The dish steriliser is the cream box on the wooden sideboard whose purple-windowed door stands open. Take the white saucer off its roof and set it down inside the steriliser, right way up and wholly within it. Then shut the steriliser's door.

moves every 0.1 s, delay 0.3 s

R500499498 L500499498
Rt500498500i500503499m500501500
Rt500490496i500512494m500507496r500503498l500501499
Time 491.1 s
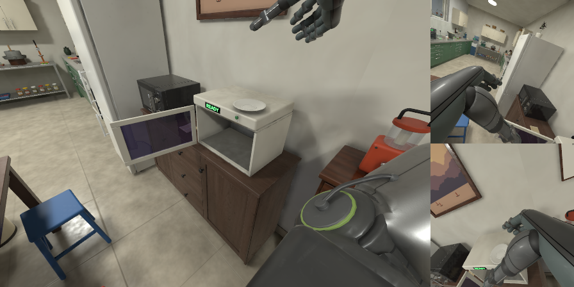C534 R536498370453550573583496556114t518487647i525624648m505625649r485625645l467623622e619483293 L395484350531554578587516454114t518513647i525376648m505376649r485375645l467377622e382541276

Rt499480490i500520488m500512492r500512493l499507496
Rt502475483i500524482m500521485r500523485l498516488
Rt501479483i500520482m500520484r500523483l498521483
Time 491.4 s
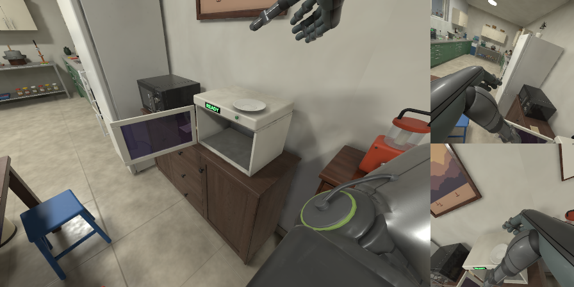C534 R536498370453550573583496556114t518486647i525626648m505625649r485625645l467623622e619483293 L395484350531554578587516454114t518513647i525376648m505376649r485375645l467377622e382541276

Rt501488488r500514488l498519482
Rt497495494i500505494m500510491r500507493
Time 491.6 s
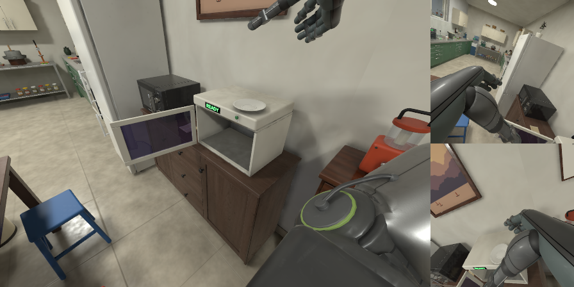C534 R536498370453550573583496556114t517473641i525638642m505634643r485633640l467625621e619483293 L395484350531554578587516454114t518513647i525376648m505376649r485375645l467377622e382541276

Rt499498497r500505495
Rm500503497r500504496l499505494
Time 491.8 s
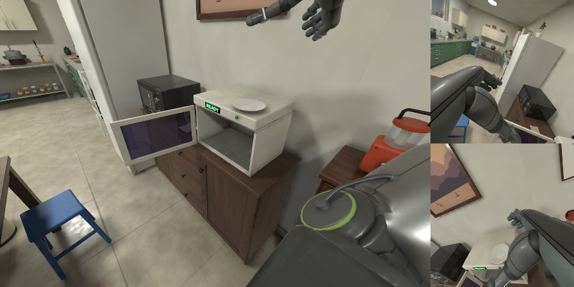C534 R536498370453550573583496556114t519461631i525649631m505645635r485646631l465636613e619483293 L395484350531554578587516454114t518513647i525376648m505376649r485375645l467377622e382541276

R500497498 L500497498
R500493498l499503496e499493501 L500493497e500496500
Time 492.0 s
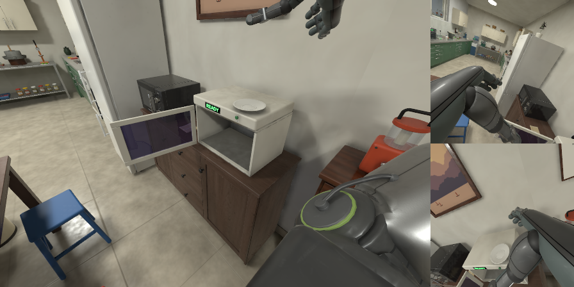C534 R536498370453550573583496556114t518457626i525654626m505651629r485651626l465645604e619483293 L395484350531554578587516454114t518513647i525376648m505376649r485375645l467377622e382541276

R500487498e499487502 L500487497e500489500
R500480497e499479502 L500480497e500482500
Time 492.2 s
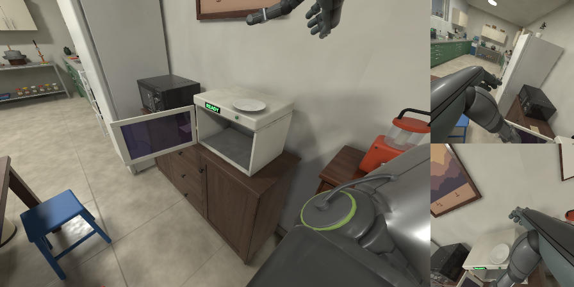C534 R536498370453550573583496556114t517456625i525654626m505655626r485655623l464647602e619483293 L395484350531554578587516454114t518513647i525376648m505376649r485375645l467377622e382541276

R500474497e498474501 L500474498e500476500
R500468498e497471498 L500468498e501470500
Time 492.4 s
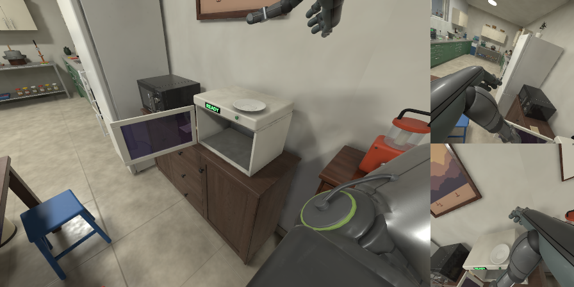C534 R536498370453550573583496556114t517456625i525654625m505654626r485655622l463649599e619483293 L395484350531554578587516454114t518513647i525376648m505376649r485375645l467377622e382541276

R500467498e497471498 L500468498e501470500
R500469498e498472499 L500470498e500472500
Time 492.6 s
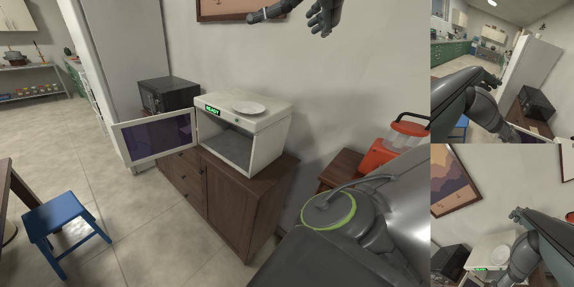C534 R536498370453550573583496556114t517456625i525654625m505654626r485655622l464648600e619484293 L395484349531554578587516454114t518513647i525376648m505376649r485375645l467377622e382541276

R500472498e498473501 L500473498e500475500
R500474498e499474503 L500474498e500477501
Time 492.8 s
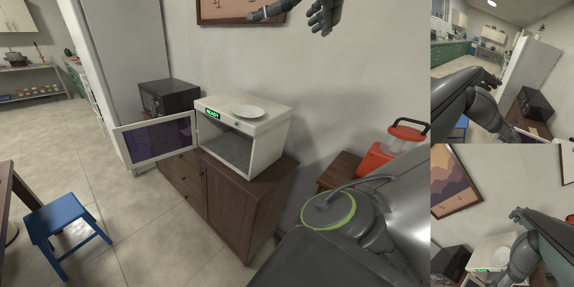C534 R536497370453550573583496556114t517456625i525654625m505654626r485655622l464648600e619484293 L395483350531554578587516454114t518513647i525376648m505376649r485375645l467377622e382541276

R500474498e499473503 L500474498e500476501
R500473498e499473503 L500473497e500475501
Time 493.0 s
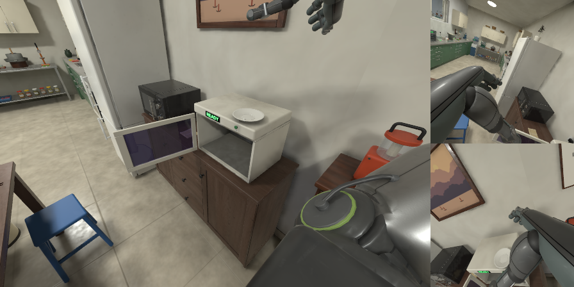C534 R536496370453550573583496556114t517456625i525654625m505654626r485655622l464648600e619483292 L395482350531554578587516454114t518513647i525376648m505376649r485375645l467377622e382540276

R500472498e499472502 L500472497e500474500
R500472497e498472502 L500472497e500474500
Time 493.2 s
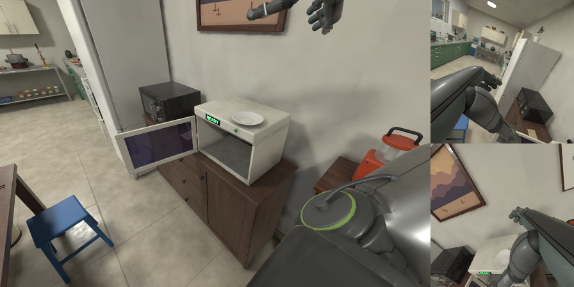C534 R536496370453550573583496556114t517456625i525654625m505654626r485655622l464648600e619483292 L395482350531554578587516454114t518513647i525376648m505376649r485375645l467377622e382540276

R500472497e499472502 L500472498e500474501
R500471498e499472502 L500472498e501474501
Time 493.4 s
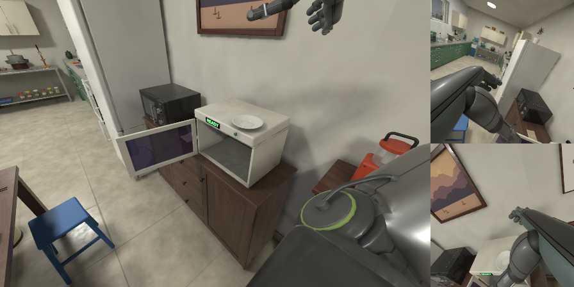C534 R536497370453550573583496556114t517456625i525654625m505654626r485655622l464648600e619483292 L395483350531554578587516454114t518513647i525376648m505376649r485375645l467377622e382540276

R500472498e499473502 L500473498e500475501
R500473498e498473502 L500473498e500475500
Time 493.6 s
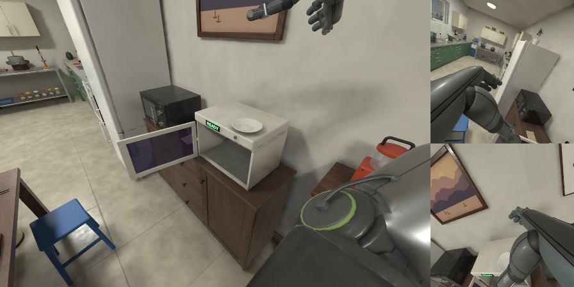C534 R536497370453550573583496556114t517456625i525654625m505654626r485655622l464648600e619482292 L395482349531554578587516454114t518513647i525376648m505376649r485375645l467377622e382539276

R500473498e498473502 L500473498e500475500
R500474498e499473502 L500473497e500476500
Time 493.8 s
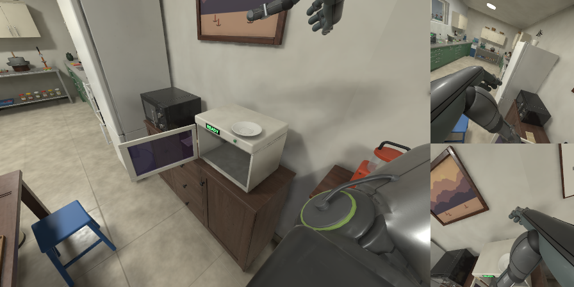C534 R536497370453550573583496556114t517456625i525654625m505654626r485655622l464648600e619483292 L395483350531554578587516454114t518513647i525376648m505376649r485375645l467377622e382540276

R500474498e499474503 L500474497e500476500
R500477497e500475505 L500477497e500480501
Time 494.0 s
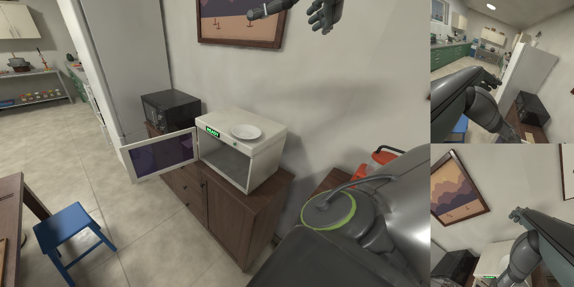C534 R536497370453550573583496556114t517456625i525654625m505654626r485655622l464648600e619483292 L395482350531554578587516454114t518513647i525376648m505376649r485375645l467377622e382540276

R500482497e500479507 L500483498e500485501
Re500486506 L500490498
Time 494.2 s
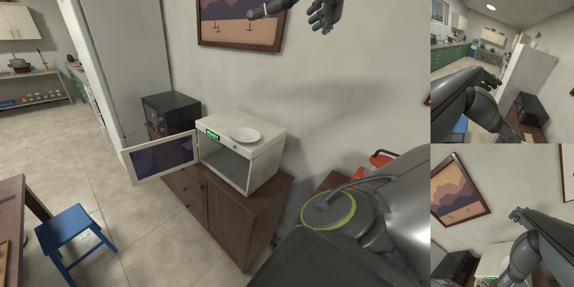C534 R536496370453550573583496556114t517456625i525654625m505654626r485655622l464648600e619482292 L395482350531554578587516454114t518513647i525376648m505376649r485375645l467377622e382539276

R500496498
L499498498
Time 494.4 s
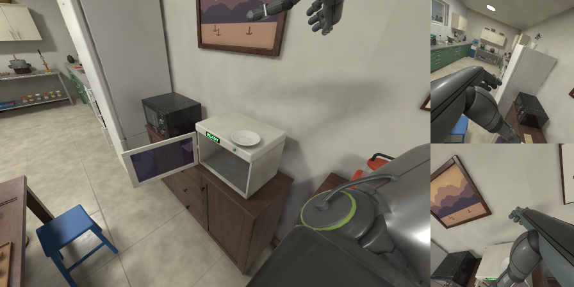C534 R536497370453550573583496556114t517456625i525654625m505654626r485655622l464648600e619484292 L395483349531554578587516454114t518513647i525376648m505376649r485375645l467377622e382540276

hold
hold
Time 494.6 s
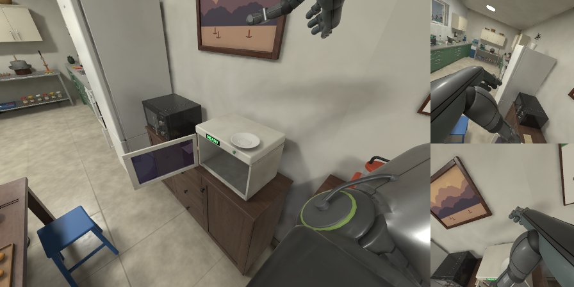C534 R536499370453550573583496556114t517456625i525654625m505654626r485655622l464648600e619483293 L395484350531554578587516454114t518513647i525376648m505376649r485375645l467377622e382541277

hold
hold
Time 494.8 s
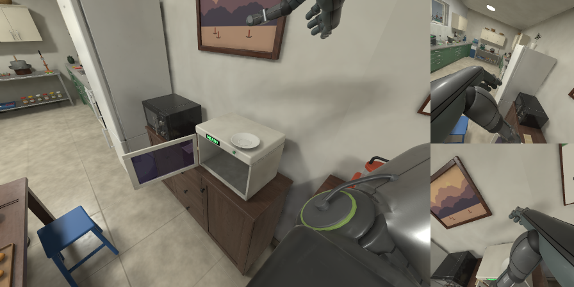C534 R536499370453550573583496556114t517456625i525654625m505654626r485655622l464648600e619483294 L395485350531554578587516454114t518513647i525376648m505376649r485375645l467377622e382541276

hold
R498500499499500501500
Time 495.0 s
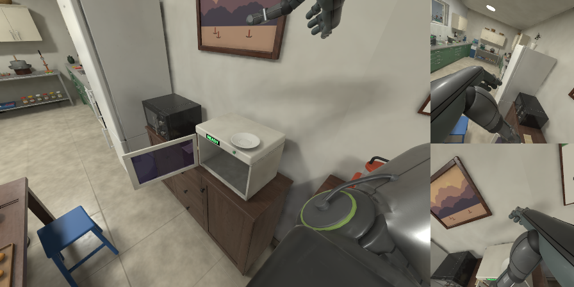C534 R536498370453550573583496556114t517456625i525654625m505654626r485655622l464648600e619483293 L395484349531554578587516454114t518513647i525376648m505376649r485375645l467377622e382541276

R496502500498499503500
R493505501497499504500
R491508502495498506500
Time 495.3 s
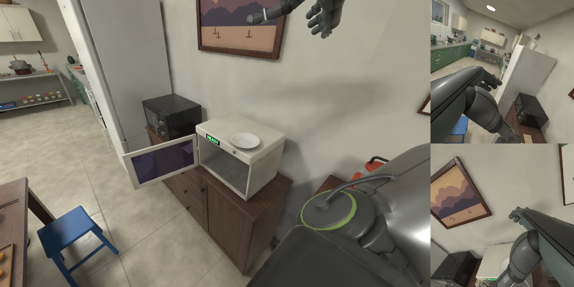C534 R536498370453550573583496556114t517456625i525654625m505654626r485655622l464648600e619483293 L395484349531554578587516454114t518513647i525376648m505376649r485375645l467377622e382541276

R489511504494498508500
R486513504492497511500
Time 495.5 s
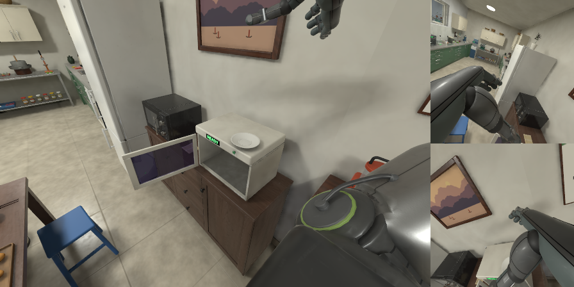C534 R536499370453550572583498556114t517456625i525654625m505654626r485655622l464648600e619483293 L395484350531554578587516454114t518513647i525376648m505376649r485375645l467377622e382541276

R483516505490497513500
R481518505488497514500
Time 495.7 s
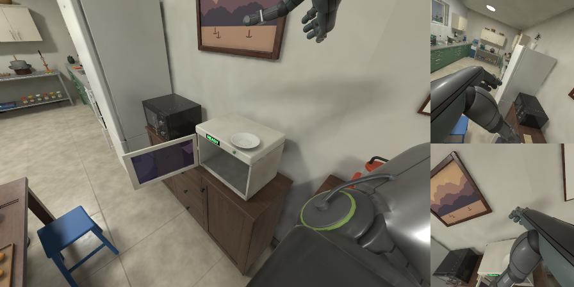C534 R535500371451551571582501557114t517456625i525654625m505654626r485655622l464648600e619483295 L395484350531554578587516454114t518513647i525376648m505376649r485375645l467377622e382541276

R479520506486497516500
R476522505485498518500
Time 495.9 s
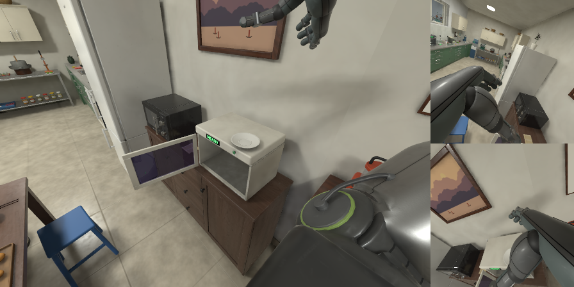C534 R532503372446551567581509558114t517456625i525654625m505654626r485655622l464648600e619484298 L395484350531554578588516454114t518513647i525376648m505376649r485375645l467377622e382541276

R474523505483498520500
R473525504480499522500
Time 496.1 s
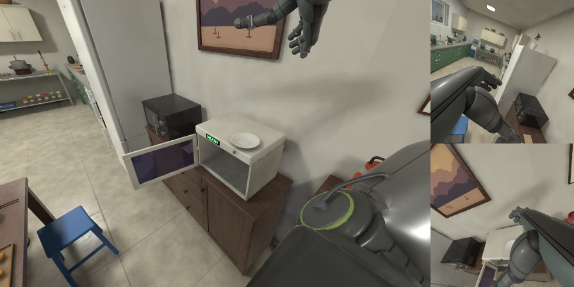C534 R528506373441550563579520558114t517456625i525654625m505654626r485655622l464648600e619484301 L395484350531554578588516454114t518513647i525376648m505376649r485375645l467377622e382541276

R471525504478500524500
R470525504476501525500
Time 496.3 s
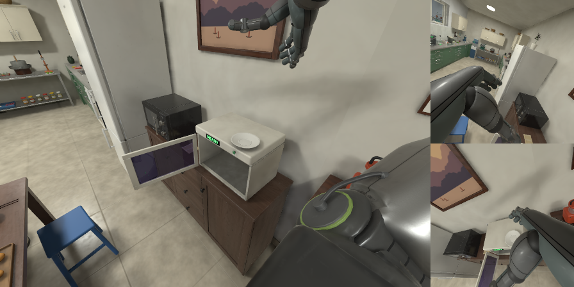C534 R524510374435549558575533557114t517456625i525654625m505654626r485655622l464648600e618486305 L395484349531554578588516454114t518513647i525376648m505376649r485375645l467377622e382541276

R469524503474503527500
R469524502471504528500
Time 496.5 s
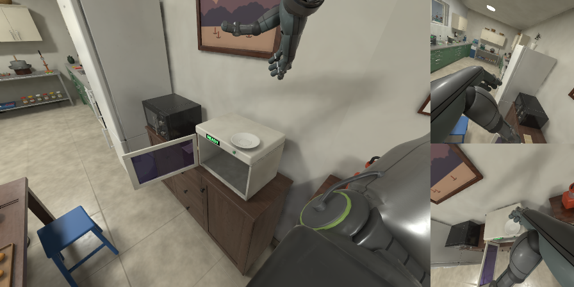C534 R519514375428547552570549553114t517456625i525654625m505654626r485655622l464648600e618487310 L395484349531554578588516454114t518513647i525376648m505376649r485375645l467377622e382541276

R469523502469506529500
R469522503467508529500
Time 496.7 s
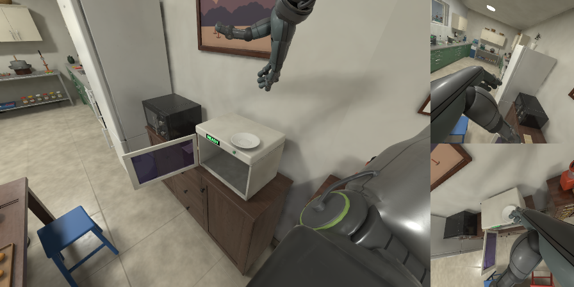C534 R514518376422542546561565544114t517456625i525654625m505654626r485655622l464648600e618490315 L395484349531554578588516454114t518513647i525376648m505376649r485375645l467377622e382541276

R470519505464510530500
R471517506461512530500
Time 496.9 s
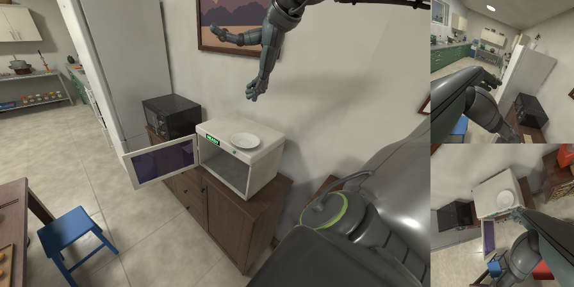C534 R509521376418538542553577535114t517456625i525654625m505654626r485655622l464648600e617494321 L395484349531554578588516454114t518513647i525376648m505376649r485375645l467377622e382541276

R473515509459513531500
R476515512457515530500
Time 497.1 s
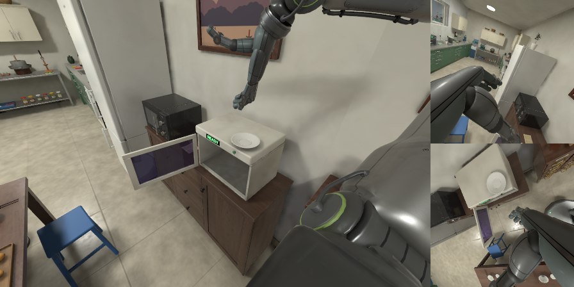C534 R502526377412529539536593512114t517456625i525654625m505654626r485655622l464648600e617498328 L395484349531554578588516454114t518513647i525376648m505376649r485375645l467377622e382541276

R479514516454517530500
R483514521452519530500
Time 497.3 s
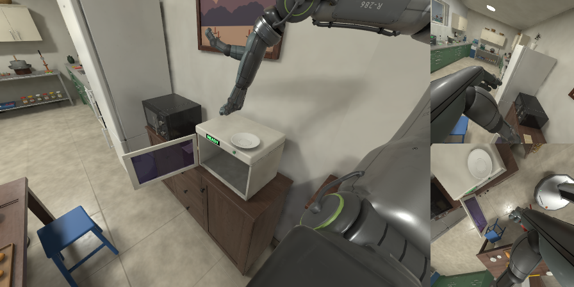C534 R497529378411522539518598488114t517456625i525654625m504654626r485655622l464648600e616503333 L395484349531554578588516454114t518513647i525376648m505376649r485375645l467377622e382541276

R486514525449520529500
R491516531448521529500
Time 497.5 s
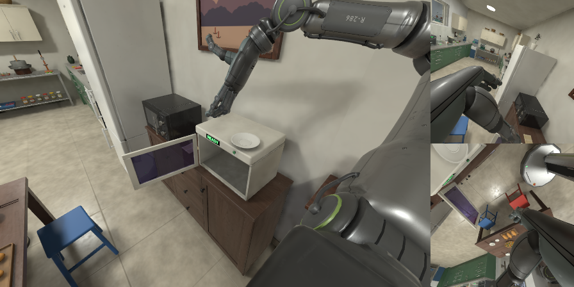C534 R492531381411516542498593463114t517456625i525654625m505654626r485655622l464648600e616510339 L395484349531554578588516454114t518513647i525376648m505376649r485375645l467377622e382540276

R496517537446522529500
R501517543445524530500
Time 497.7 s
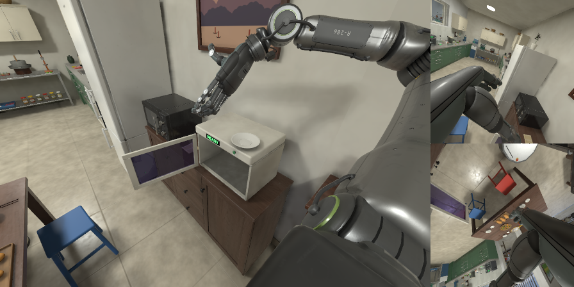C534 R488534385413513548478576439114t517456625i525654625m505654626r485655622l464648600e616516344 L395484349531554578588516454114t518513647i525376648m505376649r485375645l467377622e382540276

R504513546447524531500
R508509548451524530500
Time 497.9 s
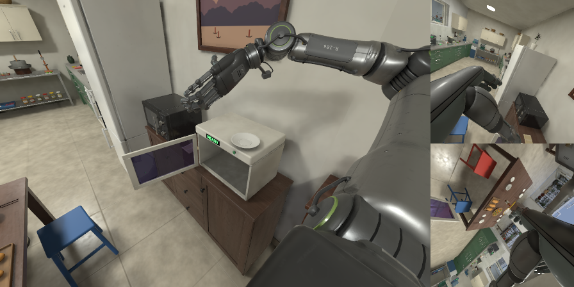C534 R486536390417515554458549423114t517456625i525654625m505654626r485655622l464648600e616526349 L395484349531554578588516454114t518513647i525376648m505376649r485375645l467377622e382540276

R512507549454524529500
R517510550456524528500
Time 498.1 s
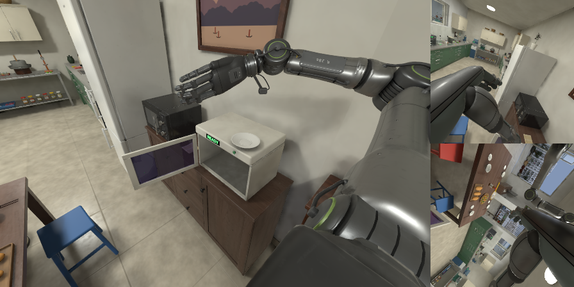C534 R486539396421518559445523419114t517456625i525654625m505654626r485655622l464648600e617533351 L395484349531554578588516454114t518513647i525376648m505376649r485375645l467377622e382540276

R522516551458525527500
R525519550461525526500
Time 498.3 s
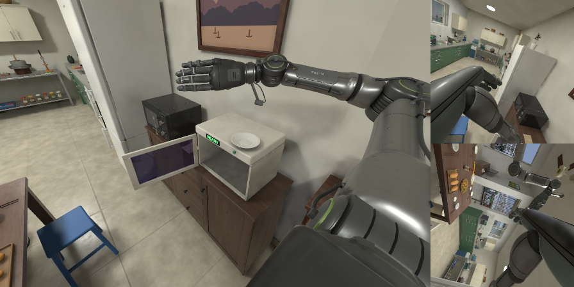C534 R486542405426524563433486427114t517456625i525654625m505654626r485655622l464648600e617542353 L395484349531554578587516454114t518513647i525376648m505376649r485375645l467377622e382540276

R526519546465524524500
R526515541469523521500
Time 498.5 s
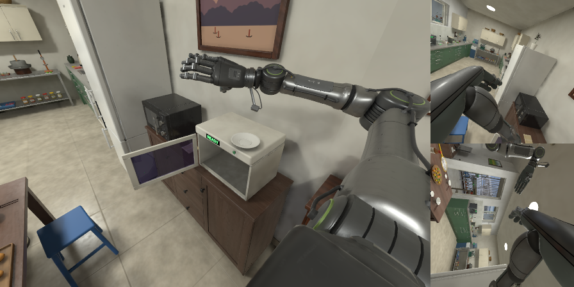C534 R489544416432532566429449451114t517456625i525654625m505654626r485655622l464648600e617549354 L395484349531554578588516454114t518513647i525376648m505376649r485375645l467377622e382540275

R526511535474522518500
R526510530476522516500
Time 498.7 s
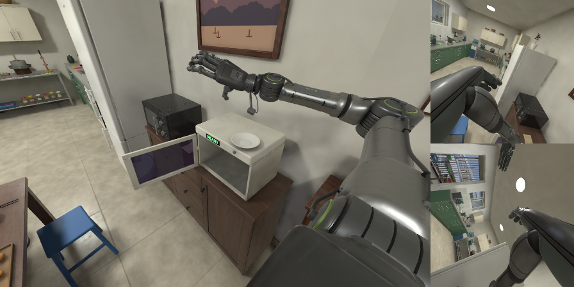C534 R493548426436539567433429477114t517456625i525654625m505654626r485655622l464648600e617555354 L395484349531554578588516454114t518513647i525376648m505376649r485375645l467377622e382540276

R526513526477522515500
R526517523477521514500
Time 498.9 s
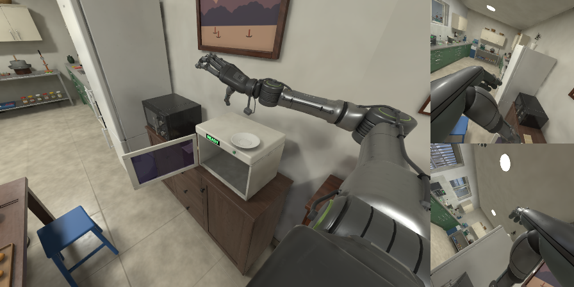C534 R497552434439544566442418501114t517456625i525654625m505654626r485655622l464648600e617560354 L395484349531554578587516454114t518513647i525376648m505376649r485375645l467377622e382540275

R526521521478521512500
R526524518478520511500
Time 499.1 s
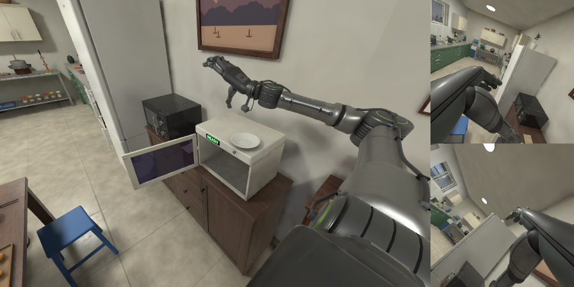C534 R502554440443548567452415521114t517456625i525654625m505654626r485655622l464648600e617562354 L395484349531554578587516454114t518513647i525376648m505376649r485375645l467377622e382540275

R525526514478519510500
R524528510478518509500
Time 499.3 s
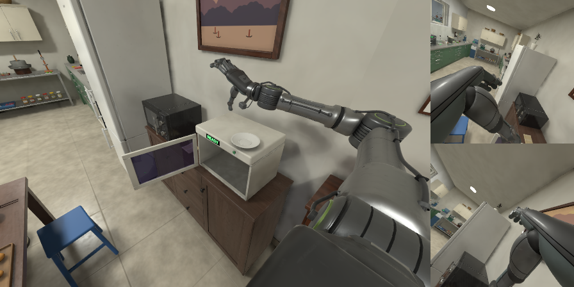C534 R506558445447553566464415539114t517456625i525654625m505654626r485655622l464648600e617564355 L395484349531554578588516454114t518513647i525376648m505376649r485375645l467377622e382540276

R523530506479518508500
R522531503479517507500
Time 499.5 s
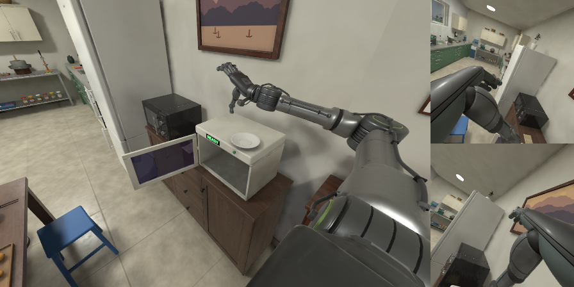C534 R511563449451559564475420554114t517456625i525654625m505654626r485655622l464648600e616566355 L395484349531554578588516454114t518513647i525376648m505376649r485375645l467377622e382540276

R521532500480517506500
R520532497480516505500
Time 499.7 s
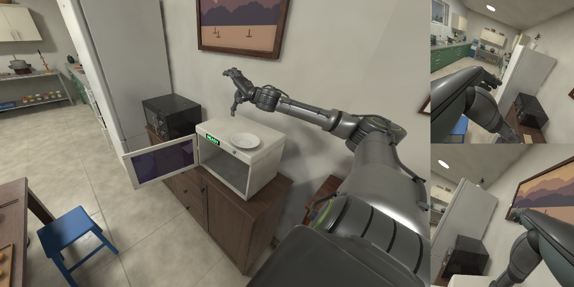C534 R515568452454564561487427567114t517456625i525654625m505654626r485655622l464648600e616567355 L395484349531554578587516454114t518513647i525376648m505376649r485375645l467377622e382540275

R518532494481515505500
R516531492482513504500
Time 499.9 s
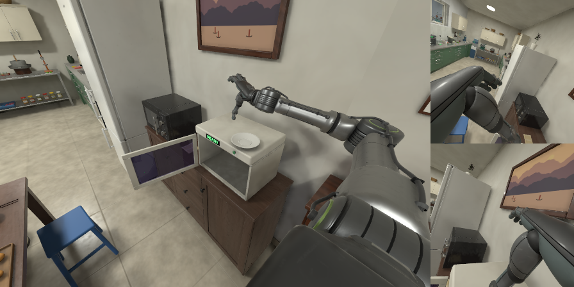C534 R518573452456568558495433574114t517456625i525654625m505654626r485655622l464648600e615569355 L395484349531554578587516454114t518513647i525376648m505376649r485375645l467377622e382540275

R515529490483512503500
R514527489484512502500
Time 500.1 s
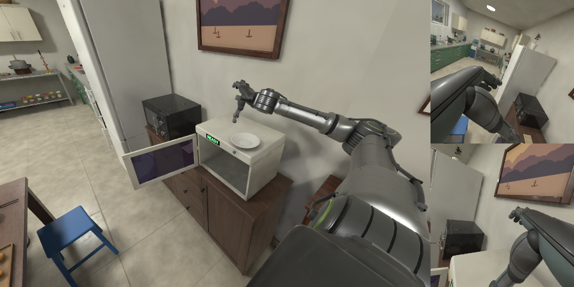C534 R522579453458573554505443582114t517456625i525654625m505654626r485655622l464648600e615571356 L395484349531554578588516454114t518513647i525376648m505376649r485375645l467377622e382540275

R513525488484511502500
R511523487485510502500
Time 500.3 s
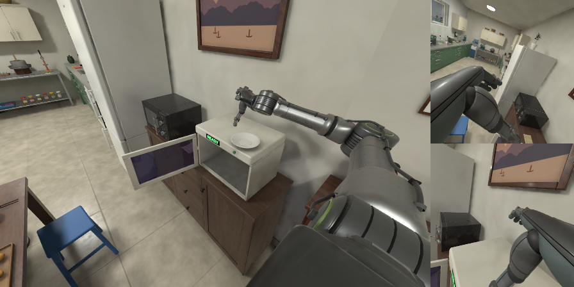C534 R525586451461579547517456588114t517456625i525654625m505654626r485655622l464648600e614572356 L395484349531554578588516454114t518513647i525376648m505376649r485375645l467377622e382540275

R510520487487509501500
R509518487488508500500
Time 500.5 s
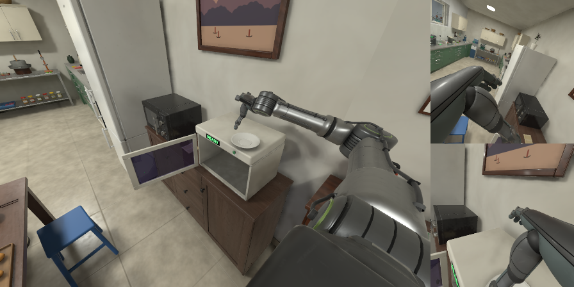C534 R528592450462583542524465591114t517456625i525654625m505654626r485655622l464648600e614573356 L395484349531554578587516454114t518513647i525376648m505376649r485375645l467377622e382540275

R508516487490507500500
R507514488491506500500
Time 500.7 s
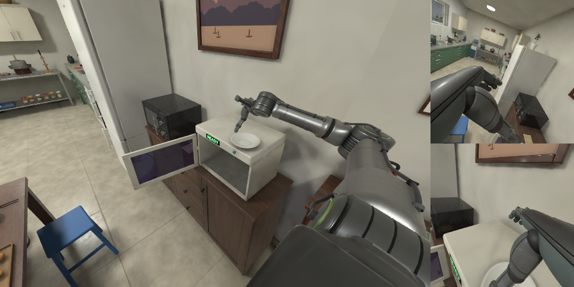C534 R530595448463585538528472592114t517456625i525654625m505654626r485655622l464648600e613574356 L395484349531554578587516454114t518513647i525376648m505376649r485375645l467377622e382540275

R506512489492505500500
R505509490493504500500
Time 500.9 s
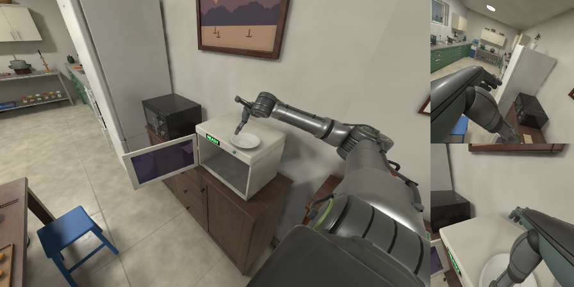C534 R532600445465588532535481592114t517456625i525654625m505654626r485655622l464648600e613576356 L395484349531554578587516454114t518513647i525376648m505376649r485375645l467377622e382540275

R504507491494503500500
R504505493496503500500
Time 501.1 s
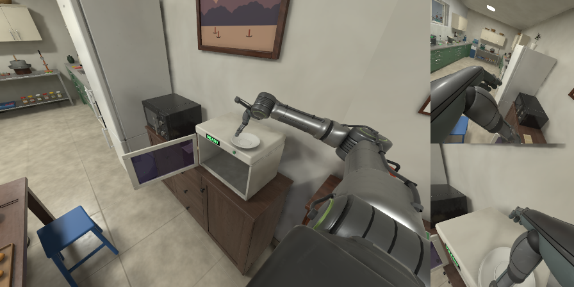C534 R533603443466590528538486591114t517456625i525654625m505654626r485655622l464648600e613576356 L395484349531554578588516454114t518513647i525376648m505376649r485375645l467377622e382540275

R503503494497502500500
hold
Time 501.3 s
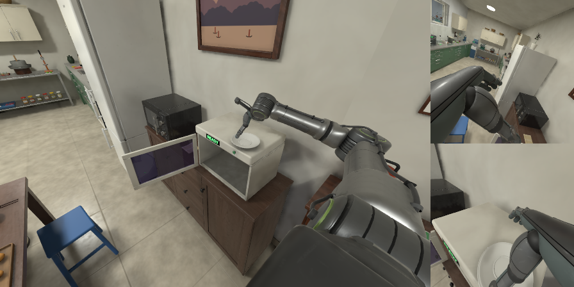C534 R534605442466591525541490591114t517456625i525654625m505654626r485655622l464648600e612577356 L395484349531554578587516454114t518513647i525376648m505376649r485375645l467377622e382540275

hold
hold
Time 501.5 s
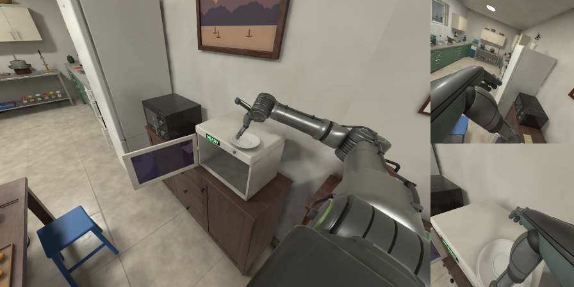C534 R534606441466591523542493590114t517456625i525654625m505654626r485655622l464648600e612577356 L395484349531554578587516454114t518513647i525376648m505376649r485375645l467377622e382540275

R500498498
hold
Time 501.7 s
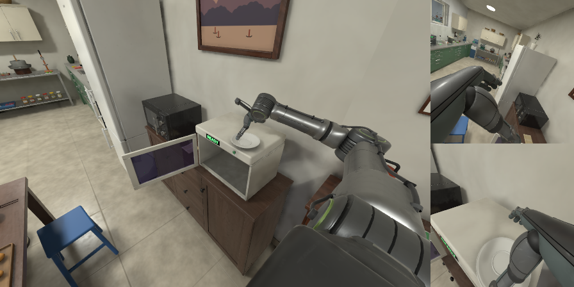C534 R535607440467592522543494590114t517456625i525654625m505654626r485655622l464648600e612577356 L395484349531554578587516454114t518513647i525376648m505376649r485375645l467377622e382540275

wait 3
R500497497
R501497496
hold
hold
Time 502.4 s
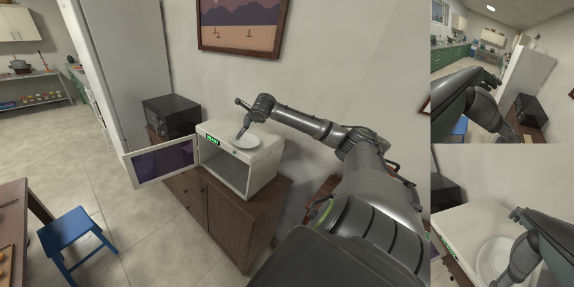C534 R535607440467592522543495590114t517456625i525654625m505654626r485655622l464648600e612577356 L395484349531554578587516454114t518513647i525376648m505376649r485375645l467377622e382540275

R500498498
hold
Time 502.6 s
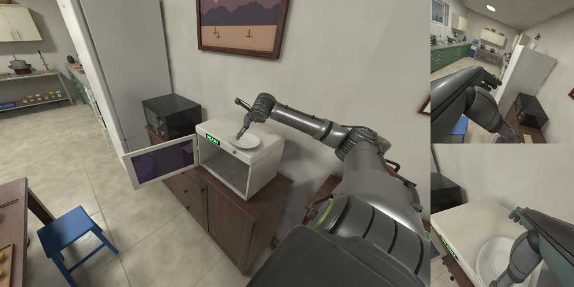C534 R535607440467592522543494590114t517456625i525654625m505654626r485655622l464648600e612577356 L395484349531554578587516454114t518513647i525376648m505376649r485375645l467377622e382540275

hold
R500505498
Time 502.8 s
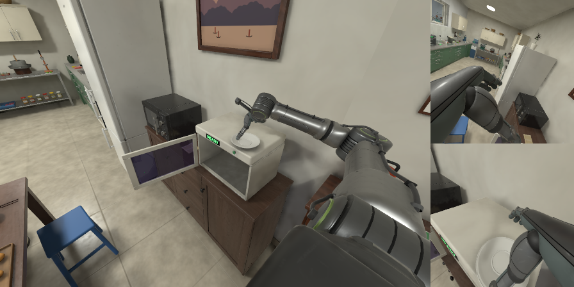C534 R535607440467592522543494590114t517456625i525654625m505654626r485655622l464648600e613576356 L395484349531554578587516454114t518513647i525376648m505376649r485375645l467377622e382540275

R500516498
R501526498
R501532498
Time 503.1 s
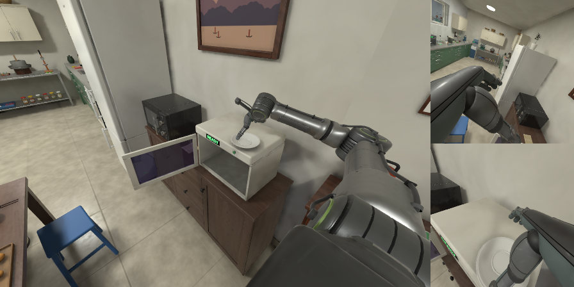C534 R535607440467592522543494590114t517456625i525654625m505654626r485655622l464648600e613576356 L395484349531554578587516454114t518513647i525376648m505376649r485375645l467377622e382540275

R501530498
R500525498
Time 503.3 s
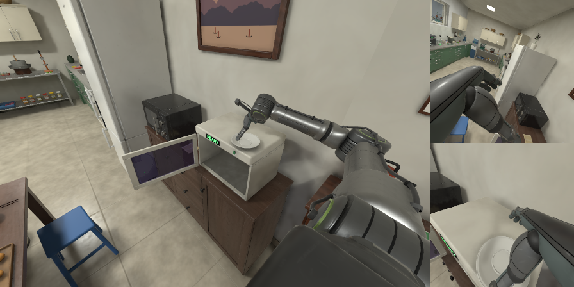C534 R535608440467592522543494590114t517456625i525654625m505654626r485655622l464648600e612578356 L395484349531554578588516454114t518513647i525376648m505376649r485375645l467377622e382540275

R500516498
hold
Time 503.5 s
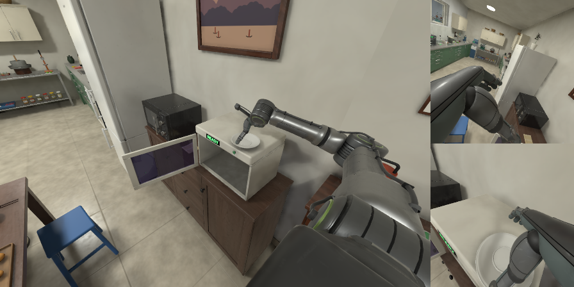C534 R535614440467592522543495590114t517456625i525654625m505654626r485655622l464648600e612583355 L395484349531554578587516454114t518513647i525376648m505376649r485375645l467377622e382540276

hold
hold
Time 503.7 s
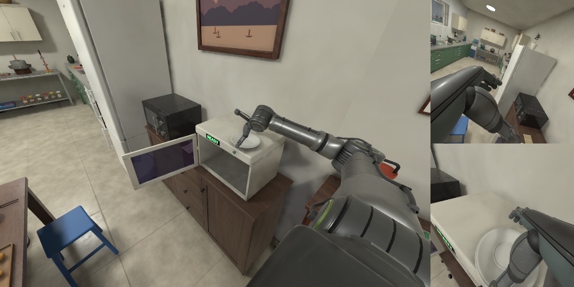C534 R535619440467592522543495590114t517456625i525654625m505654626r485655622l464648600e612587354 L395484349531554578587516454114t518513647i525376648m505376649r485375645l467377622e382540275

hold
Rt500502502i500498502m500498502r500498502l501497503
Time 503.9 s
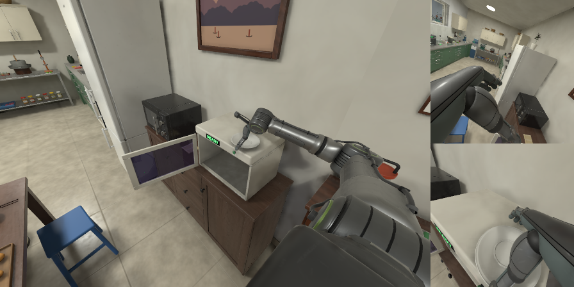C534 R535622440467592522543495590114t517456625i525654625m505654626r485655622l464648600e611589353 L395484349531554578587516454114t518513647i525376648m505376649r485375645l467377622e382540275

Rt500506505i500494506m500495506r500494506l502494507
Rt500508509i500491509m500492509r500491508l502492508
Rt501511509i500489509m500490509r500489509l501493507
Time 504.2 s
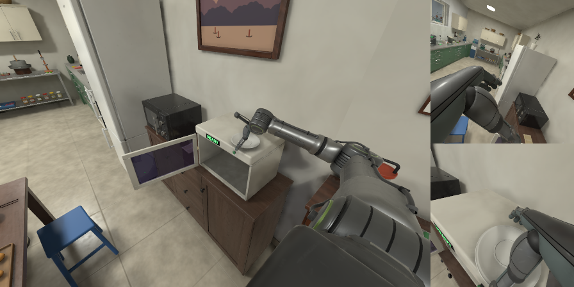C534 R535622440467592522543494590114t517456625i525654625m505654626r485655622l464648600e611589353 L395484349531554578588516454114t518513647i525376648m505376649r485375645l467377622e382540276

Rt501511508i500489509m500489509r500489509l501492507
Rt500506505i500489508m500489508r500489509l500492506
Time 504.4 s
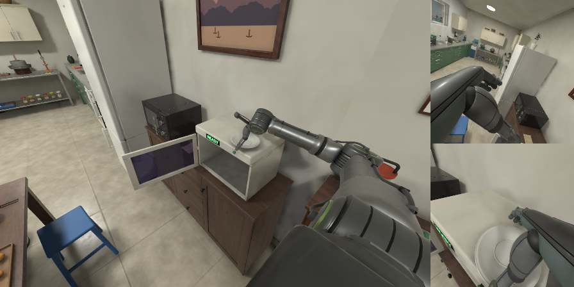C534 R535622440467592522543494590114t517458627i525652628m505653628r485653624l465644605e611589353 L395484349531554578587516454114t518513647i525376648m505376649r485375645l467377622e382540275

Rt500496497i500489508m500489508r500489508
Rt499493494i500489507m500488507r500489507l499497502
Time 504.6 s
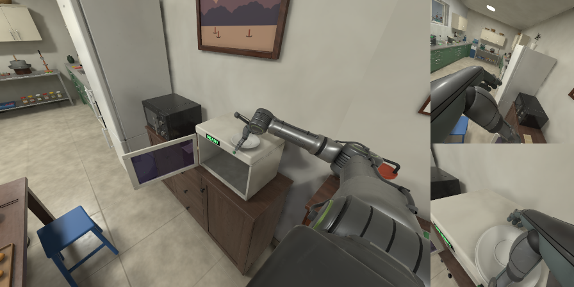C534 R535622440467592522543495590114t517463632i525647633m505648633r485648628l466639610e611589353 L395484349531554578587516454114t518513647i525376648m505376649r485375645l467377622e382540275

Rt499499499i500501499m500500499r500496502l499501499
Rt500505503i500501498m500503497
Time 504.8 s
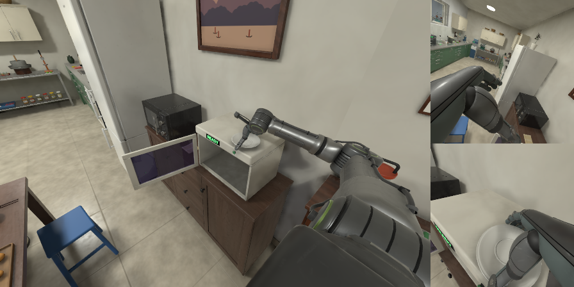C534 R535622440467592522543495590114t519470637i525639639m505640640r485640636l467631617e611589354 L395484349531554578587516454114t518513647i525376648m505376649r485375645l467377622e382540276

hold
Rt499506503i500497501m500498501r500495503l499500500
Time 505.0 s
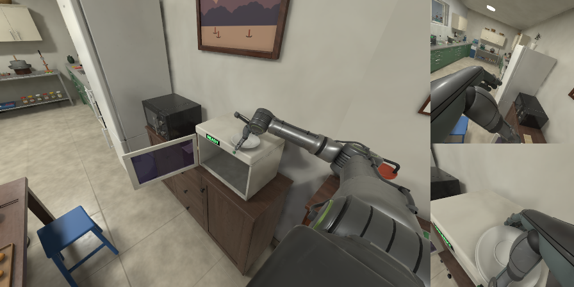C534 R535621440467592522543494590114t519466635i525634643m505635644r485635639l468628619e611589354 L395484349531554578587516454114t518513647i525376648m505376649r485375645l467377622e382540276

hold
Rt499503502i500497502m500497502
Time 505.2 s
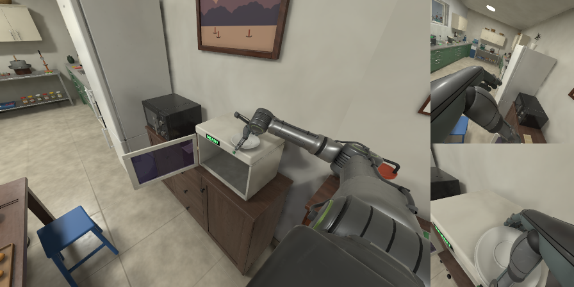C534 R535621440467592522543494590114t518467635i525634642m505634643r485634640l467626620e611589354 L395484349531554578587516454114t518513647i525376648m505376649r485375645l467377622e382540276

Rt499504501i500496502m500497501r499494503l500499501
Rt499504501
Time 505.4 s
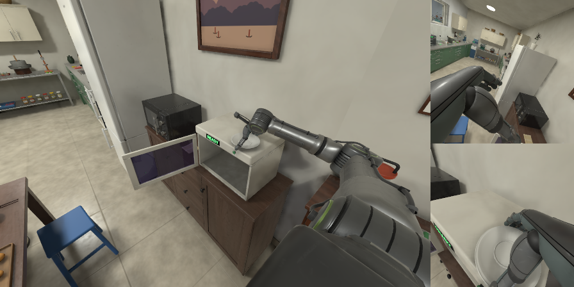C534 R535621440467592522543494590114t519471637i525633642m505635642r485634640l467627620e611589354 L395484349531554578587516454114t518513647i525376648m505376649r485375645l467377622e382540276

R499500499t498504501m500497501
R499496499i499496502
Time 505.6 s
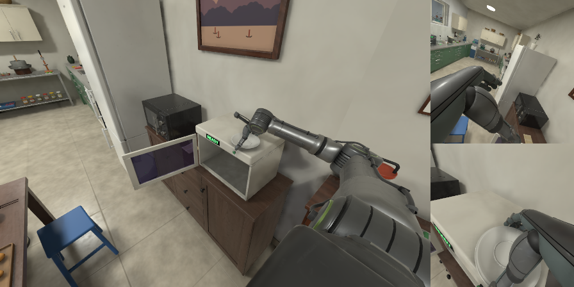C534 R535621440467592522543493590114t519472638i525632643m505633644r486633641l467626621e611589354 L395484349531554578587516454114t518513647i525376648m505376649r485375645l467377622e382540276

R500491499t497503501i499495502m500496501r500494502l500498501
R500484498t497504501i499494502
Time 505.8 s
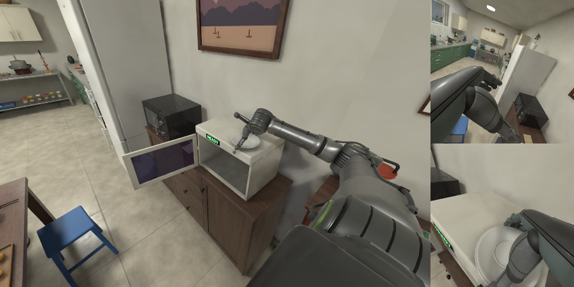C534 R535621440468592523543493590114t520474638i525632644m505633644r486633642l467626620e611590354 L395484349531554578587516454114t518513647i525376648m505376649r485375645l467377622e382541276

R500478498t497505502i500493502m501495501r501494502l501498501
R500474497
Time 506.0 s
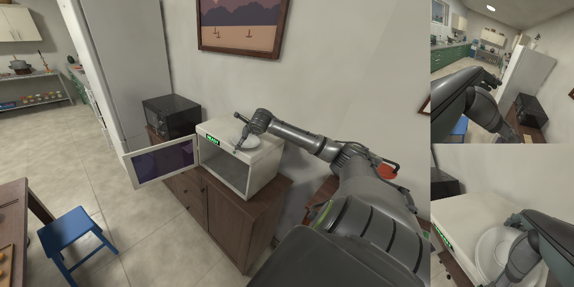C534 R535621440468592523543493590114t520475639i525632644m504633644r485633642l467626620e611590354 L395484349531554578587516454114t518513647i525376648m505376649r485375645l467377622e382540276

R500475497
R500481498t495504501
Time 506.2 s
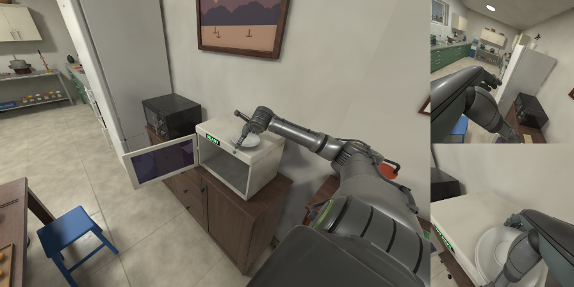C534 R535620440467592522543494590114t520476640i525632644m504633644r485632642l466626621e611588354 L395484349531554578587516454114t518513647i525376648m505376649r485375645l467377622e382540275

R500490498
hold
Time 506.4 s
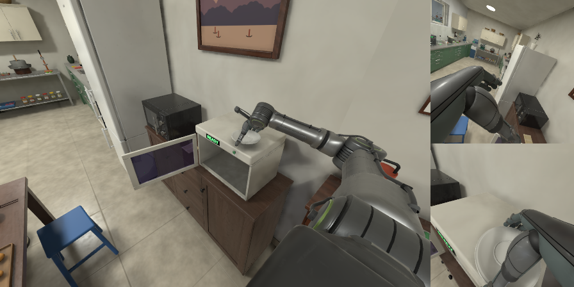C534 R535615440467592522543494590114t520475640i525631644m504633644r485632642l467626621e612584355 L395484349531554578588516454114t518513647i525376648m505376649r485375645l467377622e382540275

hold
hold
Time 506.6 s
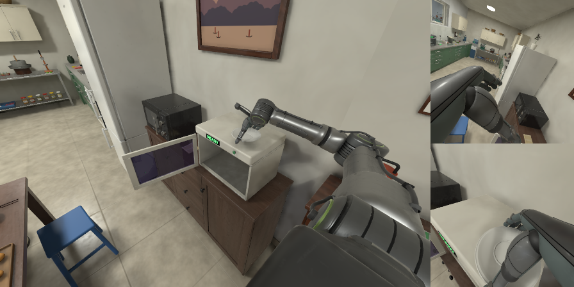C534 R535612440467592522543494590114t520475640i525631644m504633644r485632642l467626621e612581355 L395484349531554578588516454114t518513647i525376648m505376649r485375645l467377622e382540275

R489497493500499499500
R475497489
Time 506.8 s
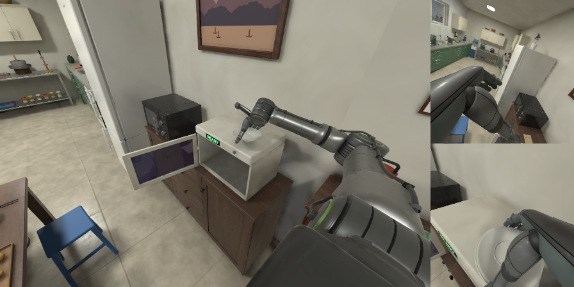C534 R535612440467592522543495590114t519475640i526631644m504633644r485632642l467626621e612581356 L395484349531554578588516454114t518513647i525376648m505376649r485375645l467377622e382540275

R457497482500498500500
R446498479500497500500
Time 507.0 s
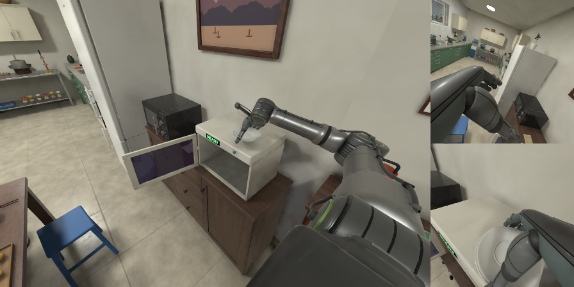C534 R535612440467592522543495590114t519475640i526631644m504633644r485632642l467626621e612581355 L395484349531554578587516454114t518513647i525376648m505376649r485375645l467377622e382540275

R438499475500497500500i499494502m501495501l501497502
R435501474500497500500
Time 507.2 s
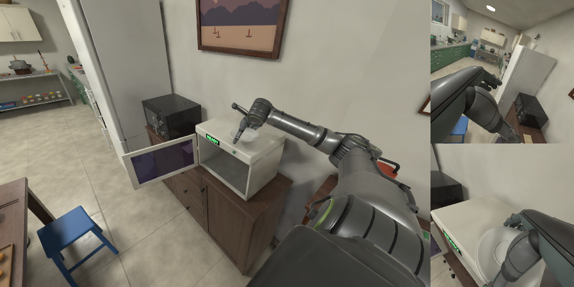C534 R530611438467592521543494590114t519475640i526631644m504633644r485632642l467626621e609584357 L395484349531554578587516454114t518513647i525376648m505376649r485375645l467377622e381540276

R434504473
R436509473
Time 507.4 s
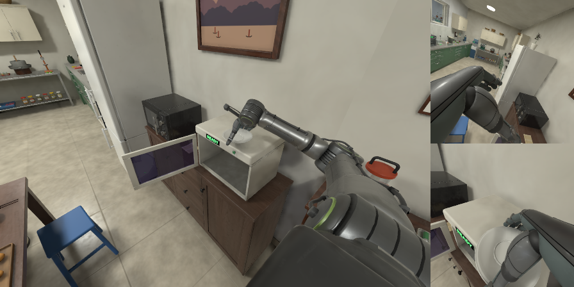C534 R521611434466592521541494591114t519475640i526631644m504633644r485632642l467626621e602592359 L395484349531554578588516454114t518513647i525376648m505376649r485375645l467377622e382540275

R441517475500502500500
R447527478500505500500t495503500i498494502r502495501l502497501
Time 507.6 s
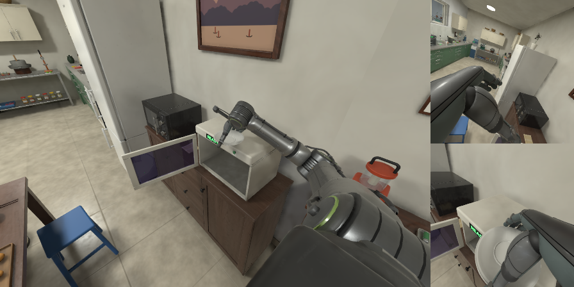C534 R510612430466592521540494592114t519475640i526631644m505633644r485632642l467625621e590602362 L395484349531554578588516454114t518513647i525376648m505376649r485375645l467377622e382540275

R458541484500509500500
R470553490500512500500
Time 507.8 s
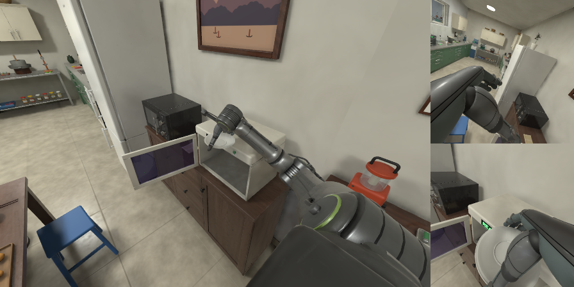C534 R499614426466592520539494592114t519475640i526631644m505633644r485632642l467625621e576612362 L395484349531554578588516454114t518513647i525376648m505376649r485375645l467377622e382540275

R484562497500516500500
R496565503500518500500r501496501l501497502
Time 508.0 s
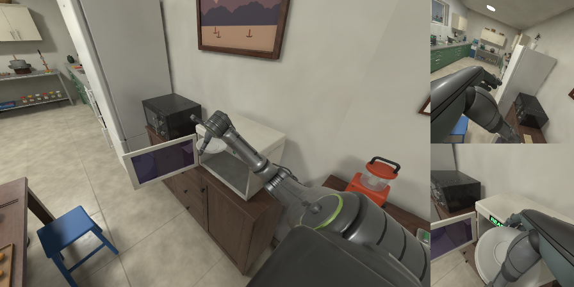C534 R490619423467592522542494590114t519475640i525631644m505633644r485632642l467625621e562622360 L396484349531554578588516454114t518513647i525376648m505376649r485375645l467377622e383540276

R509565510500520500500
R518563515500520500500
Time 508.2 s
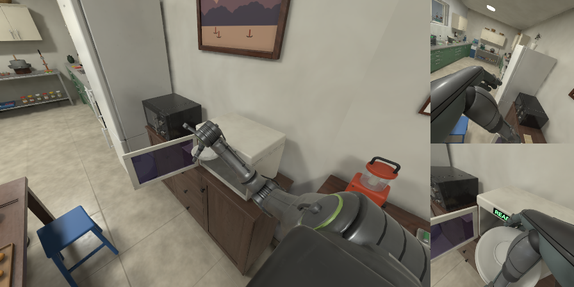C534 R485628422468592524549495587114t519475640i525631644m505633644r485632642l467626620e551631354 L396484349531554578588516454114t518513647i525376648m505376649r485375645l467377622e383540276

R526560520500519500500
R531557523501519499500i499494502r501497501l501495503
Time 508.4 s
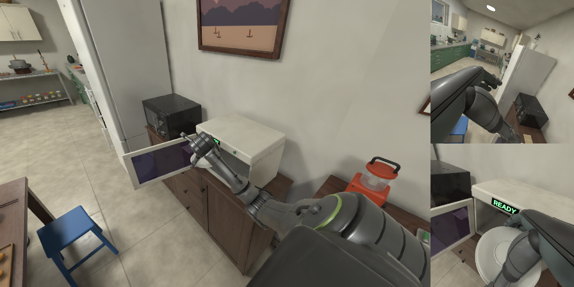C534 R484640423471592527558495581114t519476640i525631644m505633644r485632642l467626620e545638346 L396484349531554578587516454114t518513647i525376648m505376649r485375645l467377622e383540276

R535554525501518499500
R539552526501518499500
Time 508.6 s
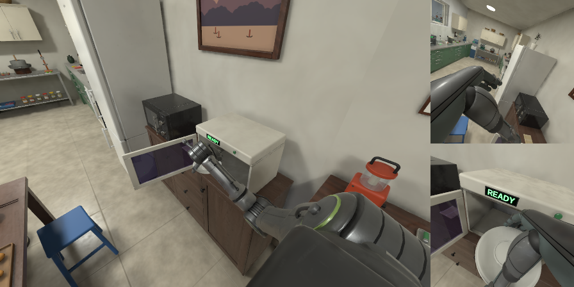C534 R486648425474592529565495576114t519476640i525631644m505633644r485632642l467626620e543642342 L396484349531554578587516454114t518513647i525376648m505376649r485375645l467377622e383540276

R542548527501518500500
R544545528501518500500
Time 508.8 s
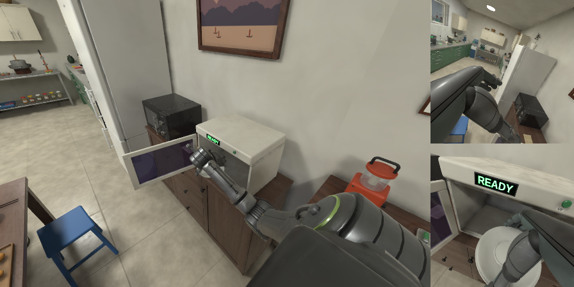C534 R493661430478592532575495566114t519476640i525631644m505633644r485632642l467626621e544644340 L396484349531554578587516454114t518513647i525376648m505376649r485375645l467377622e383540276

R545542528501518500500
R546538528501518500500
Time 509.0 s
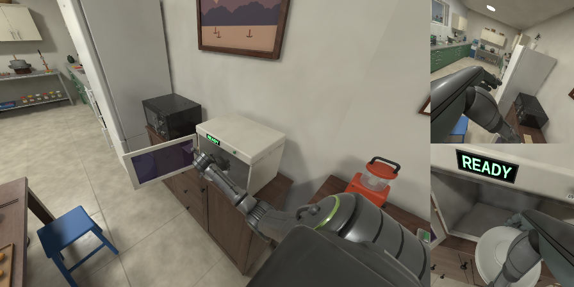C534 R497668433481592534580495560114t519476640i525631644m505633644r485632642l467625621e545644339 L396484349531554578588516454114t518513647i525376648m505376649r485375645l467377622e383540276

R546532527501517499500
R544527525501516499500
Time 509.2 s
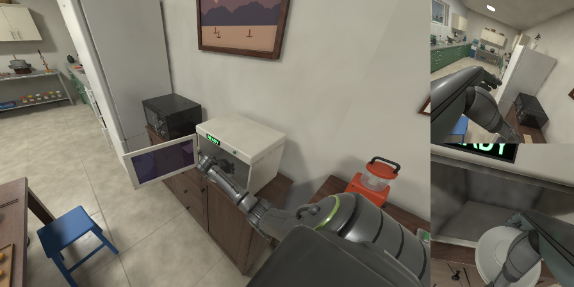C534 R506679439485592536587495549114t519476640i525631644m505633644r485632642l467625621e546643340 L396484349531554578588516454114t518513647i525376648m505376649r485375645l467377622e383540276

R541520523503514499500
R538515521504513500500
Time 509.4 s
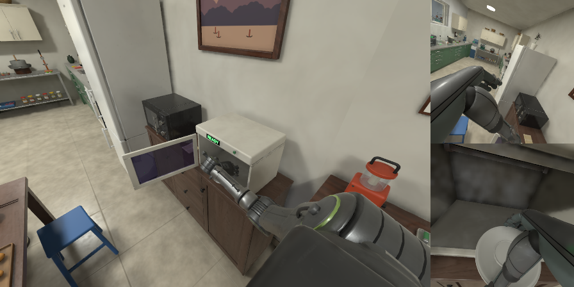C534 R512684443488592537590495542114t519476640i525631644m505633644r485632642l467625621e546641342 L396484349531554578588516454114t518513647i525376648m505376649r485375645l467377622e383540276

R535510518505512500500
R532505517505511501500
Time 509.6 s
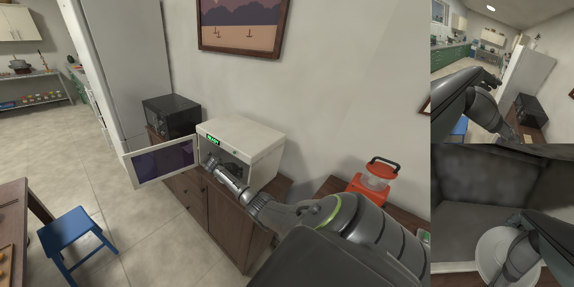C534 R521691449493592538595494532114t519476640i525631644m505633644r485632642l467625621e546639345 L396484349531554578588516454114t518513647i525376648m505376649r485375645l467377622e383540276

R528502514504509500500
R523499512503506501500
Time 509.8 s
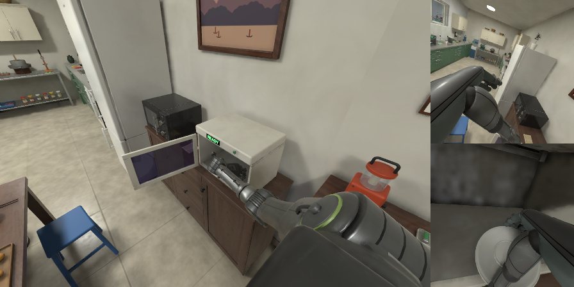C534 R527695452496591541597493524114t519476640i525631644m505633644r485632642l467625621e545637348 L396484349531554578588516454114t518513647i525376648m505376649r485375645l467377622e383540275

R519499510502506501500
R516500508501505501500t496502500m500494501r501496501
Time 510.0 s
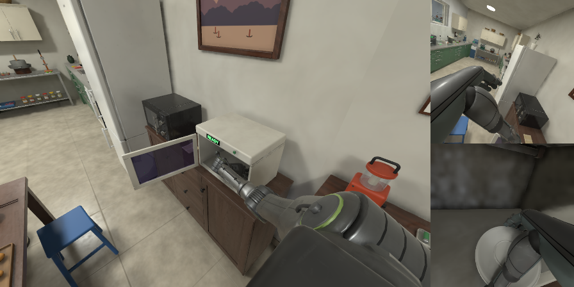C534 R531696455498590543598493519114t519476640i525631644m505633644r485632642l467625621e545634350 L396484349531554578588516454114t518513647i525376648m505376649r485375645l467377622e383540275

R510503505501504501500
R505506501
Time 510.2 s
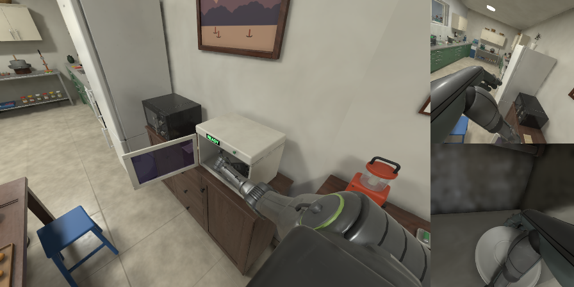C534 R535696457499590545599493515114t519476640i525631644m505633644r485632642l467625621e544632352 L396484349531554578588516454114t518513647i525376648m505376649r485375645l467377622e382540275

hold
hold
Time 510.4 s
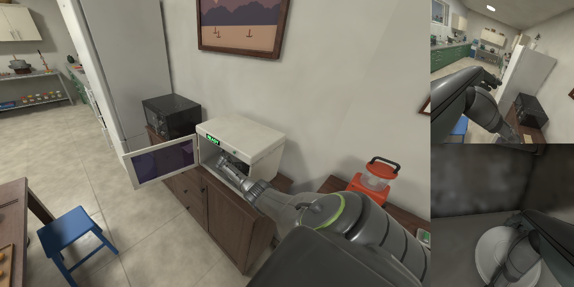C534 R538697460500589545599494512114t519476640i525631644m505633644r485632642l467625621e544630354 L396484349531554578588516454114t518513647i525376648m505376649r485375645l467377622e382540275

hold
hold
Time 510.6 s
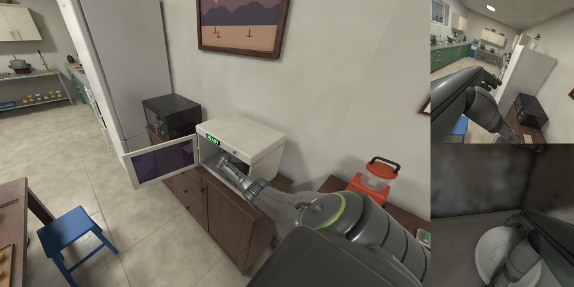C534 R539698461501589546599494510114t520475640i525631644m504633644r486632641l467626621e543629355 L396484349531554578588516454114t518513647i525376648m505376649r485375645l467377622e382540275

Rt498501501i499496501m501496501r500498501l501498501
Rt499501500i500499500m500499500r500499500l500499501
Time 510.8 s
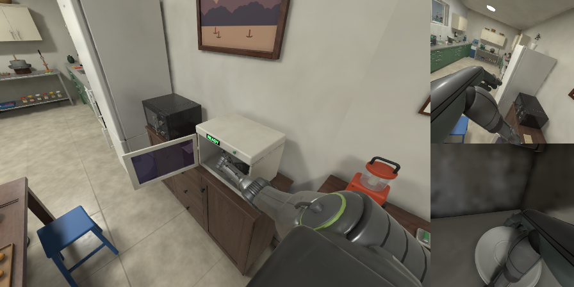C534 R539698461501589546599494510114t520475640i525631644m504633644r486632641l467626621e542629356 L396484349531554578588516454114t518513647i525376648m505376649r485375645l467377622e383540276

R500499497t500500499i500501500m500501500r500501500l500501500
Rt498500499m500501499r500501499
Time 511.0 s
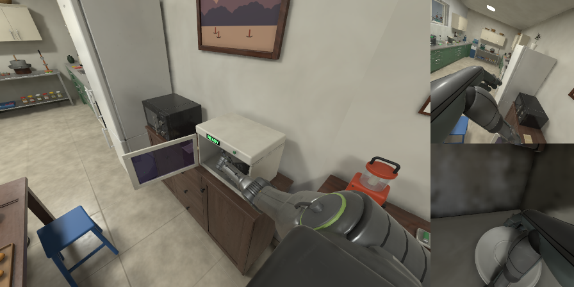C534 R539698461501589546599494510114t520475640i525631644m504633644r486632641l467626621e542629356 L396484349531554578587516454114t518513647i525376648m505376649r485375645l467377622e383540276

R500498497t499499499i500501499r500501499l500501499
R500497497t499499499m500501499r500501499
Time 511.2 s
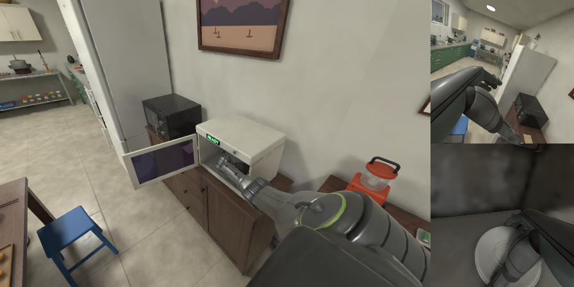C534 R539698461501589545599494510114t520474640i525631644m504633644r486633641l467626620e542629356 L396484349531554578587516454114t518513647i525376648m505376649r485375645l467377622e383540276

R500496497t499497498i500503497m500503497r500503498l500502498
R498495498t497492496i499509493m500508493r500508494l500506495
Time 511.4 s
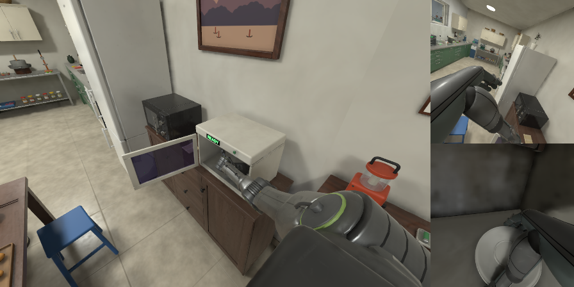C534 R539698460501589546599494510114t520474639i525633644m504635644r486634641l467627619e542629355 L396484349531554578587516454114t518513647i525376648m505376649r485375645l467377622e383540276

R491493498500498500500t498490492i499512491m500512490r499513490l499512490
R482490497500495499500t500490491i500513490m500512491r500509492l499512490
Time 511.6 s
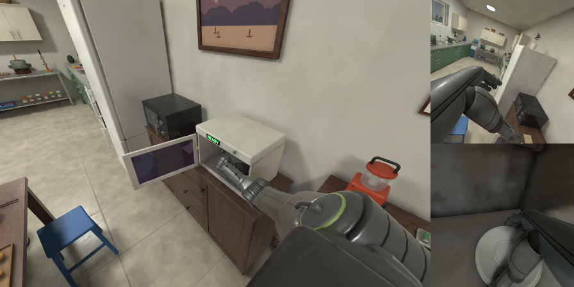C534 R539698460501589546599494510114t520473638i526633643m504635643r486635640l467628619e542629355 L396484349531554578587516454114t518513647i525376648m505376649r485375645l467377622e383540275

R472486496500492498500t501493492i500511491m500510492r499510490l498511490
R466483495500490497500t500497496r500507493l498508491
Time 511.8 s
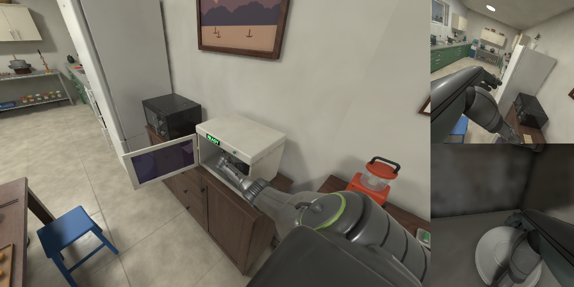C534 R539698460501589546599494510114t518467635i525638638m504640638r486639636l467632616e543629355 L396484349531554578587516454114t518513647i525376648m505376649r485375645l467377622e382540276

R459480494500488497500t500499499l498506493
R454478493501486497500l499503496
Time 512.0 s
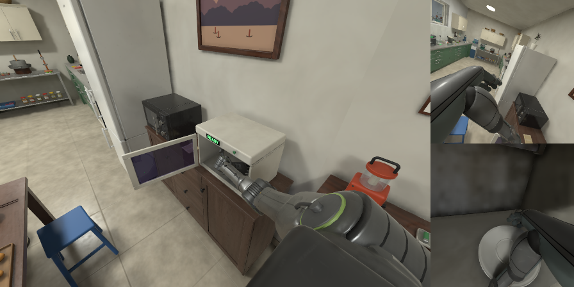C534 R535697460500589545599494513114t518461629i525647632m504648632r486647630l466640608e542630355 L396484349531554578587516454114t518513647i525376648m505376649r485375645l467377622e382540275

R448475492501484496500
R445472491501483496500
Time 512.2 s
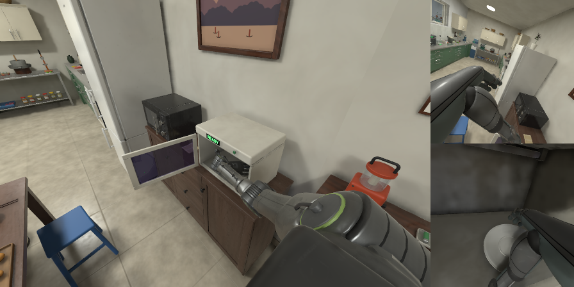C534 R529694459499589545598492519114t518459627i525651628m504652629r485652625l465645603e541631353 L396484349531554578587516454114t518513647i525376648m505376649r485375645l467377622e382540275

R442470489501481496500
R442469489501481496500
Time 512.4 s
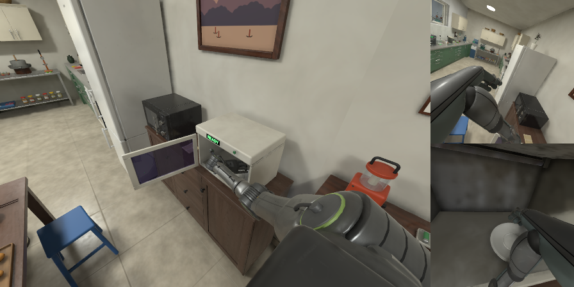C534 R521690458497589545596490528114t518459627i525652628m504652629r485653624l464648600e540633352 L396484349531554578588516454114t518513647i525376648m505376649r485375645l467377622e383540276

R442468488501481497500l500500501
R442466489502481497500
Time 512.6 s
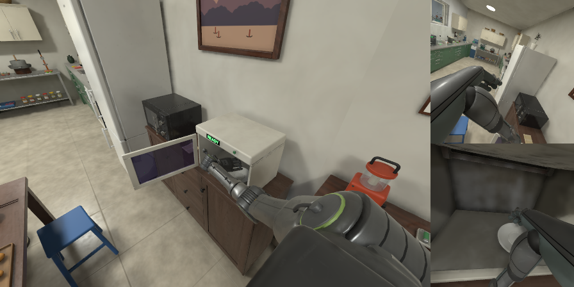C534 R511686457494589545592487537114t518459627i525652628m504652629r485653624l464648600e537634350 L396484349531554578587516454114t518513647i525376648m505376649r485375645l467377622e383540276

R443465488502481497500
R445464489502481496500
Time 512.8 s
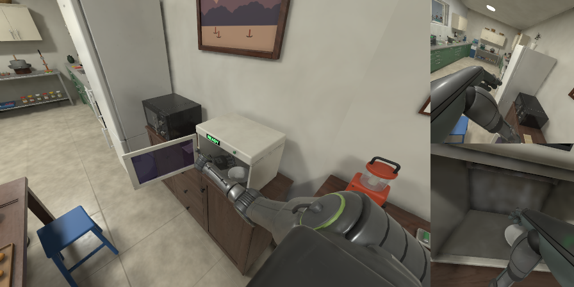C534 R501681455492589545587484548114t518459627i525652628m504652629r485653624l464648600e535636348 L396484349531554578587516454114t518513647i525376648m505376649r485375645l467377622e383540276

R451466491501483496500
R460470493501486497500
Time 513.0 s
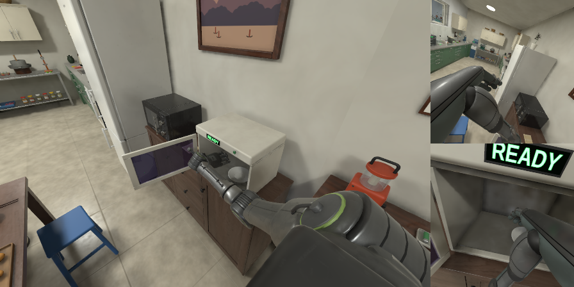C534 R491675454488589544580482557114t518459627i525652628m504652629r485653624l464647601e531637346 L396484349531554578587516454114t518513647i525376648m505376649r485375645l467377622e383540276

R475481495501491499500
hold
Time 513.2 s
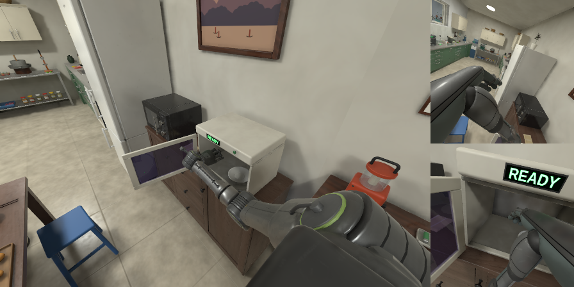C534 R484670452486589544575480563114t518459627i525652628m504652629r485653624l464647601e528637345 L396484349531554578587516454114t518513647i525376648m505376649r485375645l467377622e383540276

hold
hold
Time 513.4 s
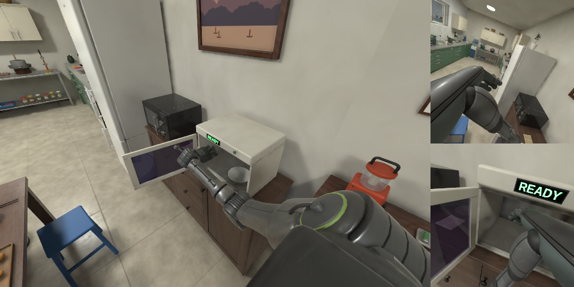C534 R476665451484589543568478570114t518459627i525652628m504652629r485653624l464647601e525637345 L396484349531554578587516454114t518513647i525376648m505376649r485375645l467377622e383540276

R501498499500500500500
hold
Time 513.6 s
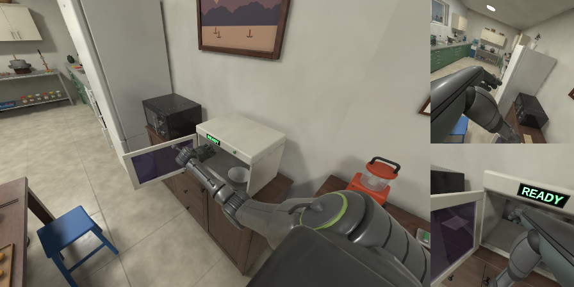C534 R473663451483589543565478572114t518459627i525652628m504652629r485653624l464647601e524636345 L396484349531554578587516454114t518513647i525376648m505376649r485375645l467377622e383540276

hold
hold
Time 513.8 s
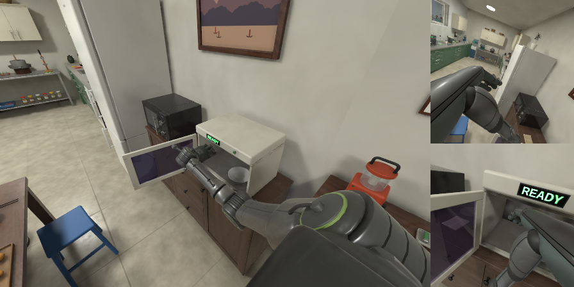C534 R473663451483589543565478572114t518459627i525652628m504652629r485653624l464647601e524636345 L396484349531554578587516454114t518513647i525376648m505376649r485375645l467377622e383540276

hold
R489488498501496499500t500504503i500497503m500496503r500497503l501498503
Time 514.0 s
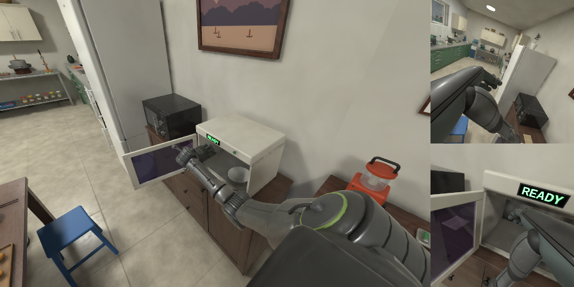C534 R473663451483589543565478572114t518459627i525652628m504652629r485653624l464647601e524636345 L396484349531554578587516454114t518513647i525376648m505376649r485375645l467377622e383540276

R477477497501491498500t500506507i500493506m500493506r500493506l502495506
R463463498502485496500t500510509i500490509m500490509r500490509l502492509
R457456499502482495500t500511509i500489509m500489509r500489509l502491509
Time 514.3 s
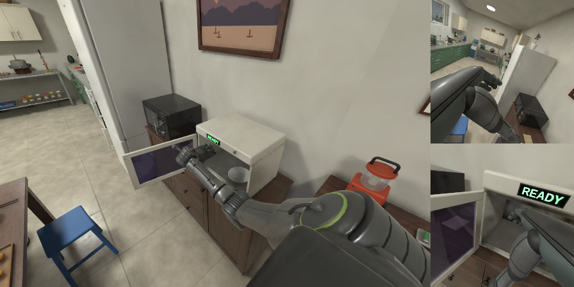C534 R473663451483589543565478572114t518459627i525652628m504652629r485653624l464647601e524636345 L396484349531554578588516454114t518513647i525376648m505376649r485375645l467377622e383540276

R453451502502479495500t500510507i500489509m500489509r500489509l501490509
R452451504501478495500t500507504i500489508m500489508r500489508l500490508
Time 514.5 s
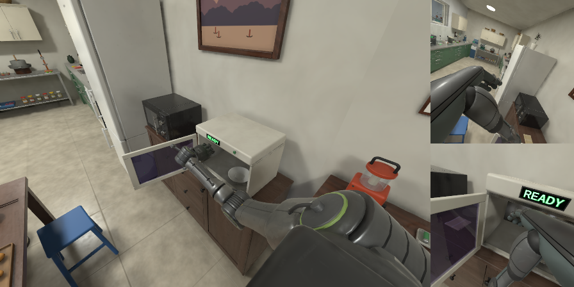C534 R470660451482589543562477575114t518462630i525649631m504649632r486650627l465645604e522636345 L396484349531554578587516454114t518513647i525376648m505376649r485375645l467377622e383540276

R453456507500477495500t500504502i500489507m500489507r500489507l500494505
R454464509499477495500t500503501i500494503m500495503r500495503l500495503
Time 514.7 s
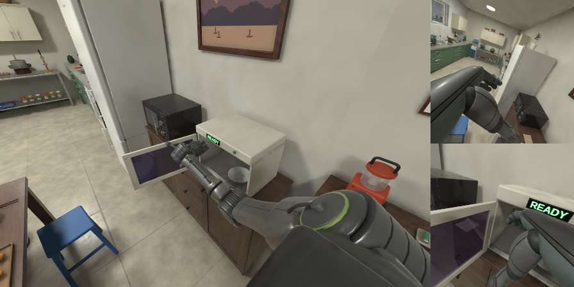C534 R465655451481589542556475579114t518467635i525644635m504644636r486645632l466641608e519634346 L396484349531554578587516454114t518513647i525376648m505376649r485375645l467377622e383540276

R455474510497477496500t500503502i500495502m500496502r500496502l500495503
R455482510496478497500t500506503
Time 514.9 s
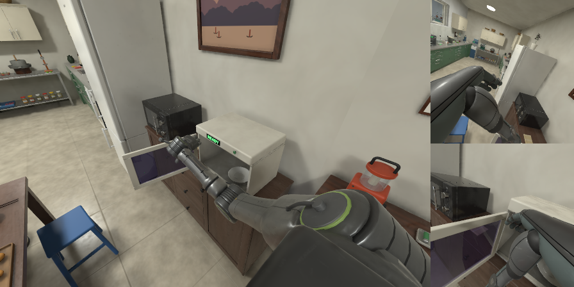C534 R457647451479589540545472585114t518474640i525637641m504637642r486638637l467634614e516630349 L396484349531554578588516454114t518513647i525376648m505376649r485375645l467377622e383540276

R457492509494478498500t500502501i501500500m500499500
R459500507492478498500t500503500i500497501m500498500
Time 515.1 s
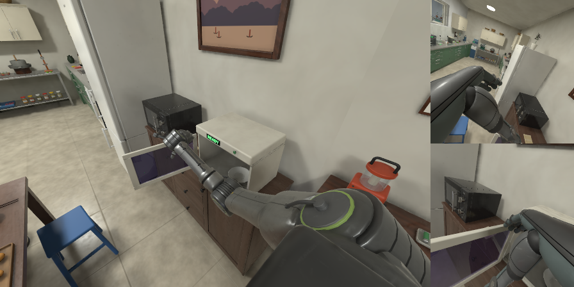C534 R446639453476590536528471592114t518477641i525629646m504629647r486630642l467630618e513625352 L396484349531554578588516454114t518513647i525376648m505376649r485375645l467377622e383540276

R463509502490479499500t500501501i500500501m501500500
R467515497488480499500t500501501i500501500
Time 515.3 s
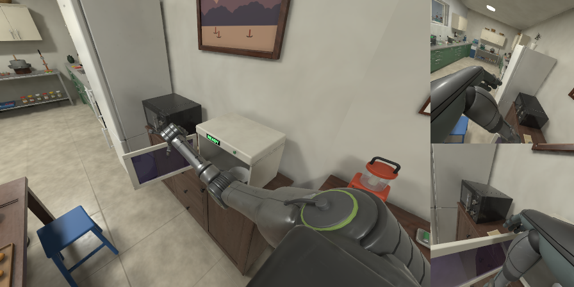C534 R440636454474591532518473594114t518479642i525628646m504629647r486629642l467627620e509620356 L396484349531554578588516454114t518513647i525376648m505376649r485375645l467377622e383540276

R475521489486482500500t500505502i500499500m500499500
R483522482484484500500t500500501i500499500m499500500
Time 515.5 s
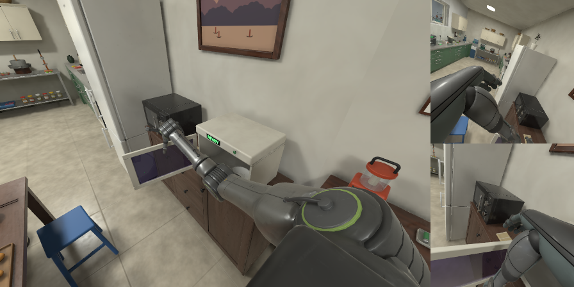C534 R433635456472593525505476597114t518481643i525628646m504628647r486628643l467626620e506613358 L396484349531554578588516454114t518513647i525376648m505376649r485375645l467377622e383540276

R495521475483488499500t500501500
R505516470483492498500t500504501i500498501m500499500
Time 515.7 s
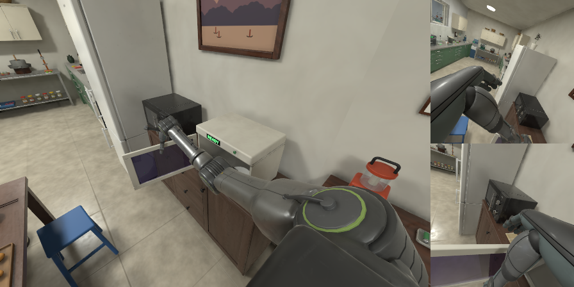C534 R425638456471595512489484598114t518482644i525627647m505628647r486628643l467626620e502607361 L396484349531554578588516454114t518513647i525376648m505376649r485375645l467377622e383540276

R515510467483495497500t500501500i500501500m501500500
R521504465483497497500
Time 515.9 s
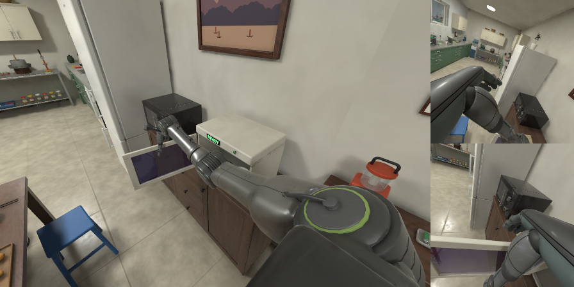C534 R421641454471596504481491598114t518485645i525626647m505627647r486628643l467626620e500602362 L396484349531554578588516454114t518513647i525376648m505376649r485375645l467377622e383540276

R528499461482497495500l500499501
R534491459481497493500m500501500
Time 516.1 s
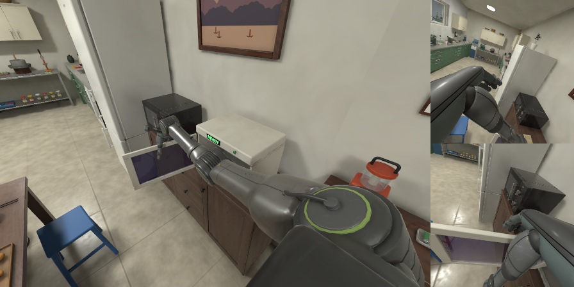C534 R421645448472595489473503596114t518485645i525626647m504627647r486628643l467626620e500601363 L396484349531554578588516454114t518513647i525376648m505376649r485375645l467377622e384540276

R542485459482496490500l500499501
R549482460483496489500l500499500
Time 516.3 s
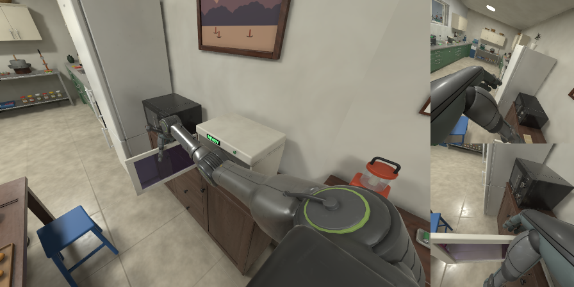C534 R423646444474595482472510595114t518486645i525626647m505627647r486628643l467626620e503603363 L396484349531554578587516454114t518513647i525376648m505376649r485375645l467377622e383540276

R554484462487497487500
R558490466491498486500l500501500
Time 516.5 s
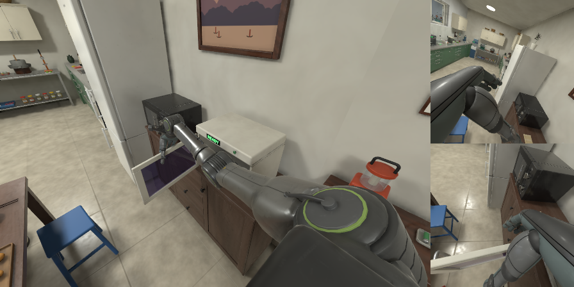C534 R428646437477593472470520593114t518485645i525627647m505627647r486628643l467626620e506606363 L396484349531554578587516454114t518513647i525376648m505376649r485375645l467377622e383540276

R560501471497498486500
R561511476502498486500l500499501
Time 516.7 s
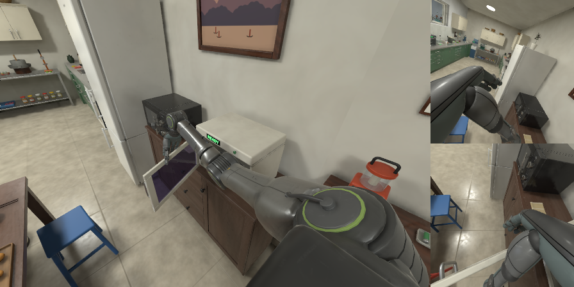C534 R437643428484590460470534589114t518484645i525627647m505628647r486628643l467625621e511607364 L396484349531554578587516454114t518513647i525376648m505376649r485375645l467377622e383540276

R562521481507498486500l500499500
R561525486510499487500l499500500
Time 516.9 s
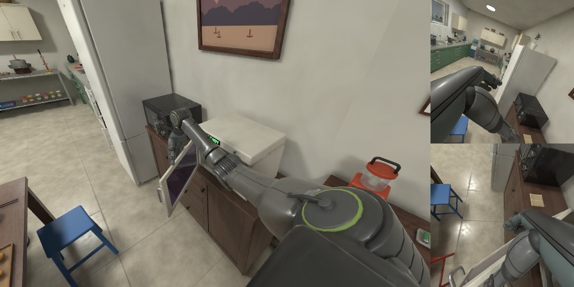C534 R444641423490589456471540587114t518484645i525627647m505628647r486628643l467625620e517610365 L396484349531554578587516454114t518513647i525376648m505376649r485375645l467377622e383540276

R558526492511500488500
R554523495511501489500
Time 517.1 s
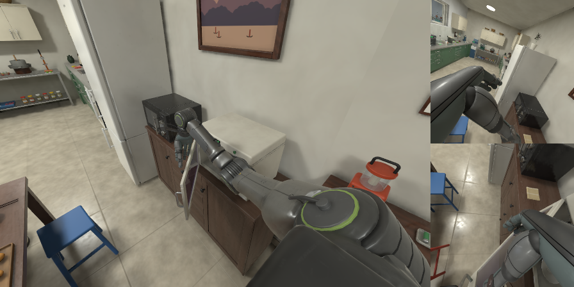C534 R455641419497589455473543586114t518484645i525627647m505628647r486628643l467626620e523615364 L396484349531554578587516454114t518513647i525376648m505376649r485375645l467377622e383540276

R549518498509501489500
R544515500508501490500
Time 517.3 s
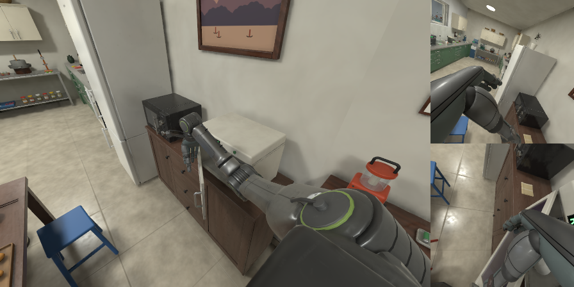C534 R468646416507592461476539589114t518484645i525627647m505628647r486628643l467625620e530621361 L396484349531554578587516454114t518513647i525376648m505376649r485375645l467377622e383540276

R539511502506502492500
R536510503505502493500
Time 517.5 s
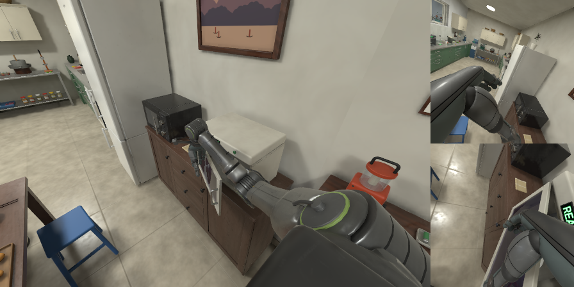C534 R476650415511593466478535591114t518484645i525627647m505628647r486628643l466626620e537626358 L396484349531554578587516454114t518513647i525376648m505376649r485375645l467377622e383540276

R532507504504502494500
R529506504504502495500
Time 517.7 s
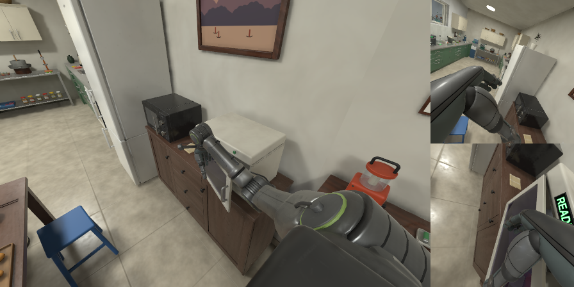C534 R486654416518595473482531593114t518484645i525627647m505628647r486628643l466626620e542629356 L396484349531554578587516454114t518513647i525376648m505376649r485375645l467377622e383540276

R524505502503502496500
R520504501503502496500
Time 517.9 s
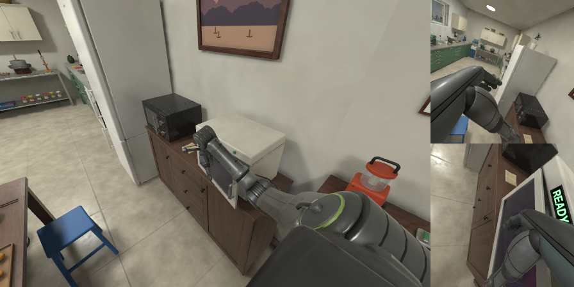C534 R491655416520595475483529594114t518484645i525627647m505628647r486628643l466626620e547630354 L396484349531554578587516454114t518513647i525376648m505376649r485375645l467377622e383540276

R513502500
hold
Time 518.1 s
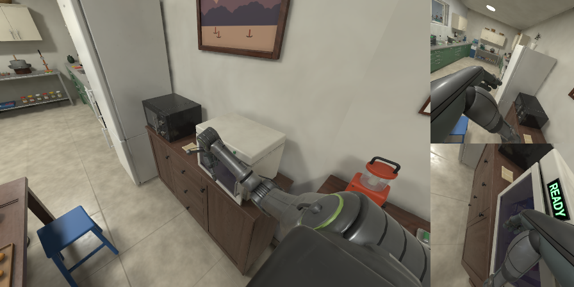C534 R497657417523594477485527595114t518484645i525627647m505628647r486628643l466626620e550631354 L396484349531554578587516454114t518513647i525376648m505376649r485375645l467377622e383540276

Rl499500500
hold
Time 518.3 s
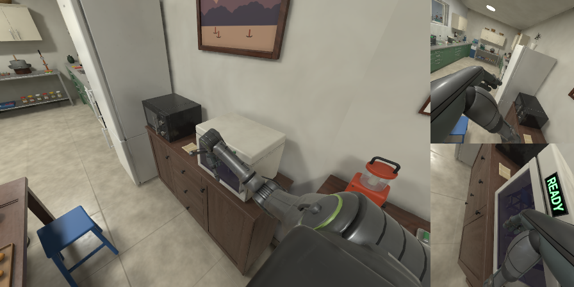C534 R502658418526594478488525596114t518484645i525627647m505628647r486628643l466626620e553631353 L396484349531554578587516454114t518513647i525376648m505376649r485375645l467377622e383540276

hold
R501502492502499499500l498501500
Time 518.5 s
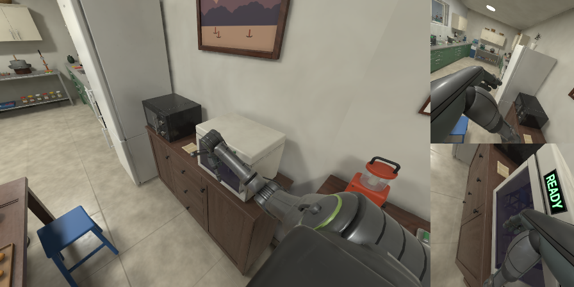C534 R503659418527594479488524596114t518484645i525627647m505628647r486628643l468626620e554632353 L396484349531554578587516454114t518513647i525376648m505376649r485375645l467377622e383540276

R500505485503498498500
R492509475505496497500l497501500
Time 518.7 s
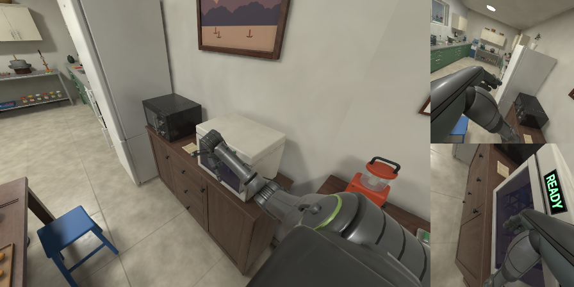C534 R504659419527594479488524596114t518484645i525627647m505628647r486628643l468625621e554632353 L396484349531554578588516454114t518513647i525376648m505376649r485375645l467377622e383540276

R483509469505494498500l500499500
R472509463504492498500l501500500
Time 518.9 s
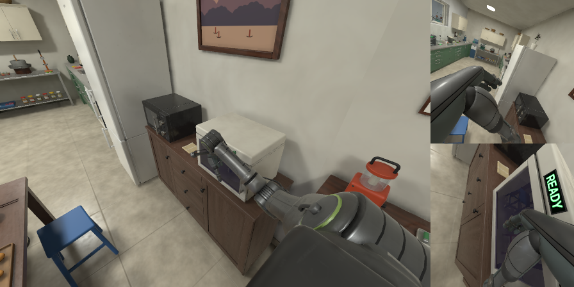C534 R504659419527594479488524596114t518484645i525627647m505628647r486628643l468625621e554632352 L396484349531554578587516454114t518513647i525376648m505376649r485375645l467377622e383540276

R468508462503492499500l500502499
R469507465502493500500
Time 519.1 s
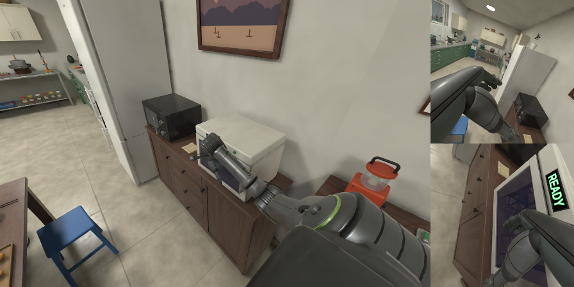C534 R503660415529594483487522597114t518484645i525627647m505628647r486628643l466627620e554635349 L396484349531554578587516454114t518513647i525376648m505376649r485375645l467377622e383540276

R475505472502494500500l500502499
R485502483
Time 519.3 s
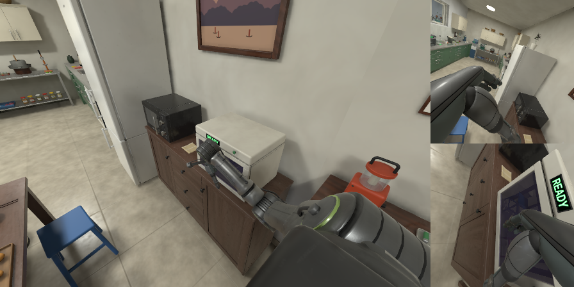C534 R499662410531594487482519597114t518484645i525627647m505628647r486628643l467624622e550640344 L396484349531554578587516454114t518513647i525376648m505376649r485375645l467377622e382540276

R493500491
R499499497l500499501
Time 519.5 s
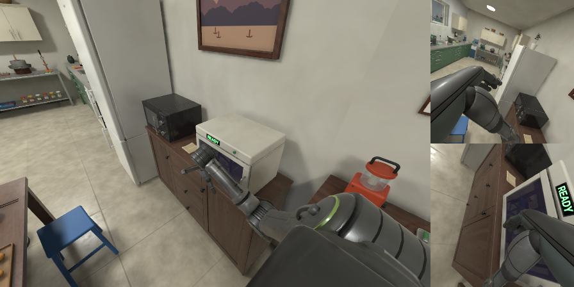C534 R494664404532594490478517596114t518484645i525627647m505628647r486628643l466626620e545645338 L396484349531554578588516454114t518513647i525376648m505376649r485375645l467377622e383540276

hold
hold
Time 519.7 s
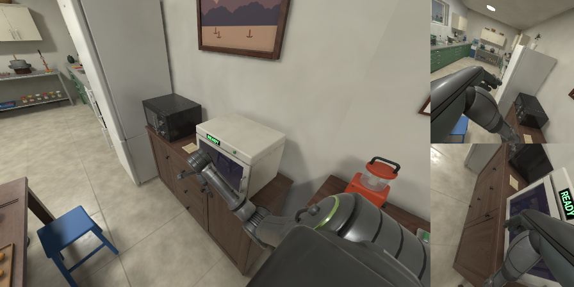C534 R491664401532594492476516596114t518484645i525627647m505628647r486628643l466627620e542647335 L396484349531554578588516454114t518513647i525376648m505376649r485375645l467377622e383540276

Rl500501499
hold
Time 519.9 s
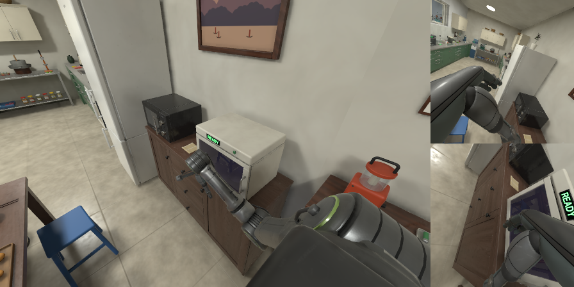C534 R490664400532594492475516595114t518484645i525627647m505628647r486628643l467627620e541648334 L396484349531554578587516454114t518513647i525376648m505376649r485375645l467377622e383540276

Rl499503498
R499499499
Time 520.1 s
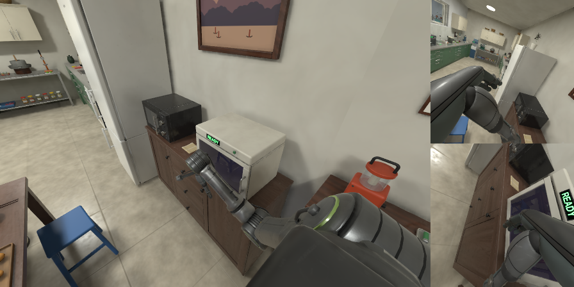C534 R490665399532594492475516595114t518484645i525627647m505628647r486628643l467625621e541647334 L396484349531554578587516454114t518513647i525376648m505376649r485375645l467377622e383540276

hold
hold
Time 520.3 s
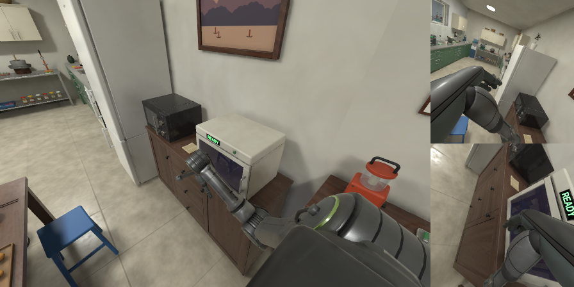C534 R490664400532594492475517595114t518484645i525627647m505628647r486628643l468624622e541647334 L396484349531554578587516454114t518513647i525376648m505376649r485375645l467377622e383540276

hold
hold
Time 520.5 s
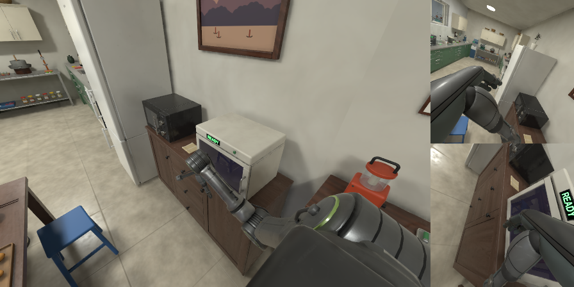C534 R490664400532594492475517595114t518484645i525627647m505628647r486628643l467625621e541647334 L396484349531554578588516454114t518513647i525376648m505376649r485375645l467377622e383540276

hold
hold
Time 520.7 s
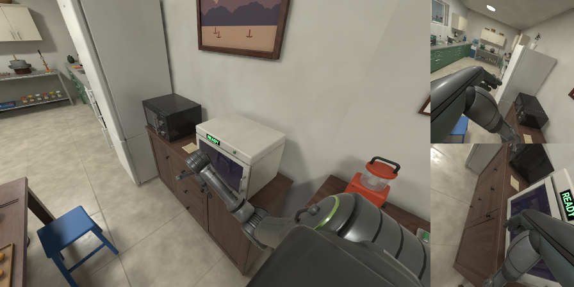C534 R490665400532594492475517595114t518484645i525627647m505628647r486628643l467626621e541647334 L396484349531554578588516454114t518513647i525376648m505376649r485375645l467377622e383540276

hold
hold
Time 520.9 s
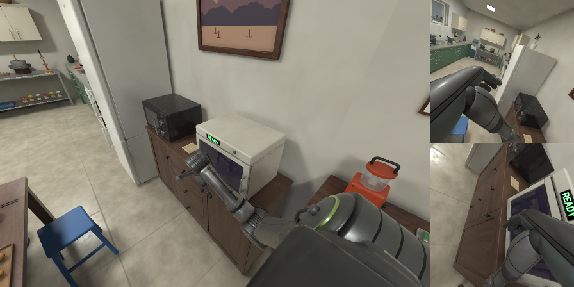C534 R490665400532594492475517595114t518484645i525627647m505628647r486628643l467626621e541647334 L396484349531554578587516454114t518513647i525376648m505376649r485375645l467377622e383540276

hold
hold
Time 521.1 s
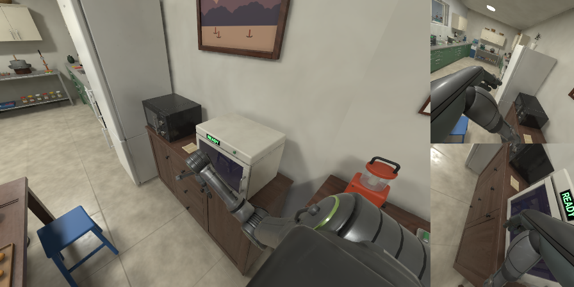C534 R489665400532594492475517595114t518484645i525627647m505628647r486628643l467626621e541647334 L396484349531554578587516454114t518513647i525376648m505376649r485375645l467377622e383540276

hold
hold
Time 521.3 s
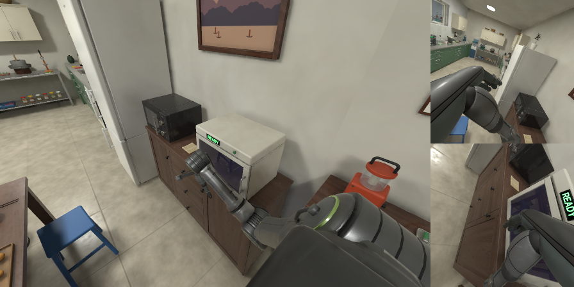C534 R489665400532594492475517595114t518484645i525627647m505628647r486628643l467626621e541647334 L396484349531554578587516454114t518513647i525376648m505376649r485375645l467377622e383540276

done
